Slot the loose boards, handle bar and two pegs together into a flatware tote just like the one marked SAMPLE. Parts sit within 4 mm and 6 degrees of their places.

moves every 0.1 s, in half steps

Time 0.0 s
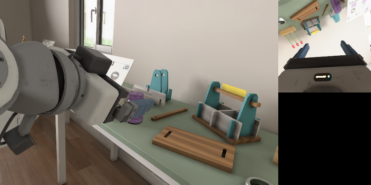C516 R493523331546519587421463550110e437432319

hold
B503500505
B512500518
B524501537
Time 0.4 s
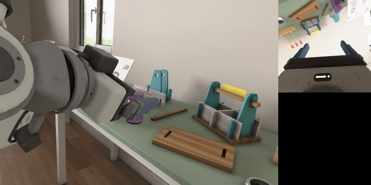C516 R496523333545518588421463548110e439432320

R506502505 B534501556
B540502572
B543503583
B542503585
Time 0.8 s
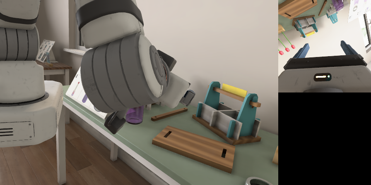C516 R517523355532519593415463536110e460432331

R501500503 B536503580
B528505566
B516507542
R497500497 B507508523
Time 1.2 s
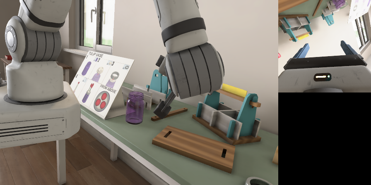C516 R529523374518519597410463524110e478432345

R494498492 B509510523
B518511537
B525510546
B527507545
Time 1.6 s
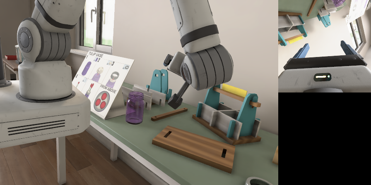C516 R535523393506519598408463512110e487432356

B524508543
B516508531
hold
R497496490
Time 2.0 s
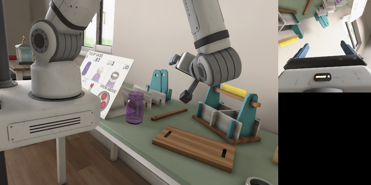C516 R540523404499519598407463506110e496432366

hold
hold
hold
hold
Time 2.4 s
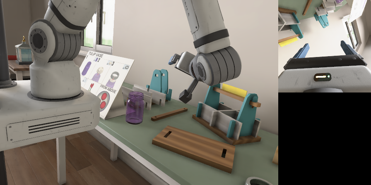C516 R539523404499519598407463506110e496432366

hold
hold
hold
R500500503500500500460 B500500500
R502500516496496498460
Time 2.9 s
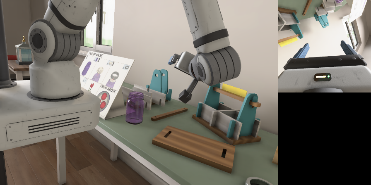C516 R539523404499519598407463506110e496432366

R506498535489490495460
R508496559484484492460
R508496576480480490460
R507496586477478489460
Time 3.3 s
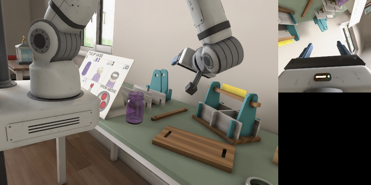C516 R540522413491527596406467501084e495429375

R505494590476478487460
R502494592478476486461
R502494592478476486500
R504496591477478485500
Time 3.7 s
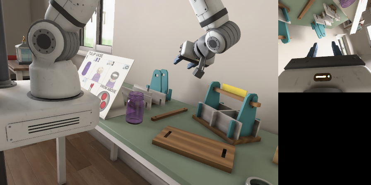C516 R541522432478544587404475489048e492425389

R502496592477478485500
R499498592478476486500
R500500593480478485500
R498500597478478484500
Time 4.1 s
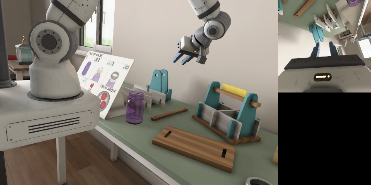C516 R542521454469563572405483474032e490424401

R495500597478478484500
R494502598480478482500
R492504599481478484500
R489504599484478484500
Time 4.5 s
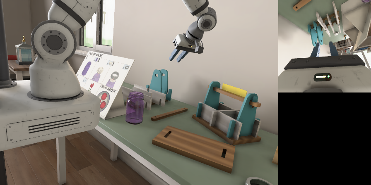C516 R541522475467577555409489460032e488425414

R487504598486478483500
R485504596486476483500
R484504598487476482500
R484508598490476483500
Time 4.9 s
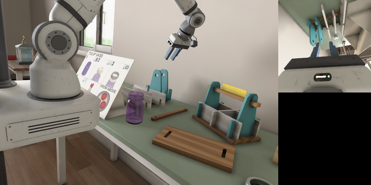C516 R539523494468585542415494447032e487429427

R480512596491476484500
R476528583493478487500
R476542566496484491500
R481544543498492494500
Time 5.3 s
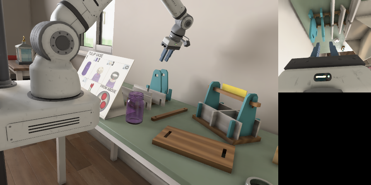C516 R534529514471591531426499433032e488436439

R486534522
R493520507502500499500
hold
hold
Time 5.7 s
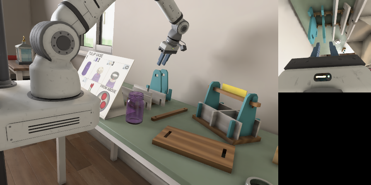C516 R532534517472591530426500432032e488438442

hold
hold
R498516504
R493536507
R488554514498498501500
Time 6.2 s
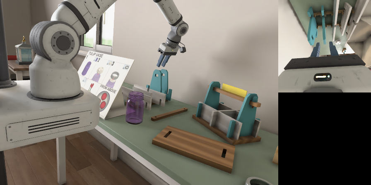C516 R531537518472591531426500432032e488439443

R486558518
R486556518
R484550516
R485544513
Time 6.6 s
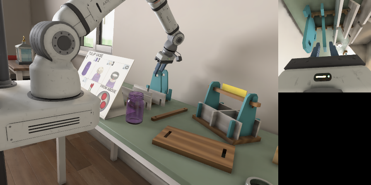C516 R528549522471591530427499432032e490445448

R488534511
R493520505
hold
hold
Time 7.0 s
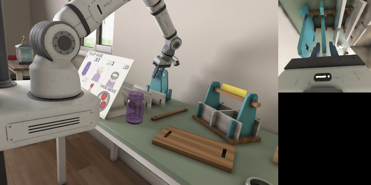C516 R527554523471591530427499432032e491447450

hold
hold
R500498500500500500468
hold
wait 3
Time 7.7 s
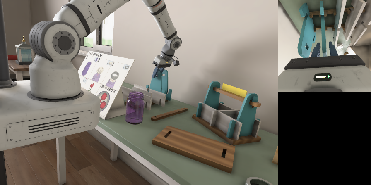C516 R527554523471591530427499432024e491447450

hold
hold
hold
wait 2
R500496500
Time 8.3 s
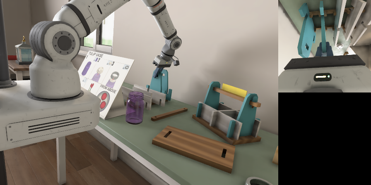C516 R527554523471591530427499432010e491447450

R500480500
R500460500
R499440498
R501430494500502500500
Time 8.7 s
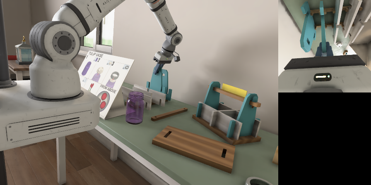C516 R527547523471591530427499432010e489443448

R515434477500510500500
R529446455500516500500
R544462431499524498500
R554474417499530498500
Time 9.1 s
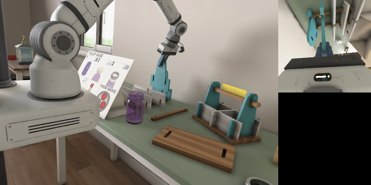C516 R532535514476591533420500440010e487436440

R555486409500532497500
R553490406500532497500
R549494403499532496500
R548494402499532496500
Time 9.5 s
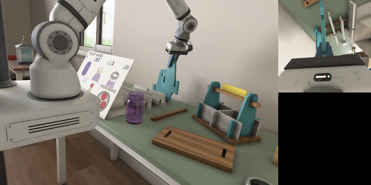C516 R542533497484591537409501458010e487429427

R547496400499530496500
R544498400499528496500
R541500399498528497500
R540500398498528497500
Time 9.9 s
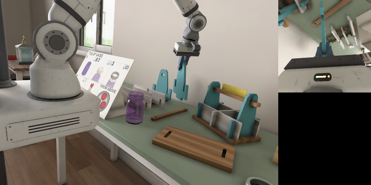C516 R553532473497592539402504482010e486424417

R537502397498526497500
R533504395499526498500
R530506395497526500500
R528506394497526500500
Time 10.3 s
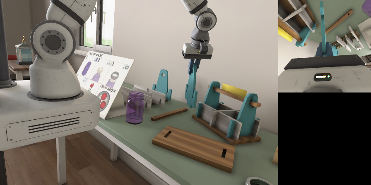C516 R560533451506592538400506501010e485422407

R526506395497526500500
R525504394497526500500
R528504394497526500500
R529506393496526498500
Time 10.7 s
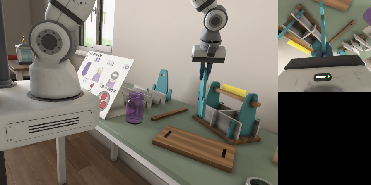C516 R566534428513593535402506520010e485421399

R529506393496526498500
R528506391496528498500
R528508394495528496500
R525514398495526496500
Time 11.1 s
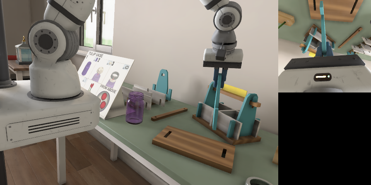C516 R571536405521593529408508539010e487422391

R522526418497520495500
R516536440498514497500
R509542469497508500500
R505538489
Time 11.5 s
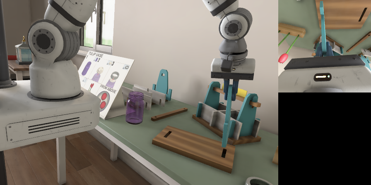C516 R575542392526593525413511549010e491425386

R500522500
R498506501
hold
hold
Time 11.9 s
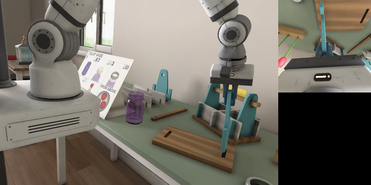C516 R575546392526593525414511549010e493426386

R500500500
R499504498
R500508497
R502510496
R502510496500500497500
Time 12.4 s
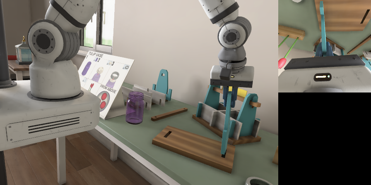C516 R575548391526593525414511549010e494427385

R499510496
R499510496
R502508499
R502508499
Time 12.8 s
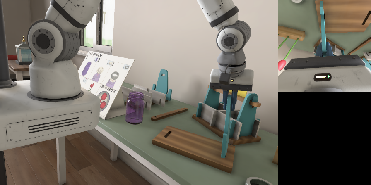C516 R575550391527593525414512549010e495427385

R500506500
R500498500
hold
hold
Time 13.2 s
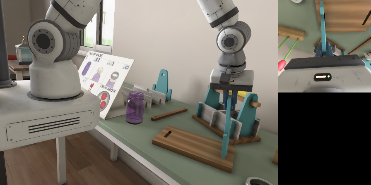C516 R575550391527593525414512549010e495427385

hold
hold
hold
R497500502
R494500502
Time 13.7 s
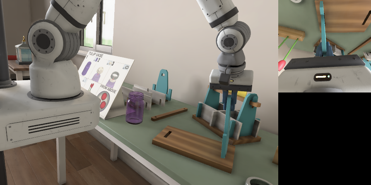C516 R575550391527593525414512549010e495427385

R494500502
R495500503
R496500505
R496500505501500502500
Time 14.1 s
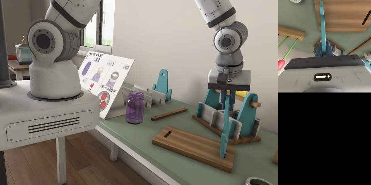C516 R574550392528593524414513549010e495427385

R501502504503500505500
R508502504505500507500
R511504502506500508500
R512504499507500507500
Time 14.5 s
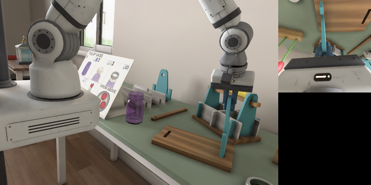C516 R576551392523594526413508549010e497428385

R509508491511500505500
R508508484513500505500
R506510481512500503500
R503510483510500503500
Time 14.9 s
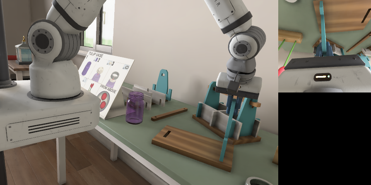C516 R577552389520592534413501550010e500432381

R502510489
R500508493
hold
R500502497
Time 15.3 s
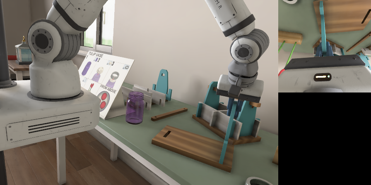C516 R577554388520591536413499550010e502433380

hold
hold
R499502498499500498522
hold
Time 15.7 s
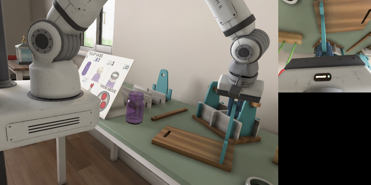C516 R577554388520591536413499550010e502433379

R499500496
R498494497
R494478492
R492462486
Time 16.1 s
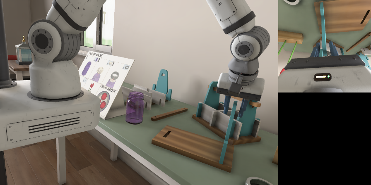C516 R577551386520591536413500550032e500432379

R486444478
R484434477
R484438492501496502500
R486452515501492502500
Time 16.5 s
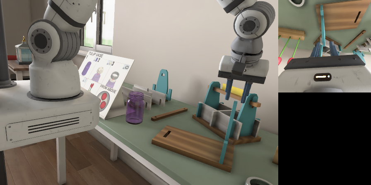C516 R574538384519591537412499548032e492426379

R487468551501484502500
R483478583500476500500
R483486600498472501500
R482490606501472502500
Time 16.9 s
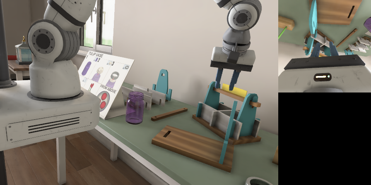C516 R571534398514591539406499535032e489423386

R484492608501472502500
R484494608501472502500
R484494608501472502500
R485492606503474500500
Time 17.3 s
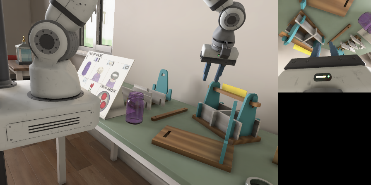C516 R567533424503591541401498513032e490424395

R485492606502474499500
R485492606502474499500
R485494606503476500500
R482494606501476502500
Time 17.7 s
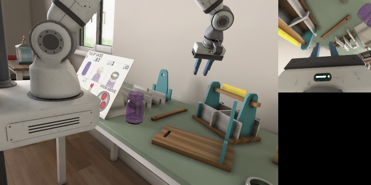C516 R565532444497591542400498496032e491425404

R482494606500476500500
R480496606500476500500
R478498604501476502500
R477498605501476502500
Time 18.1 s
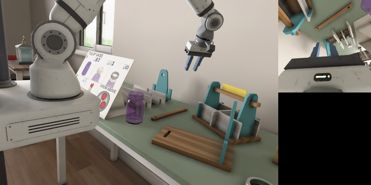C516 R560531469488591539403497476032e493428414

R477498605501476502500
R476498603501474502500
R476498603502474499500
R474496605502474499500
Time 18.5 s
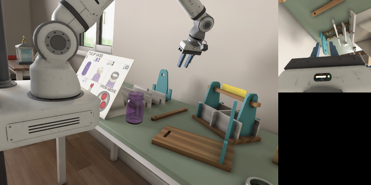C516 R555531492480591537409497459032e495434426

R471496604502474499500
R473498603502472499500
R472500601502472499500
R468506599504474499500
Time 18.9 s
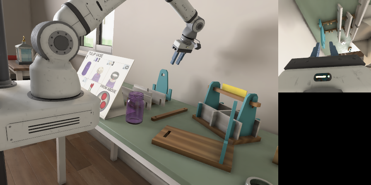C516 R549530514474591532419498441032e496442439

R466522590504478499500
R466534576502482499500
R473538551502488499500
R483534527
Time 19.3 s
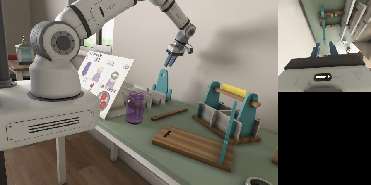C516 R543538528471591530427499432032e496451449

R493520507
R498506501
hold
hold
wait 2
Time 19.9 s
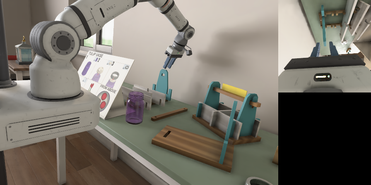C516 R543539528471591531427499432032e496452450

R495512503
R491526509
R488536514
R488540514
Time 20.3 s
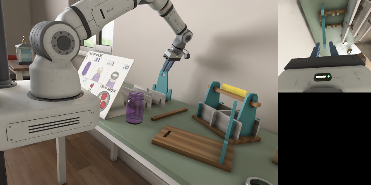C516 R541545530471591531427499432032e496454452

R487542512
R486540515
R487534512
R491526509
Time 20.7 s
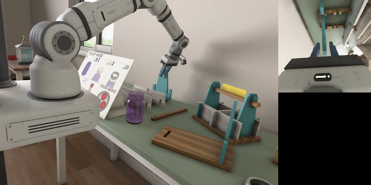C516 R538553533471591531427499432032e496458455

R495514503
hold
hold
hold
R500500500500500500468
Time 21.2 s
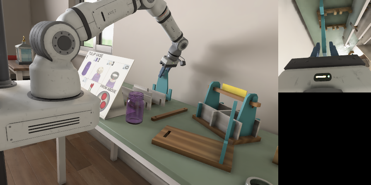C516 R538554534471591531427499432032e497459455

R500500500
hold
hold
hold
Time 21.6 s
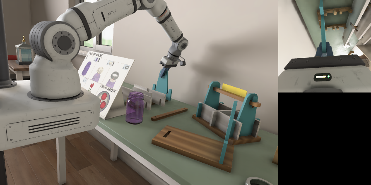C516 R538554534471591531427499432010e497459456

hold
R500488500
R500470500
R499448498
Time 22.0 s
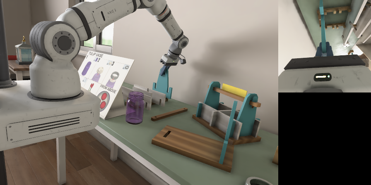C516 R538551534471591530427499432010e496458455

R499430498
R502420489500496497500
R506422474500488497500
R512434455501480494500
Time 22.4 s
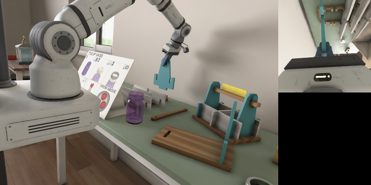C516 R539535530471591529431501428010e493451451

R516456437501472492500
R516476427501466492500
R516488420501464492500
R513496419500464493500
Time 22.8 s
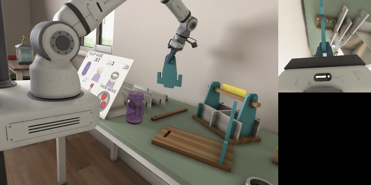C516 R542530514470592524450506413010e493444444

R511500416500464493500
R509502413501464494500
R508500408499464496500
R506498405499464496500
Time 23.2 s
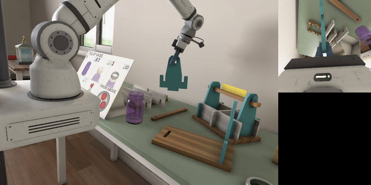C516 R544530498469593517472508404010e493438436

R502500403498462497500
R499500400498462497500
R498500398497464500500
R498500398497464500500
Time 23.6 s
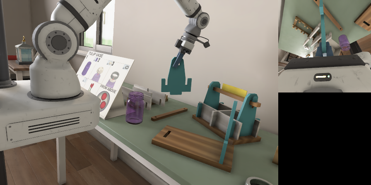C516 R543530474466594506502508400010e492433428

R498504398496462498500
R497506399496462498500
R497506399497464500500
R495506400497464500500
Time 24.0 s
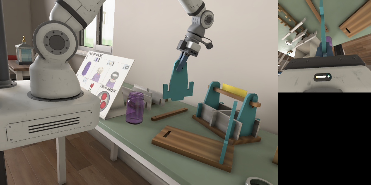C516 R543531455467594497526507404010e490428420

R495504403497464500500
R491502408497462500500
R489500409498462501500
R488500411500464503500
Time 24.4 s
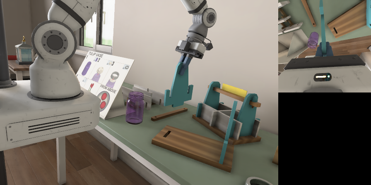C516 R540532433468594487554506416010e487424413

R487498413500464503500
R484498416500464503500
R482500420501462504500
R480508421501464504500
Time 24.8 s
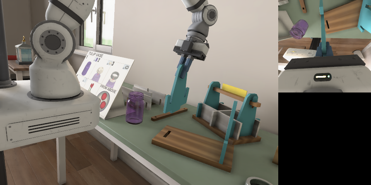C516 R537532415470593480575509434010e483421407

R481520425501466504500
R483536438499470506500
R489556457499478506500
R494564475500486503500
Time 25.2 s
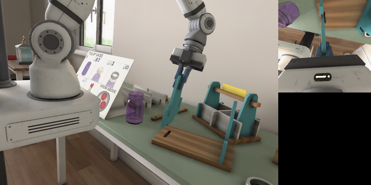C516 R534540404471592475585512448010e484421404

R497554490
R499532498
R501514502
hold
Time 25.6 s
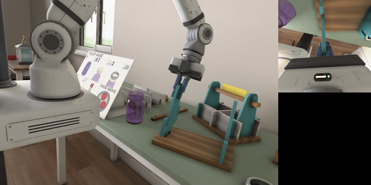C516 R533548403472592474586513451010e489424404

R500498500
hold
hold
R500500500
R498504501
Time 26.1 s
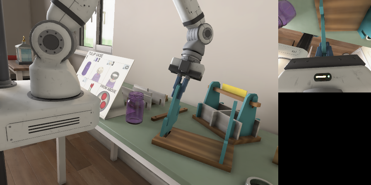C516 R533548402472592474586512451010e489424404

R497508502500498500500
R497508502
R498508501
R500508500
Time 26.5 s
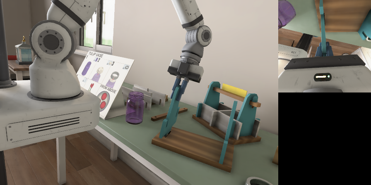C516 R533550403472592474587512451010e490424405

R500506500
R500500500
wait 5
R502500499
R503500498
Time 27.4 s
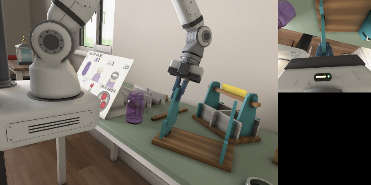C516 R533550403472592474586513451010e490425405

R505500497
R505500497
R504500495
R504500495
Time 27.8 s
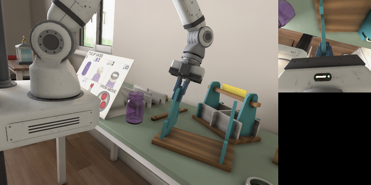C516 R534550402471592474586513451010e491425404

R498500494498500497500
R492502496495500493500
R489502498493500490500
R488504501491500491500
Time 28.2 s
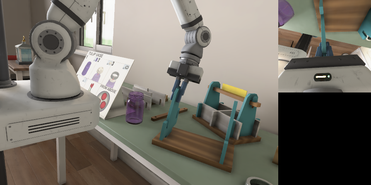C516 R533550402473593473587511451010e489424405

R491506509488500494500
R493508515488500497500
R496510518488500497500
R496512515490500497500
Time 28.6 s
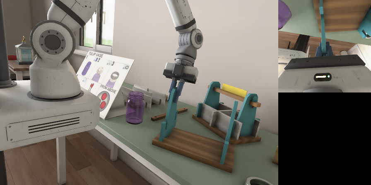C516 R531552404478591465587502451010e489425408

R497510512494500499500
R499508506
R500504503
hold
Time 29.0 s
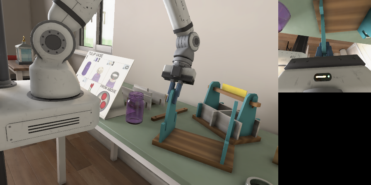C516 R531554406479590462587500451010e490426410

hold
R500502503500502500522
hold
R501500502
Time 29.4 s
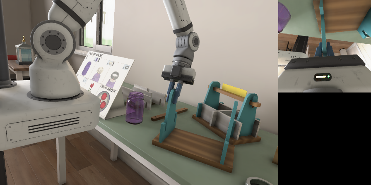C516 R531554406479590462587500451018e490426411

R502496503501500502500
R503480508
R509462516
R513440525
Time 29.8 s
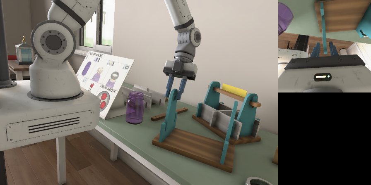C516 R532548408478590462587500451032e488424411

R516428533
R513436545502492499500
R508456559502482499500
R500480576502474499500
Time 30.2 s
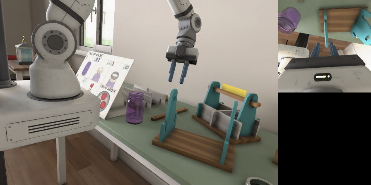C516 R535537417481591462590500456032e482421412

R495496585500468500500
R491508590500464500500
R488514590503462500500
R488516593503462500500
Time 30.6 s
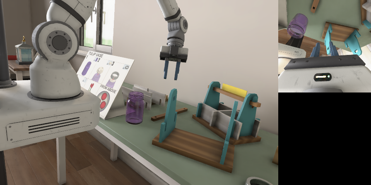C516 R533538438493591459599500484032e479422421

R487516595502462499500
R487520598502464499500
R485522599502464499500
R483524600501464502500
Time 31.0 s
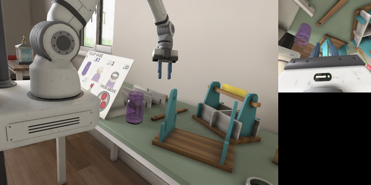C516 R530543459505591459599500511032e478426433

R482524602501464502500
R480526603501464502500
R479528601503464500500
R479530601503464500500
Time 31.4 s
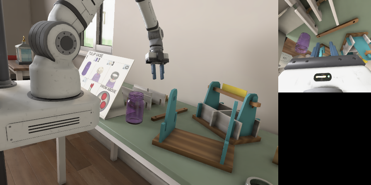C516 R526548481515591462593501537032e476433445

R478530600503464500500
R478532597503464500500
R479536591503464500500
R484542578501468502500
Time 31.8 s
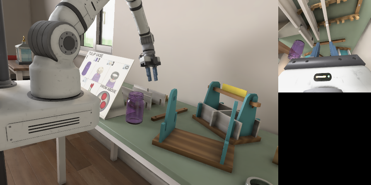C516 R522556501523592468580501560032e473440457

R490546559501474502500
R498544528502484499500
R505536507502492499500
R505520497
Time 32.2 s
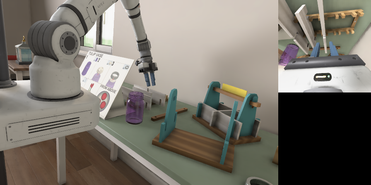C516 R521564507526592470573501568032e473447463

R503506498
hold
hold
R505514494
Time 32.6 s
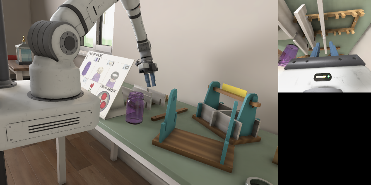C516 R522565507526592471573501568032e473447463

R509530489
R512542486
R512544486
R511538487
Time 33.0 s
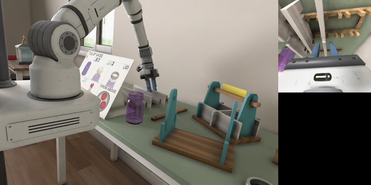C516 R524574504526592470573501568032e476451464

R509530489
R507516495
R502506499
hold
hold
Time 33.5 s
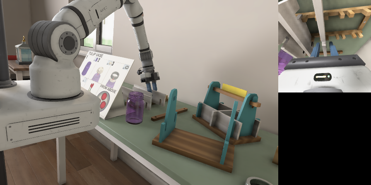C516 R525577503526592471573501568032e478453465

R500500500500500500468
hold
hold
hold
hold
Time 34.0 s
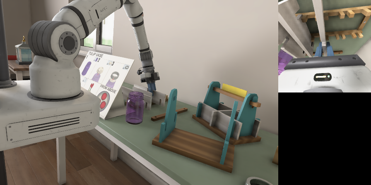C516 R525577503526592471573501568010e478454465

hold
hold
hold
R499488498
R499470498
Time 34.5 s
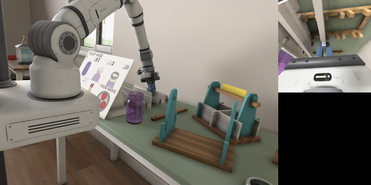C516 R525576503526592471573501568009e478453465

R500450497
R505436494
R514434475501498502500
R529440452501494502500
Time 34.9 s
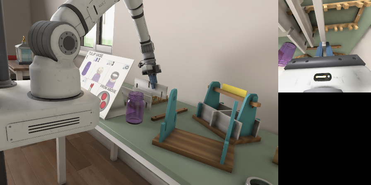C516 R526564500526592471573501569009e476445459

R542452431500492500500
R548464416498490501500
R549472411498490501500
R550476408498492501500
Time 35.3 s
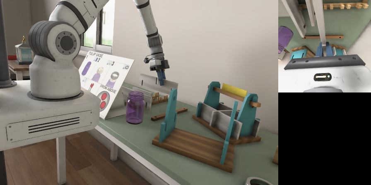C516 R535557486527592473568501573009e479436447

R550478408498492501500
R548480406498490501500
R547482405498490501500
R547484405500492500500
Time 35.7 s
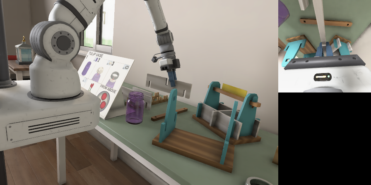C516 R545552466528592474563503577009e482430435

R546486406500492500500
R545488404500492500500
R543490403500492500500
R543490403500492500500
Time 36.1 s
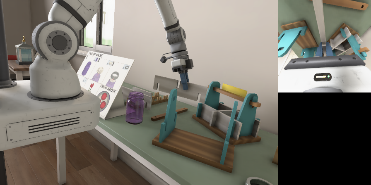C516 R556550443529593477558502582009e485426423

R543492403499494498500
R542494404499494498500
R542496404502492499500
R541500402502492499500
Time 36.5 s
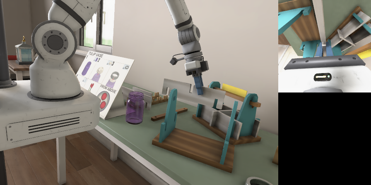C516 R564549425530593478554502584009e488425412

R534510407500494497500
R525522418500494497500
R514530441499496498500
R502534464
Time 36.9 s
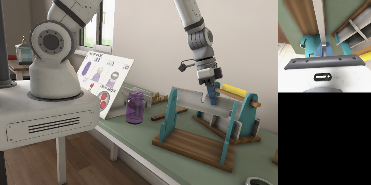C516 R570553405533593481549501587009e493426405

R495528486
hold
hold
hold
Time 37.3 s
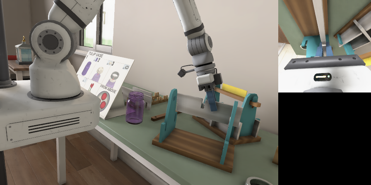C516 R570556404533592480549501587009e495428404

R500500500
R500502500
R499510496
R497522492502498499500
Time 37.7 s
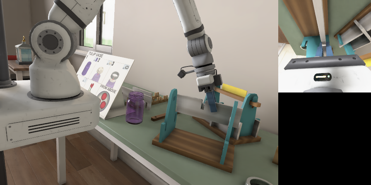C516 R570558403533592480549501587009e495428404

R497536492
R498544497
R500542500
R501538502
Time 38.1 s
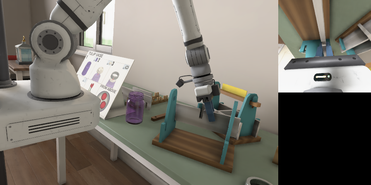C516 R569567402533592481549500587009e500432404

R500532500
R500528500
R500530500
R500532500
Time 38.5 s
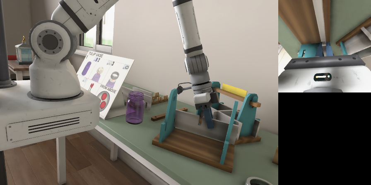C516 R569573402533592481549500587009e505436405

R498528501
R498520501
R497510500
R499504498
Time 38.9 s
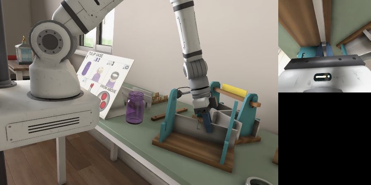C516 R569577403534592481549500587009e508439406

hold
hold
R500502500500500500523
hold
R500500500
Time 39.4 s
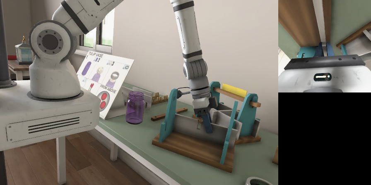C516 R569577403534592481549500587019e508439406

R497494500
R491478504
R486462508
R477442516
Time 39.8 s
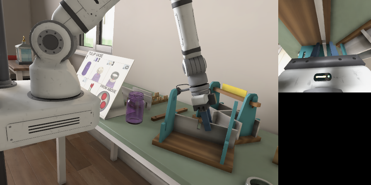C516 R568573403534592481549500587032e504436406

R469428525498502501500
R461430545498504501500
R455440564498506501500
R451456577497506500500
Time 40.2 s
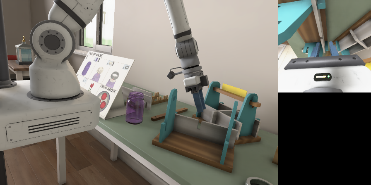C516 R560559413533592479551501586032e491426410

R449468583497508500500
R446480586498508501500
R444490587500508503500
R441498586500510503500
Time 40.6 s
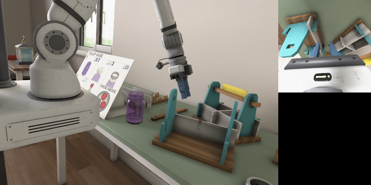C516 R549554431532592476556503583032e483423419

R441502586501510502500
R441506586502510503500
R440508585502510503500
R440510585501508502500
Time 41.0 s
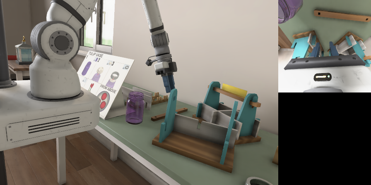C516 R536555449529592474562503579032e478424428

R441512586502508499500
R440512585502508499500
R439512583503508500500
R435512581503508500500
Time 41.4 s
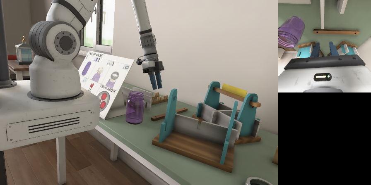C516 R524557467528592473566502575032e473427439

R433510578502508499500
R426512572500508500500
R425514566500510500500
R434516552501508502500
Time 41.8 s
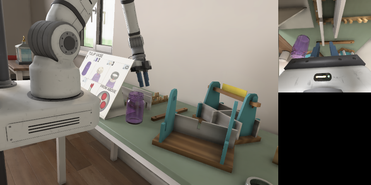C516 R509560483527592471571501570032e466431449

R448518537503506500500
R471522518
R489522505500502500500
R500514500
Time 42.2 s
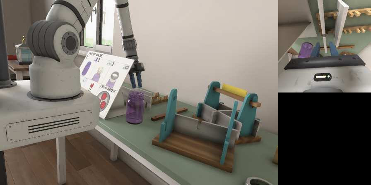C516 R501564488527592471573500568032e463434454

R502506499
hold
hold
R504514495
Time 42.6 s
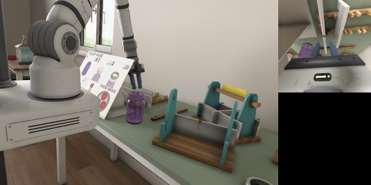C516 R502565488527592471573500568032e464435455

R507528490
R512540486
R514544485
R512540489
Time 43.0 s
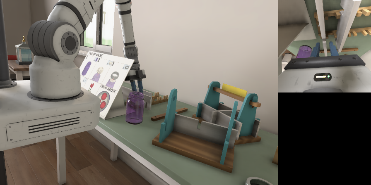C516 R504574485526592471573501568032e467439458

R509530491
R504516495
hold
R500500500
hold
R500500500500500500468
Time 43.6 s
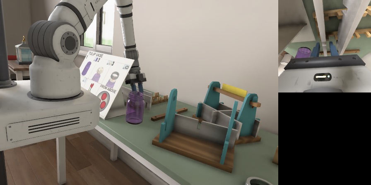C516 R505577484527592471573501568032e469441460

hold
R500498500
hold
hold
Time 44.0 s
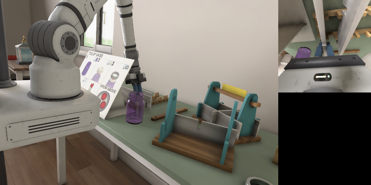C516 R505577484527592471573501568014e469441459

hold
R500498500
R500482500
R502460499
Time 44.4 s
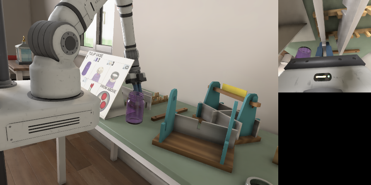C516 R505575484527592471573501568009e468440459

R502436496
R509422491
R528420477
R548426463
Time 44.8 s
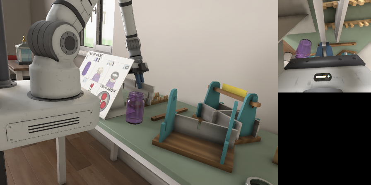C516 R508560482527592471573500568009e466431449

R560436450501500502500
R565444439
R562450429
R557454422500500497500
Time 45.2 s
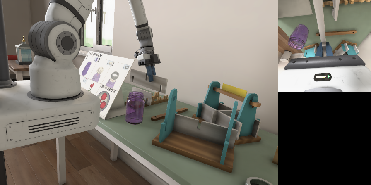C516 R521548469525592472573501568009e468424436

R549456418500498497500
R542458414499496498500
R535458411497494500500
R530460407497494500500
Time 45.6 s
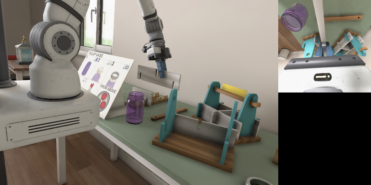C516 R530539451527592473571500570009e467418422

R523462402497492500500
R519464400497492500500
R518466401494492499500
R517468400493492497500
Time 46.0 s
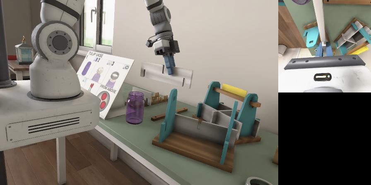C516 R534532433529592473567501574009e461413409

R517470400492490499500
R515474398492490499500
R514480396490490500500
R517488397491490501500
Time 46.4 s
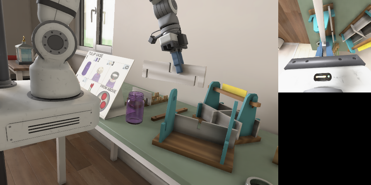C516 R538526408531590470561505579009e455410400

R521500399494488502500
R529516403497488502500
R538538416502488503500
R547556432507488503500
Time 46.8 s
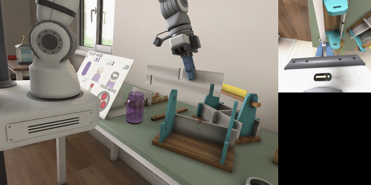C516 R543530388532590472554507584009e459411396

R552570446508490501500
R551578458509494499500
R546584475509496499500
R539584492
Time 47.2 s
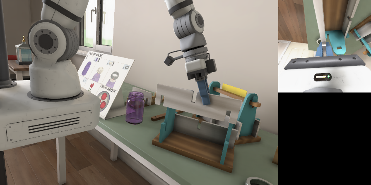C516 R553546379533592479549502587009e477417392

R523568505504500499500
R512546513
R504522509
R501508504
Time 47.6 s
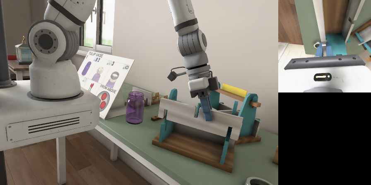C516 R557556380533592481549500587009e488422392

hold
hold
R502512503
R503524505500498500500
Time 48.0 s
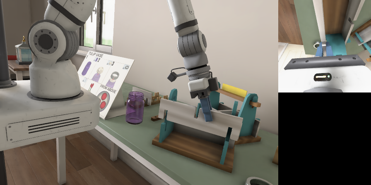C516 R557557380533592481549500587009e489423392

R503538505
R500544503
R498544501
R500538500
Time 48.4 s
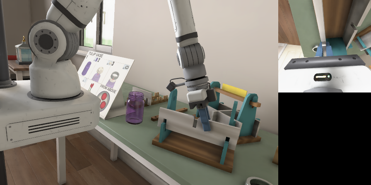C516 R557566381533592481548500588009e496428392

R500530500
R500528500
R500532500
R500534500
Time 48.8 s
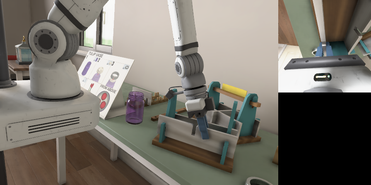C516 R557572381533592481548500588009e501432392

R500528500
R500518500
hold
R498506501
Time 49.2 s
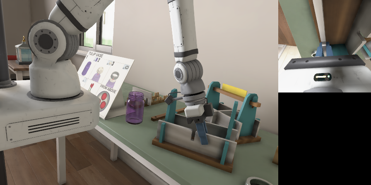C516 R557577381534592481548500588009e505435392

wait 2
R498504501500500500523
hold
R497502500
R498496501
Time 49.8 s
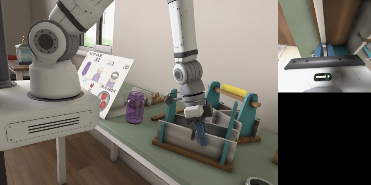C516 R557577381533592482548500588021e505435392

R493478505
R484460509
R478442514
R478430521500502500500
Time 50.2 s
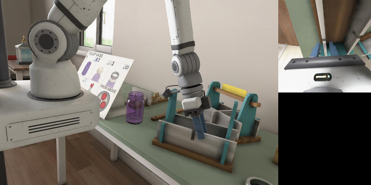C516 R554569383534592481548500588032e498429393

R484430536499506498500
R494436553498508497500
R502448575498512497500
R506460591497516500500
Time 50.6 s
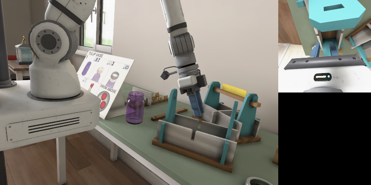C516 R553556394535591478553500585032e486421400

R503470604498516501500
R492478606499512506500
R480484606503508510500
R468488607505506514500
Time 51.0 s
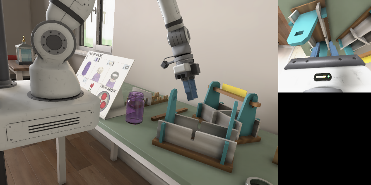C516 R551550416529592474561503579032e482421411

R460492605510506517500
R454496604512506521500
R450500602514506522500
R446504603517506524500
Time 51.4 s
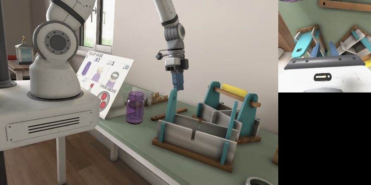C516 R542549438515597480564506577032e480422419

R443504602520508525500
R445504601523508525500
R443506602526508526500
R444508604527508525500
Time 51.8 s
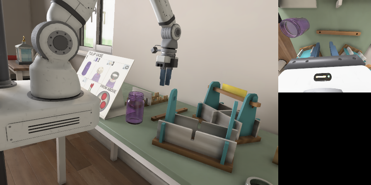C516 R531550458499600493566506575032e480424425

R444508604527508525500
R446508603527508525500
R448514603529508523500
R449524600528508522500
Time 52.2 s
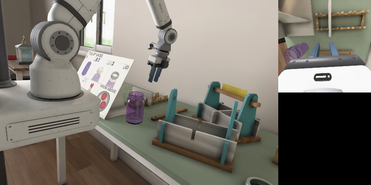C516 R518552483480597515570504571032e481427432

R457540587523508515500
R464554570518506512500
R475554545
R486544522504502502500
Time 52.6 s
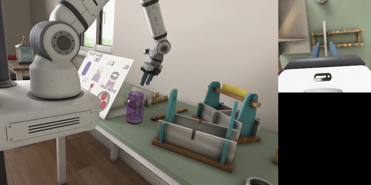C516 R510562499472592527572501569032e484435441

R493524507
hold
hold
hold
hold
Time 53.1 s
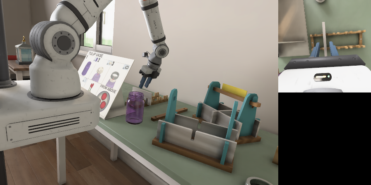C516 R509565500472592528573501569032e485436442

hold
R495514503
R491530509
R488540514
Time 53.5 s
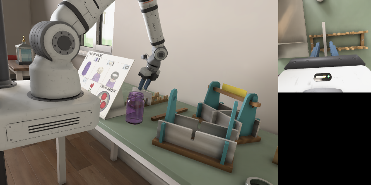C516 R508569501472592528573501569032e486438444

R488542514
R488538511
R490532510
R495518506
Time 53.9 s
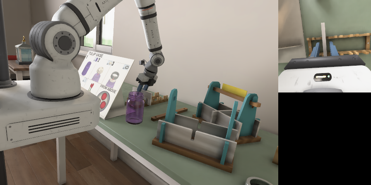C516 R505577503472592528573501569032e487443449

hold
hold
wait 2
R500498500500502500468
hold
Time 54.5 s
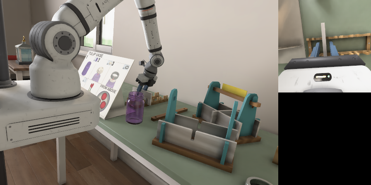C516 R505577503473592528573501568032e488444449

hold
hold
hold
hold
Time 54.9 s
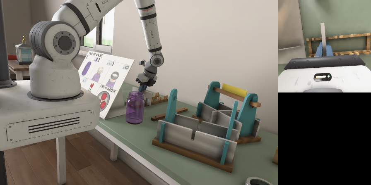C516 R505577503473592529573501568009e487444449

R500490500
R500470500
R502448496
R504428492500502500500
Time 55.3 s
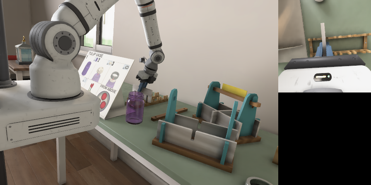C516 R506571503473592529573501568009e485440447

R514424478501508502500
R529432457500516503500
R543448437500524503500
R555462422500530503500
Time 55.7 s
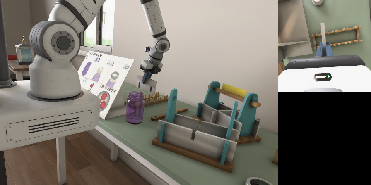C516 R511557495475591532581501559009e482431436

R559474414500532503500
R560480413498532501500
R560484413499532498500
R559484411499530498500
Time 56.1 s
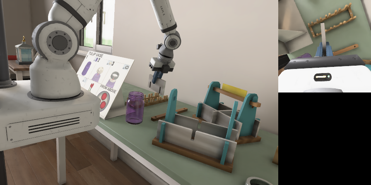C516 R524552476482591537592502538009e484426423

R557484408499530498500
R557484408499528498500
R554486407499528498500
R550486405499528498500
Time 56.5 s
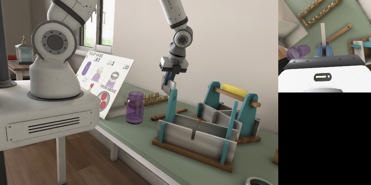C516 R536549457491591540598501518009e485423412

R548488402499530498500
R545490401499530498500
R542492401500532500500
R540492398500534500500
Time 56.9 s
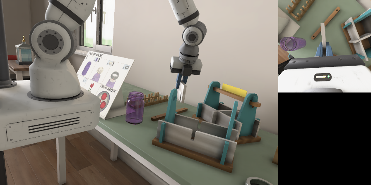C516 R545546436501591541600501495009e485421401

R536492396497534500500
R531494396497536500500
R528498401497536500500
R524504407498536501500
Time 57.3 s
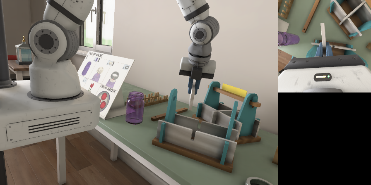C516 R552545414511592538595501470009e484420392

R521520419498532501500
R516538437498526501500
R511548460499516498500
R504546482499508498500
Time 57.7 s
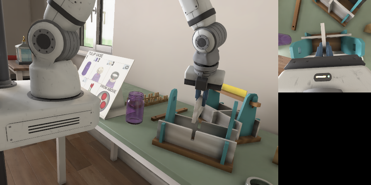C516 R555552400518592535588501452009e489423386

R499534496
R500516500
hold
hold
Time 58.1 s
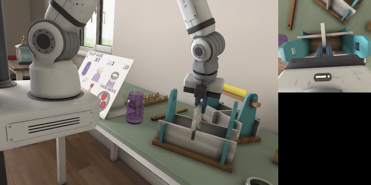C516 R556557399519592535587501451009e492425386

hold
R498512501
R500526503
R501540502
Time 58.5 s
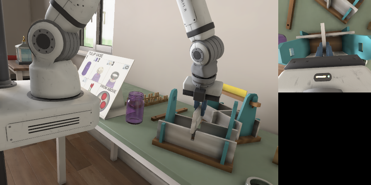C516 R555560400519592535587501451009e494427386

R500544500
R500540500
R500534500
R500530500
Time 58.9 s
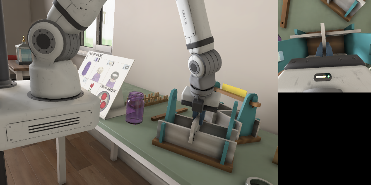C516 R556569400519592535587501451009e500431385

R499528498
R499530498
R500532500
R500528500
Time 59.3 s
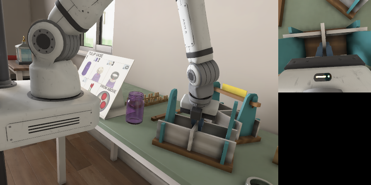C516 R555575400519592535587501451009e505436384

R500518500
R500508500
R500504500
hold
hold
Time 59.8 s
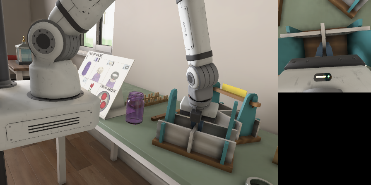C516 R555577400519592535587501451009e506437384

R500502500500500500535
hold
R499500498
R499494498
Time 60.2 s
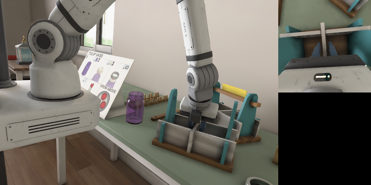C516 R555577400519592535587501451027e507437384

R494478492
R492460486
R488442484
R487434489501502502500
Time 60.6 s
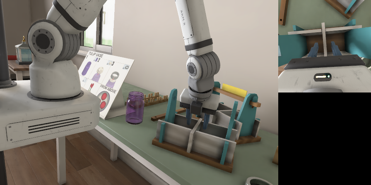C516 R554569397519592535587500451044e501432383

R490430517500508503500
R493432549498512504500
R497440578498514504500
R501446590497516502500
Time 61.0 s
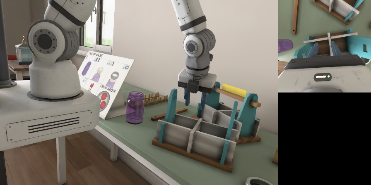C516 R553554408520593532582502443044e489423390

R501452598498516501500
R499456602499514498500
R497462603499512498500
R496464604500512497500
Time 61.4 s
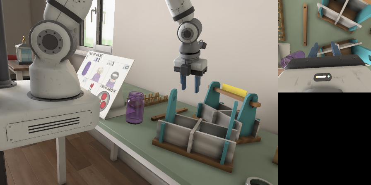C516 R552545430524593527576500435044e481419400

R494468605500512497500
R491470605503512498500
R491474607503510498500
R490474606504510499500
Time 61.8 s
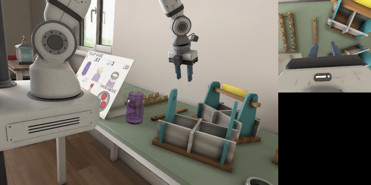C516 R551539452528593526571499430044e476417409

R490476603503510500500
R490478596503508500500
R490484576503506500500
R492490550503504500500
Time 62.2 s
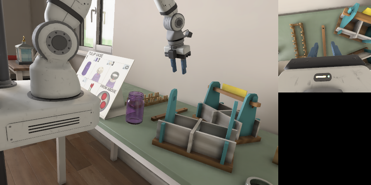C516 R549535469529592526567499426044e474418417

R496494525
hold
hold
hold
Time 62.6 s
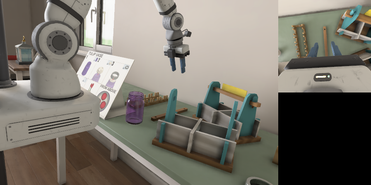C516 R549535473529592526567500425044e473419418

R499502498
R500510500e500510500
R500522500e499524498
R500534500e499536498
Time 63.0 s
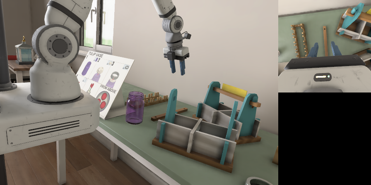C516 R549538473529592526567500425044e474421418

R500544500e500542500
R500554500e505546504
R500552500e505546504
R500546500e501542502
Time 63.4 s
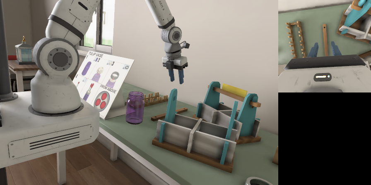C516 R549548473529592526567500425044e474431418

R499542498e500542500
R499538498e499540498
R500538500e499540498
R500540500e500542500
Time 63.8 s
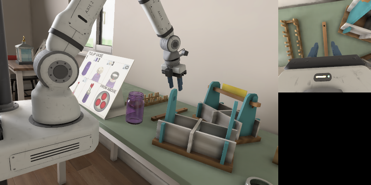C516 R549557472529592526567500425044e474439418

R500544500e500544500
R500542500e500544500
R500540500e499542498
R500540500e500542500
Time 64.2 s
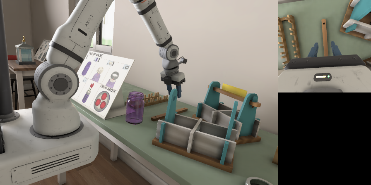C516 R549567473529592526567500425044e474448418

R500542500e500542500
R500540500e500542500
R500540500e500542500
R500536500e496540498
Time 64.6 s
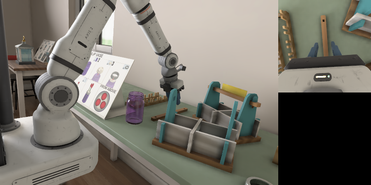C516 R549576473529592526567500425044e474457418

R500528500e494536495
R500514500e495522496
hold
hold
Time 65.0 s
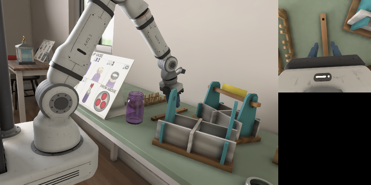C516 R549578473529592526567500426044e473462418

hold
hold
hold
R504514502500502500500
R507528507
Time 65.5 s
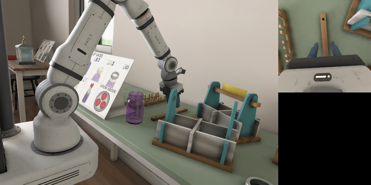C516 R549579473529592526566500425044e474463418

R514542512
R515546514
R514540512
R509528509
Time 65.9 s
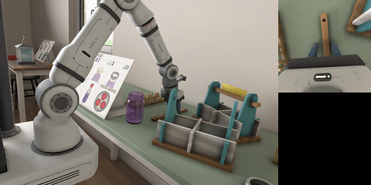C516 R552588475529592526566500425044e480467423

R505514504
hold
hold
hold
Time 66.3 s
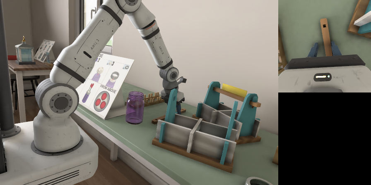C516 R553590476529592526566500425044e482468424

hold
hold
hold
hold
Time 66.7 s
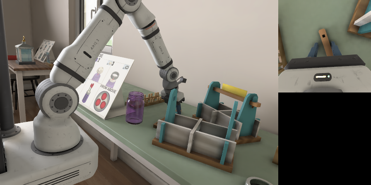C516 R553590476529592526566500425044e482468424

hold
R497498492500494500500
R493496487502488499500
R493494483502484499500
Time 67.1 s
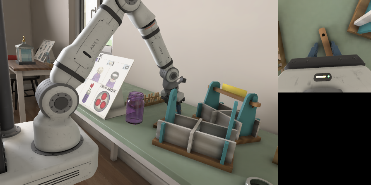C516 R552590475528592527569500428044e481468423

R493494480500482500500
R492498479498480501500
R492504481500482500500
R494506485500484500500
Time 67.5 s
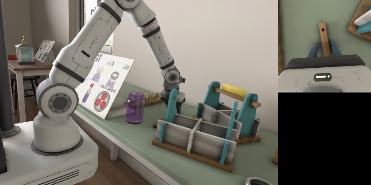C516 R550589471525592531578500437044e481467420

R495506486500486500500
hold
hold
hold
R499500498500500500460
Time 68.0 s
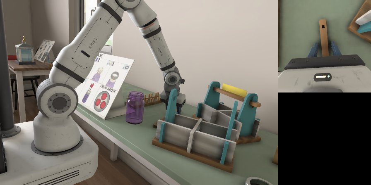C516 R550590469522592533582500443044e482467419

R499500498500500500460
R500500500500500500460
R500500500500500500466
R500500500
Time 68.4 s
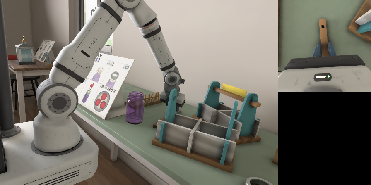C516 R550590469522592533582500443022e482466419

hold
hold
hold
R501496504
R505490511
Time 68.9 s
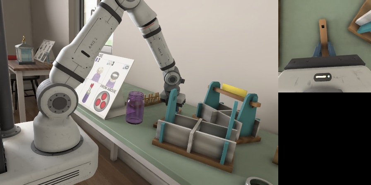C516 R550590469522592533582500443021e482466419

R513488528500498500500
R523494550500496500500
R529498568500494500500
R532498576500494500500
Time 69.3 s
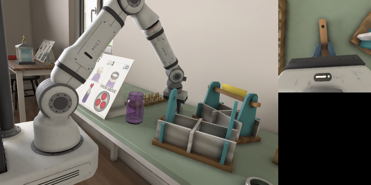C516 R555588481521592533584500446021e484469423

R534498574500494500500
R531500571500494500500
R524502557
R516508536502498499500
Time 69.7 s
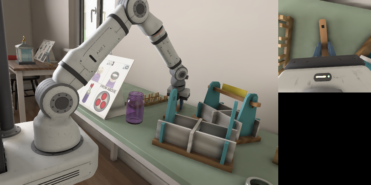C516 R561589494520592533586500448021e489476431

R507510517502498499500
hold
hold
hold
hold
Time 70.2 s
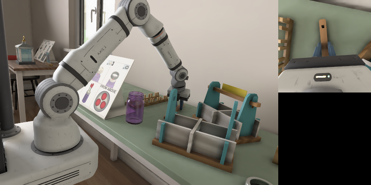C516 R561590495520592534586500449021e490478432

R500500500498500501523
hold
R500500500500500500500
hold
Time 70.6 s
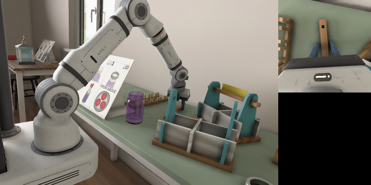C516 R561590495520592534586500449043e491478432

hold
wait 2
R500498500
R497492492
R489486481
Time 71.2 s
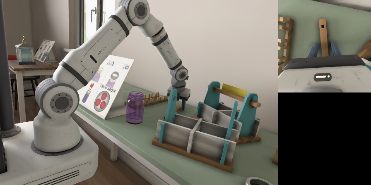C516 R561590495520592534586500449044e490477432

R478482462
R468482444
R459486429
R453494421
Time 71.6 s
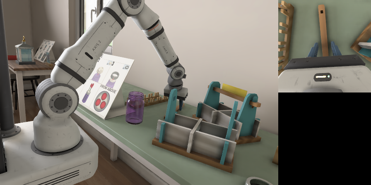C516 R554586482520592534586500449044e484470425

R451498417
R451500417500500500500
R453502421
R456506425
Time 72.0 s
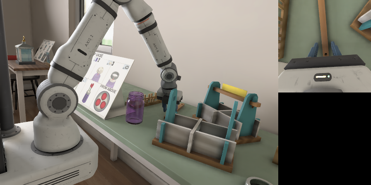C516 R543586465520592535586500449044e477463415

R465514441
R477522465
R490522483
hold
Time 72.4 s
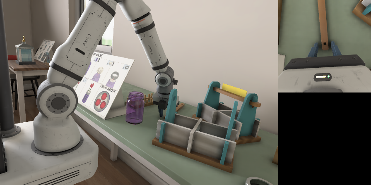C516 R539590458520592534586500449044e476462412

R499502498
hold
hold
R500500500500500500460
R500500500502500499460
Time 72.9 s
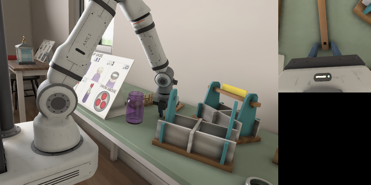C516 R539590458520592534586500449043e476462412

R500500500500500500460
R500500500500500500461
hold
hold
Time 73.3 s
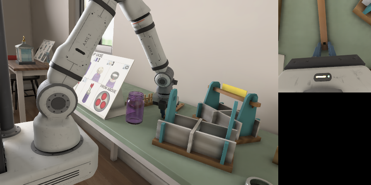C516 R539590458520592535586500449021e476462412

hold
hold
R502490499
R502470499
R500444500501502502500
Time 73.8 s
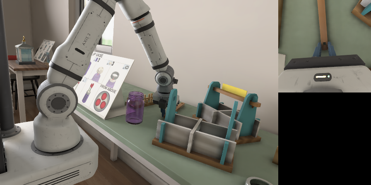C516 R539587458520592535586500449021e474461411

R496418501502504503500
R490402497501510509500
R487396495501516512500
R480396492502520513500
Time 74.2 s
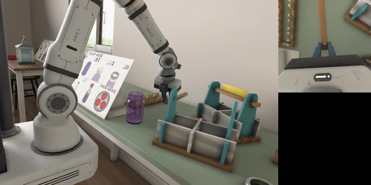C516 R537568457518592534582505443021e461456405

R473396493502524513500
R465398493501528512500
R458402496501530512500
R451406501503530508500
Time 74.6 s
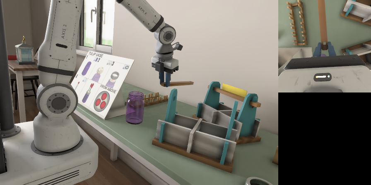C516 R532549456516594531570511430021e446452398

R446410507503532505500
R447416516506532501500
R454420525503534498500
R471428538501534494500
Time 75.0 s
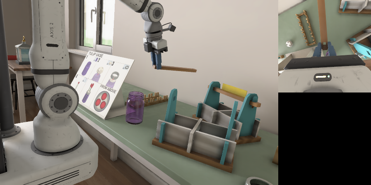C516 R520528459523593528548514414021e432452389

R493438549497532492500
R511450556493530490500
R516458560491532487500
R506466557492532486500
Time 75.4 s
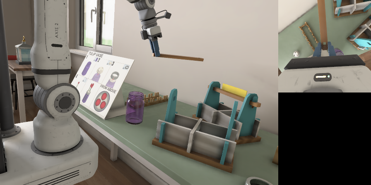C516 R520517470535592516527506404021e436452392

R491472549493532487500
R468480530497534490500
R442490512499534491500
R420498488501532494500
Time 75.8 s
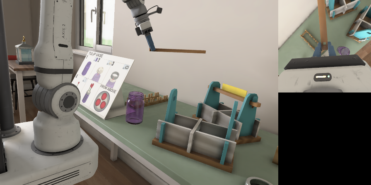C516 R514512477545589503503501400021e438452396

R409506469503530500500
R406514451503526505500
R408520443502524506500
R412524435502522506500
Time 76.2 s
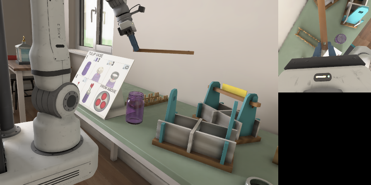C516 R495515469545589495483503401021e433452385

R418528431500522507500
R424532424499520506500
R430534422499520506500
R433536417499520506500
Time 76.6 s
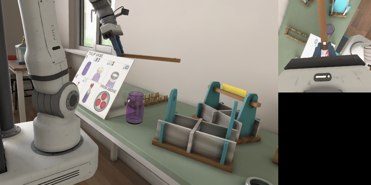C516 R478521453541590489468503405021e430454370

R438538414497518507500
R444540415496518505500
R452540419495518503500
R460536430497514502500
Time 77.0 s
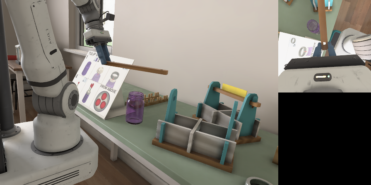C516 R466529436537591483456501410021e430459355

R473528448497510502500
R484518467
R493508487498504501500
hold
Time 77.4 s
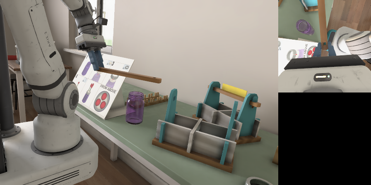C516 R462533428536591480451500413021e431462349

hold
R505512511
R515526524
R524544540
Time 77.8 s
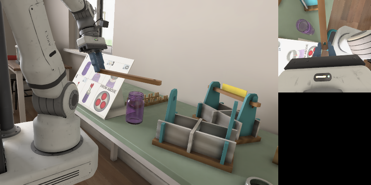C516 R464536431535591479451499413021e431460353

R532554548
R535556549
R535552542
R532536524502498499500
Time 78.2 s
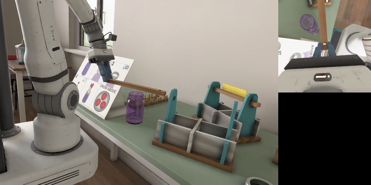C516 R471547440535591479451499413021e431454370

R529518506
R522504496
R515500494
R509500496
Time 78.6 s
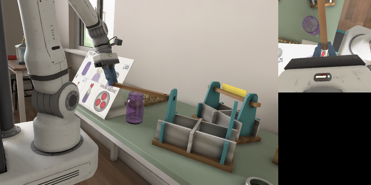C516 R476550441535591480452499412021e430454373

R507500495
R503502498
R502502499
R502502499
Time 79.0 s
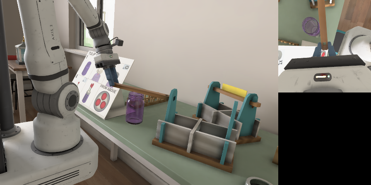C516 R477550440535591480452500412021e430454373

R502502499
R500504500
R500504500
R504502499
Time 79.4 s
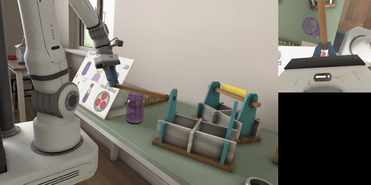C516 R477551440536591479452499413021e430454373

R508500497
R511498495
R511498492
R508498494
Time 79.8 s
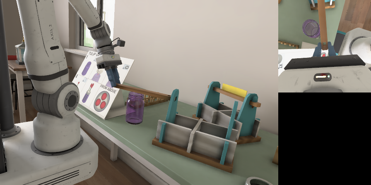C516 R479551439536591480452499412021e429454373

hold
hold
hold
R516500491
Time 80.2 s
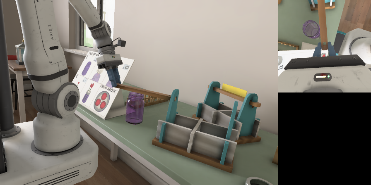C516 R480550438536591480452499412021e429454373

R532500482
R546500475
R553500472
R557500469
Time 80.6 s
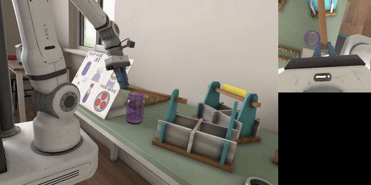C516 R490550433535591480452499412021e425454374

R557500469
R557500469
R557500469
R557500469
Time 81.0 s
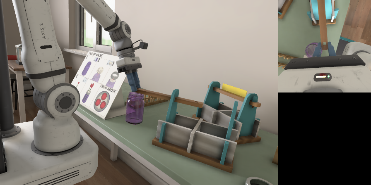C516 R502551426535591480452499412021e423454378

R557500469
R557500469
R555500470
R546500475
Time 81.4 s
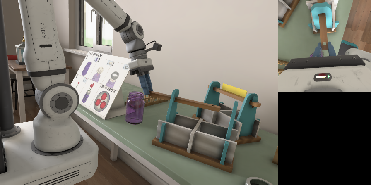C516 R513551420535592480452500412021e424453384

R536500482
R519500489
hold
R502500499
hold
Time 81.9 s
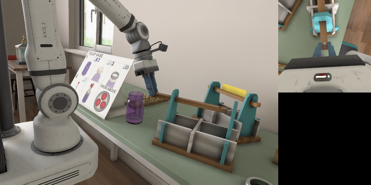C516 R517551418535592480452499412021e426452386

hold
hold
R508500497
R514500492499500498500
R516500491
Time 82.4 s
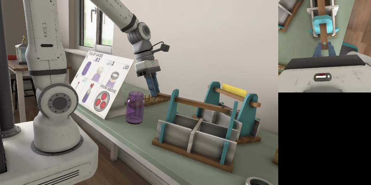C516 R519551417535591480452499412021e427452387

R513500493499500498500
R509500496
R505498497500500500500
R502498499
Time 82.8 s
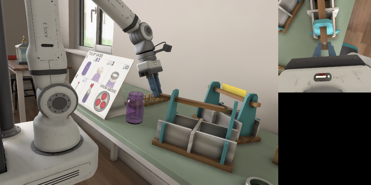C516 R520551416535591480452499412021e428452388

R500498500501500502500
hold
hold
R502498499501500502500
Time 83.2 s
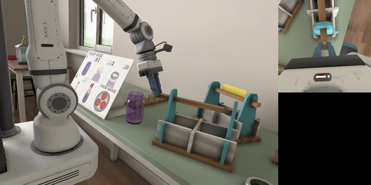C516 R520551416535592480452499413021e428452388

hold
R503500498
R508502497
R514502492500500500500
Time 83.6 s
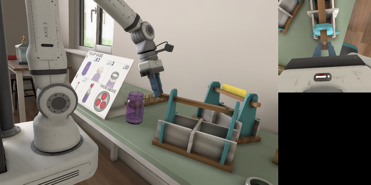C516 R521550415535592480452499413021e428452388

R521500488
R527500486500500500500
R531500485
R528500485
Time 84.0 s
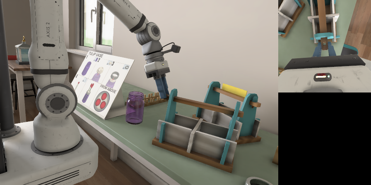C516 R527551412535592480452499413021e431452390

R522500486
R509500496
R497500502
hold
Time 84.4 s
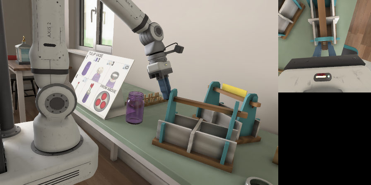C516 R529551411535592480452499413021e433452391

hold
hold
R500500500
R500500500500500500515
hold
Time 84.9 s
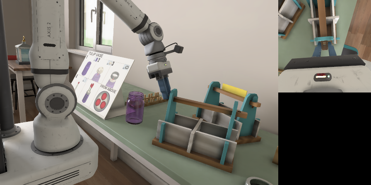C516 R529551411535592480451499413027e433452391

R498498501
hold
R498494501
R491478504
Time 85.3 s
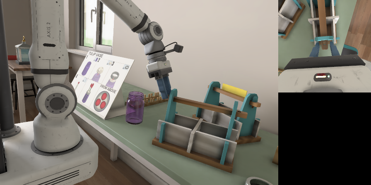C516 R529550411535592480451499413036e432452391

R484458512
R474438526500498500500
R470426541501496502500
R469430567501494502500
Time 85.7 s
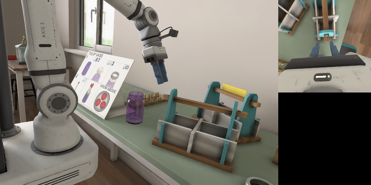C516 R523536418535592481453500412036e425452387

R473442586500492503500
R479460601500490503500
R481474607501490504500
R480486610500490503500
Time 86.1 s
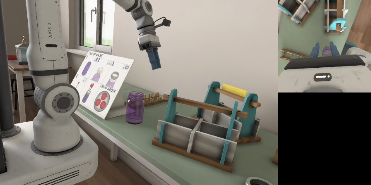C516 R518528440535592483459498409036e430452387

R479494611501492502500
R473498610500492500500
R468498609498492501500
R462500606498492501500
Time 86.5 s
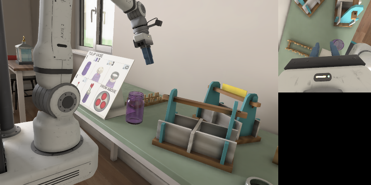C516 R512527463535592484465497407036e439452396

R458502604498492501500
R453502603498492501500
R450500602498492501500
R446500600498494501500
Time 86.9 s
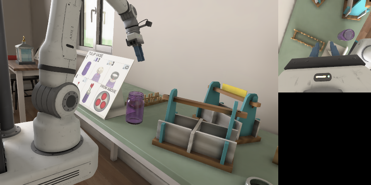C516 R502527484536592484470495405036e443453408

R444498597500496500500
R441498596502496499500
R440498595502496499500
R439498593502496499500
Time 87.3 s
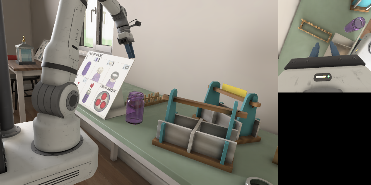C516 R491526502537592485472496404036e444456422

R439496593503496498500
R437494594506498498500
R437496594509500499500
R436500593509500499500
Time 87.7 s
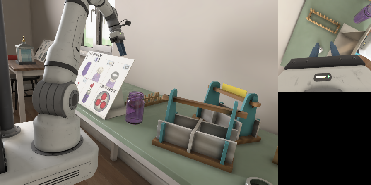C516 R476526525539591489473500404036e442462437

R432500588509500499500
R426504585510500500500
R422508580510500500500
R418514574508500501500
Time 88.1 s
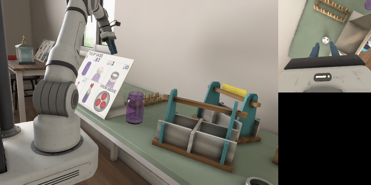C516 R460527543540592495473507404036e437470450

R412522566506502501500
R409530555501502502500
R407536545498502501500
R404542534498502501500
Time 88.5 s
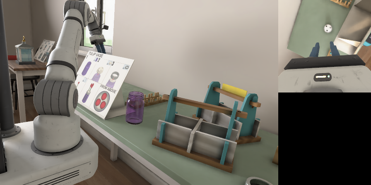C516 R443532553539592495471507404036e429481463

R404548524496504501500
R408558516494504499500
R414568510493502500500
R424578503493502500500
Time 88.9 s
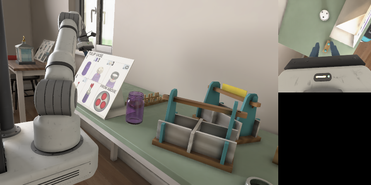C516 R424545557539592490469503405036e420492471

R438586500493502497500
R465594496495502496500
R487592492
R506572491498500501500
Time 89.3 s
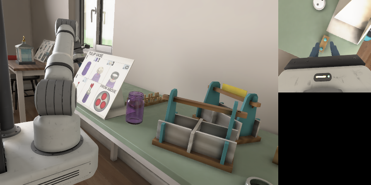C516 R415566556541590486468500405036e414498474

R511548495498500501500
R509524496
hold
hold
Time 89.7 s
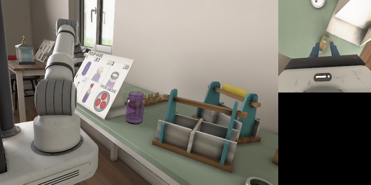C516 R417571555540590486468499405036e415499475

hold
R500514500500498500500
R502528499500496500500
R506542498500496500500
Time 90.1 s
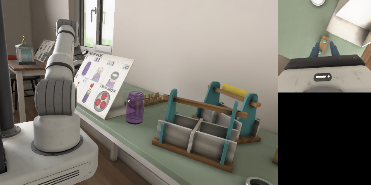C516 R417573555540590486469499405036e415499475

R512546496500496500500
R514542495
R512528496
R506514498
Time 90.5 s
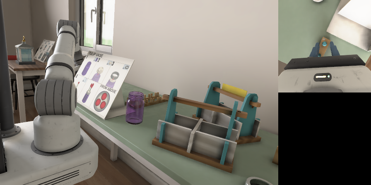C516 R419582554541590487471499404036e416499475

hold
hold
hold
R500500500500500500464
hold
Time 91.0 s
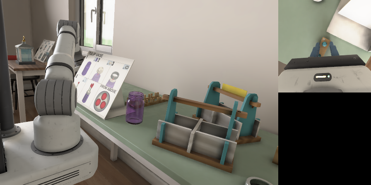C516 R420582554541590487471499404029e416499475

hold
hold
hold
hold
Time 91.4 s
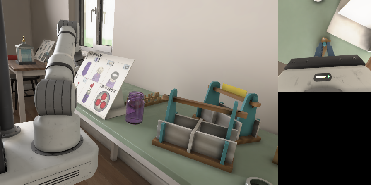C516 R420582554541590487471499404014e416500475

R500488500
R500468500
R500440500
R502418499
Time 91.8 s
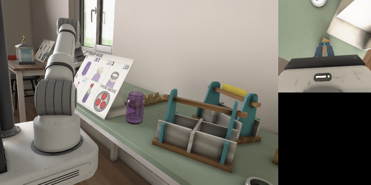C516 R420574554541590487471499404014e416497474

R504402499502500499500
R508394501504498499500
R517390503507496500500
R527390503509494499500
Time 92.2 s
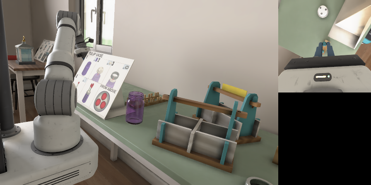C516 R421554555541591490472502404014e418490470

R540396498509494496500
R556404492508494494500
R570416482507494495500
R580430467502494496500
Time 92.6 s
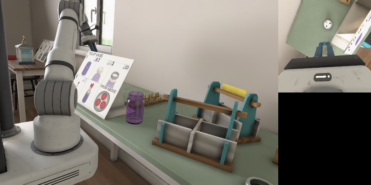C516 R435532552544590498477509403014e423481462

R584446452
R586458441496498498500
R583468431492498499500
R581476425490500500500
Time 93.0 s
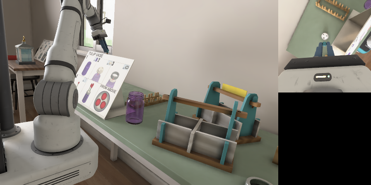C516 R450524541545589497479507402014e431470450

R577482418490502500500
R574486415491502501500
R570490413493502500500
R568492409493502500500
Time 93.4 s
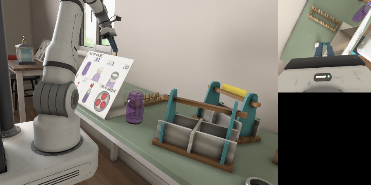C516 R466521523544589491478501402014e437461435

R566494406494502502500
R563496406494502502500
R563496406494504502500
R561498407
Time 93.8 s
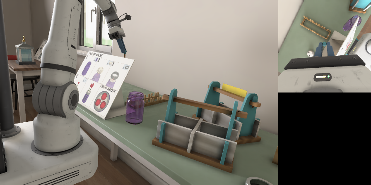C516 R482520500542590486476496403014e440455419

R560498405498504501500
R559496404500504500500
R560496405502506499500
R559498404502506499500
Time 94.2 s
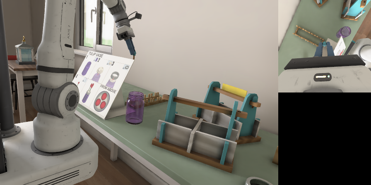C516 R495520480541590485473497404014e440452403

R556498403502508499500
R555496402502508499500
R552496401502508499500
R551498400502510496500
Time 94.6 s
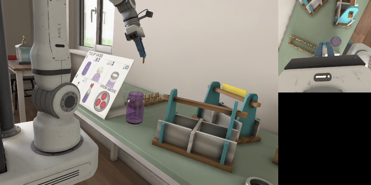C516 R505519461541590485469498405014e435452390

R547498397502512496500
R543500395500512497500
R540504395498512497500
R539510396498512497500
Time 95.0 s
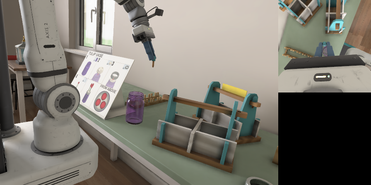C516 R514520439541589482461500408014e426453382

R539520396498512497500
R539532400497514495500
R542548414497512495500
R544564434498508497500
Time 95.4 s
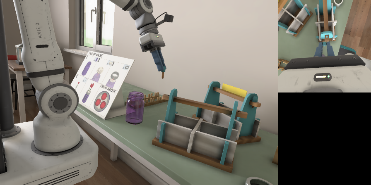C516 R523528416542588477453500412014e421453382

R537566456
R528556477499502498500
R517534490
R508514497
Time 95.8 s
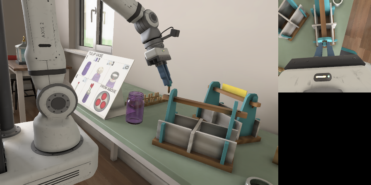C516 R528539411542588476451499413014e425452387

hold
R500500500
hold
hold
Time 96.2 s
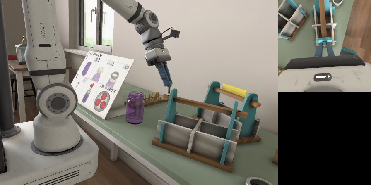C516 R528539411542588476451500413014e425452387

R502508499501500502500
R502516499501500504500
R503518500
R503516500
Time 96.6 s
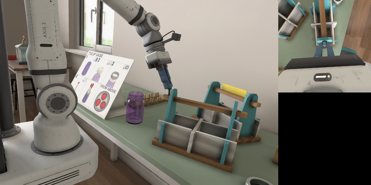C516 R529542411540588476451499413014e427452388

R502514499501500502500
R502514499503500505500
R502514499505500507500
R502516499505500507500
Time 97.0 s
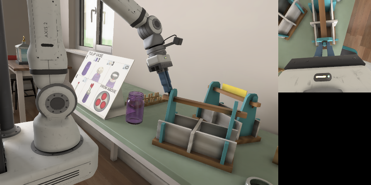C516 R529545411537590479451499413014e429452389

R500516500503500505500
R500516500
R500510500501500502500
hold
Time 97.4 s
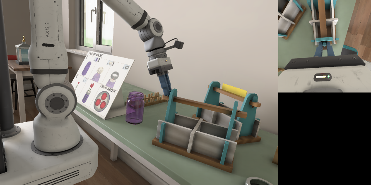C516 R529547411536591480451500413014e431452390

hold
R500502500498500501522
R500500500
R500498500
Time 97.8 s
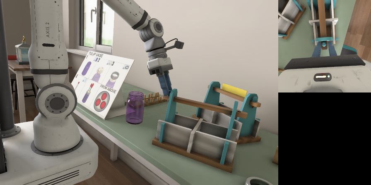C516 R529547411535591479451499413029e431452390

R498494501
R492480506
R483462510
R472440520502498499500
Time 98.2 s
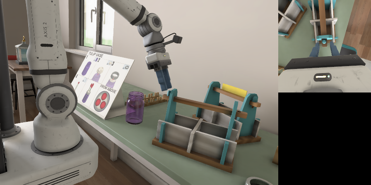C516 R527543412535591479451499413036e428452389

R464426533503494500500
R458426555503488500500
R454436570500482500500
R452448581500478500500
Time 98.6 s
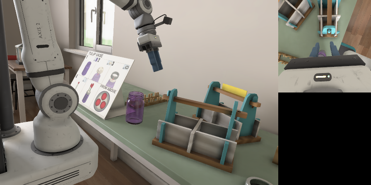C516 R518527425538591484461500408036e421453382

R450458588500476500500
R449466593503474500500
R447474594503474500500
R444480594501474502500
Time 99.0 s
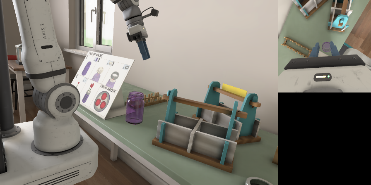C516 R507520444541591491478501402036e423454378

R443486595500474503500
R443490595501474504500
R440492595501476504500
R439494593500478503500
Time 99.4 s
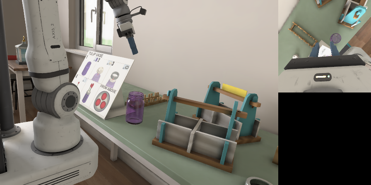C516 R496517462540592497494500400036e430453380

R439496593500478503500
R438500591499480506500
R436500593499482506500
R437502594501482504500
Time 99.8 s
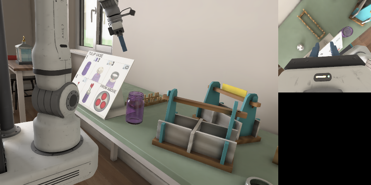C516 R483517481538593502508499400036e436452390

R437504594501482504500
R440504595501482504500
R441504596502482503500
R441506596504482502500
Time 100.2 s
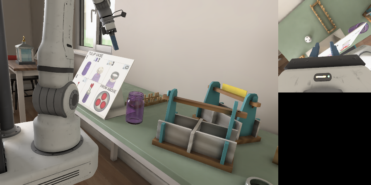C516 R468517503535593508522500403036e438452404

R441506596504484502500
R442508598504484502500
R441508596505484504500
R440510595507482503500
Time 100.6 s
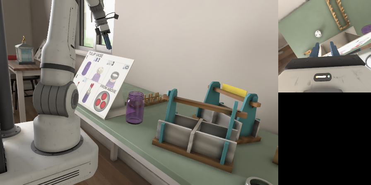C516 R456518523532594514534503406036e437455420

R439514593507482503500
R436518593507482503500
R435520591507484503500
R431524586505482504500
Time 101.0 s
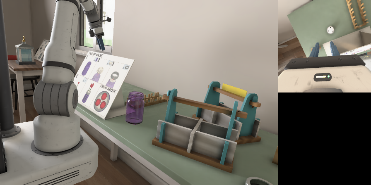C516 R444521540529593521544506410036e433461435

R428530581504482502500
R424536572504482502500
R419544563502482503500
R418552544497482502500
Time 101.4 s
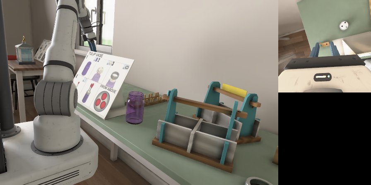C516 R426530557523594526556509418036e427469448

R418562529494482502500
R423574513491482501500
R435586502488484501500
R453596497488488501500
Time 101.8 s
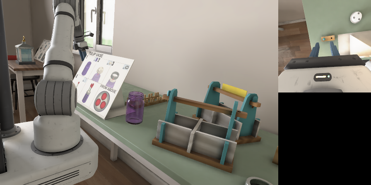C516 R411547559520596521566503425036e421476456

R469602498490492500500
R487600502493496500500
R497594507496498501500
R506572508
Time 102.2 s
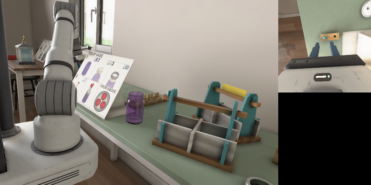C516 R408568560520597517568499426036e418483463

R507548507
R505522504
hold
hold
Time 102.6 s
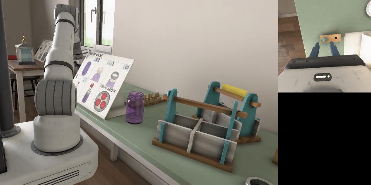C516 R409572561519597517568499427036e418485465

hold
R502512503
R505524507
R507538507
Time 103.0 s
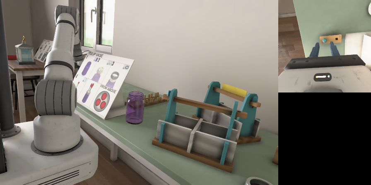C516 R410576562519597517568499426036e418486466

R507540507
R507536507
R505528507
R502514503
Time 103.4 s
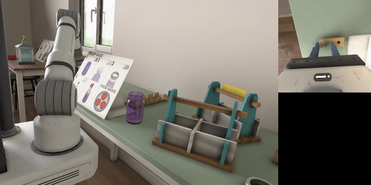C516 R411583563519597517568499426036e418489469

hold
hold
R499500498498498501464
hold
R502500499500500500500
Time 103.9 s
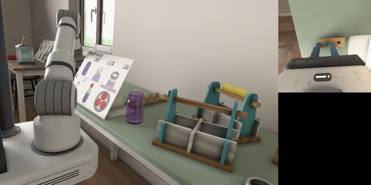C516 R411583563519597517568499427027e419489469

hold
R500498500
hold
R500496500
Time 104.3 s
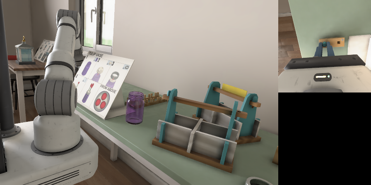C516 R411583563519597517568499427014e419489469

R500480500
R500458500
R504432499499500498500
R513416501498496497500
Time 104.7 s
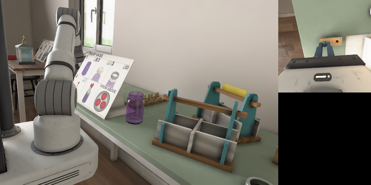C516 R411575563519597517568499427014e419487467

R534410503495490496500
R554414503491486494500
R574422501485482493500
R586434497484478492500
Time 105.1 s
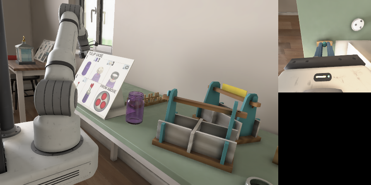C516 R422556563521597512575492434014e424484465

R596446493483476493500
R599452488483476493500
R599458483481476494500
R600460475479476495500
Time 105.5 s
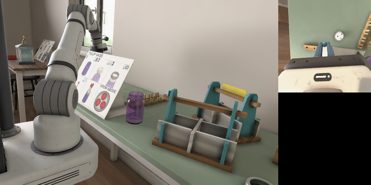C516 R442546561524597504585481451014e432483465

R598464469479478498500
R598464465480478500500
R595466457481478501500
R593468451481478501500
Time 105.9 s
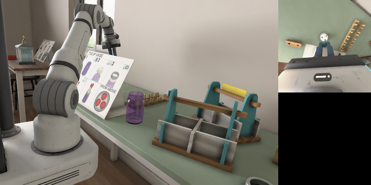C516 R463538553524597494592475469014e441481464

R591470445482480503500
R587470440482480506500
R584472435483480507500
R583472433484480509500
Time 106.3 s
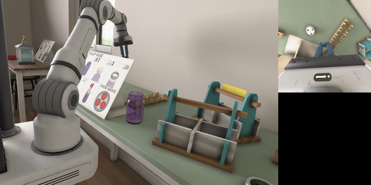C516 R480533542522597486596476484014e450477458

R579474429484482509500
R577476425485482510500
R572478422487482512500
R571480420489484513500
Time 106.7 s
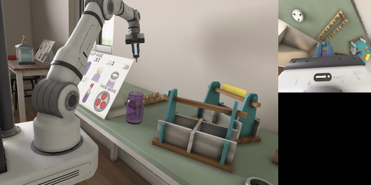C516 R498527525516596478599484502014e457472450

R567482418489484513500
R565484416490484514500
R564486415493484515500
R562488411494484516500
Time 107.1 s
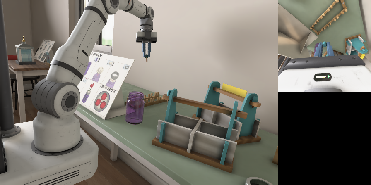C516 R512524507508596473599496515014e462468440

R559490411496484515500
R558492412497484517500
R556494410500484517500
R555494409502486516500
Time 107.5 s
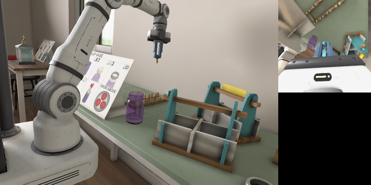C516 R525522488499596473596509526014e467464431

R554496407503486515500
R552498408504484517500
R554498410506484515500
R555498409509486516500
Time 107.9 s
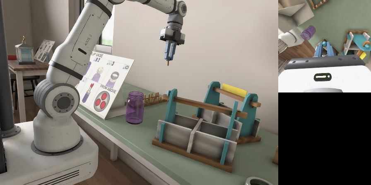C516 R536521468490597476591519537014e470462422

R555498409509484516500
R556500410510484515500
R556500413512484513500
R559500414514484512500
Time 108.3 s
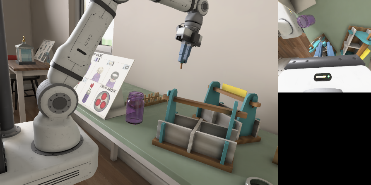C516 R548521449481597483583525549014e477463414

R562500414514484510500
R562502414514484510500
R560502415516482508500
R562504414517482507500
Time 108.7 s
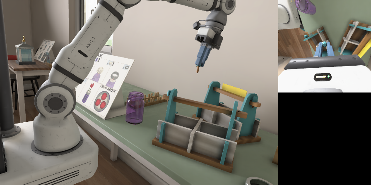C516 R561522430475597492575525562014e486466408

R559504414516482506500
R556506410516482506500
R554508410518482504500
R552512408518484502500
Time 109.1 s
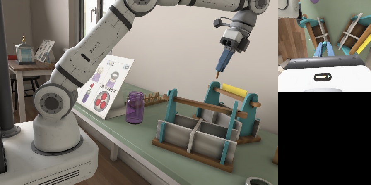C516 R573523411471596501565518574014e497472400

R547516407518484502500
R541520406517482500500
R537528407517482500500
R529534413516484498500
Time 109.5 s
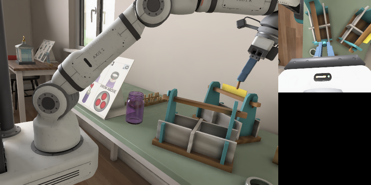C516 R581526394470595509556509582014e506480389

R515540435513486498500
R501542460509490499500
R492540486
R488536501
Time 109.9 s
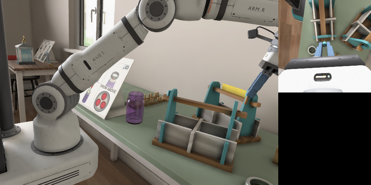C516 R583535382470594515548501588014e508482384

R490520507
R495506503
hold
hold
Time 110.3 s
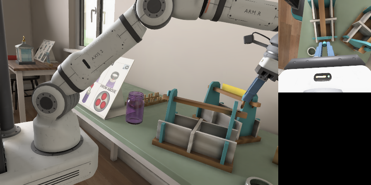C516 R582539382470594515548501588014e506481384

R497504500500500497500
R493512497500502497500
R492514499
R496514501
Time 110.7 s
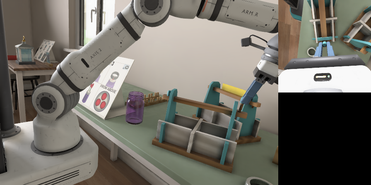C516 R581541382471594516549500587014e505479384

R498514501499500498500
R500512500498500497500
R498512501499500496500
R498512501498500494500
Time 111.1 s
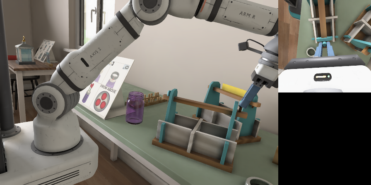C516 R580544382473595515549500587014e504478385

R498514501495500493500
R498514501495500493500
R500514500
R499512498499500498500
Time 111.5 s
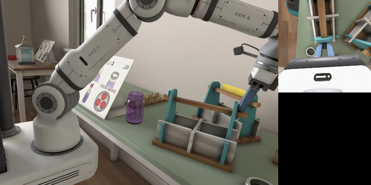C516 R580547382477596513549500587014e502476385

R500508500499500498500
hold
hold
hold
R500500500500500500536
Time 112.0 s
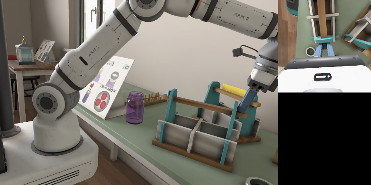C516 R580548383477597512549501587014e501476386

R500498500
R502496499
R502494499
R502480496
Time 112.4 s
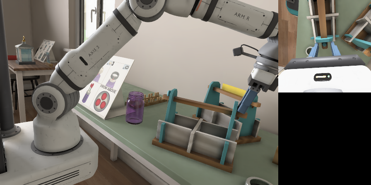C516 R580547382478597512549501587045e501476385

R505464494
R501450494503500500500
R489446498505500504500
R460444502505502504500
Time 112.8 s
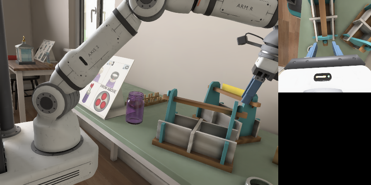C516 R580538382477596514549499587050e501476385

R433448506504502502500
R419452507500500500500
R421462507497498500500
R437476505496498498500
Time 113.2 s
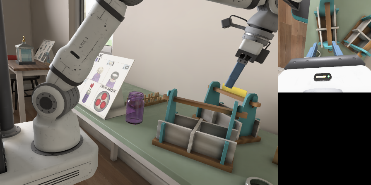C516 R565528383477596514550499587050e486465386

R456484504496498498500
R478492501
hold
hold
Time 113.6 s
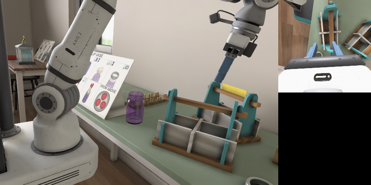C516 R559526383478597512549500587050e479462387

hold
hold
hold
hold
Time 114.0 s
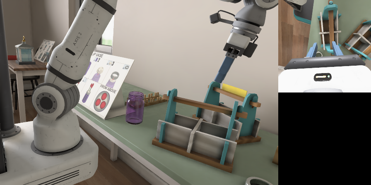C516 R559526383477597512549500587050e480462387

hold
hold
hold
hold
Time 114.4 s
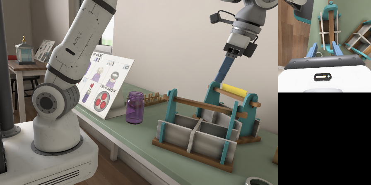C516 R559526383477597512549500587050e480462387

done
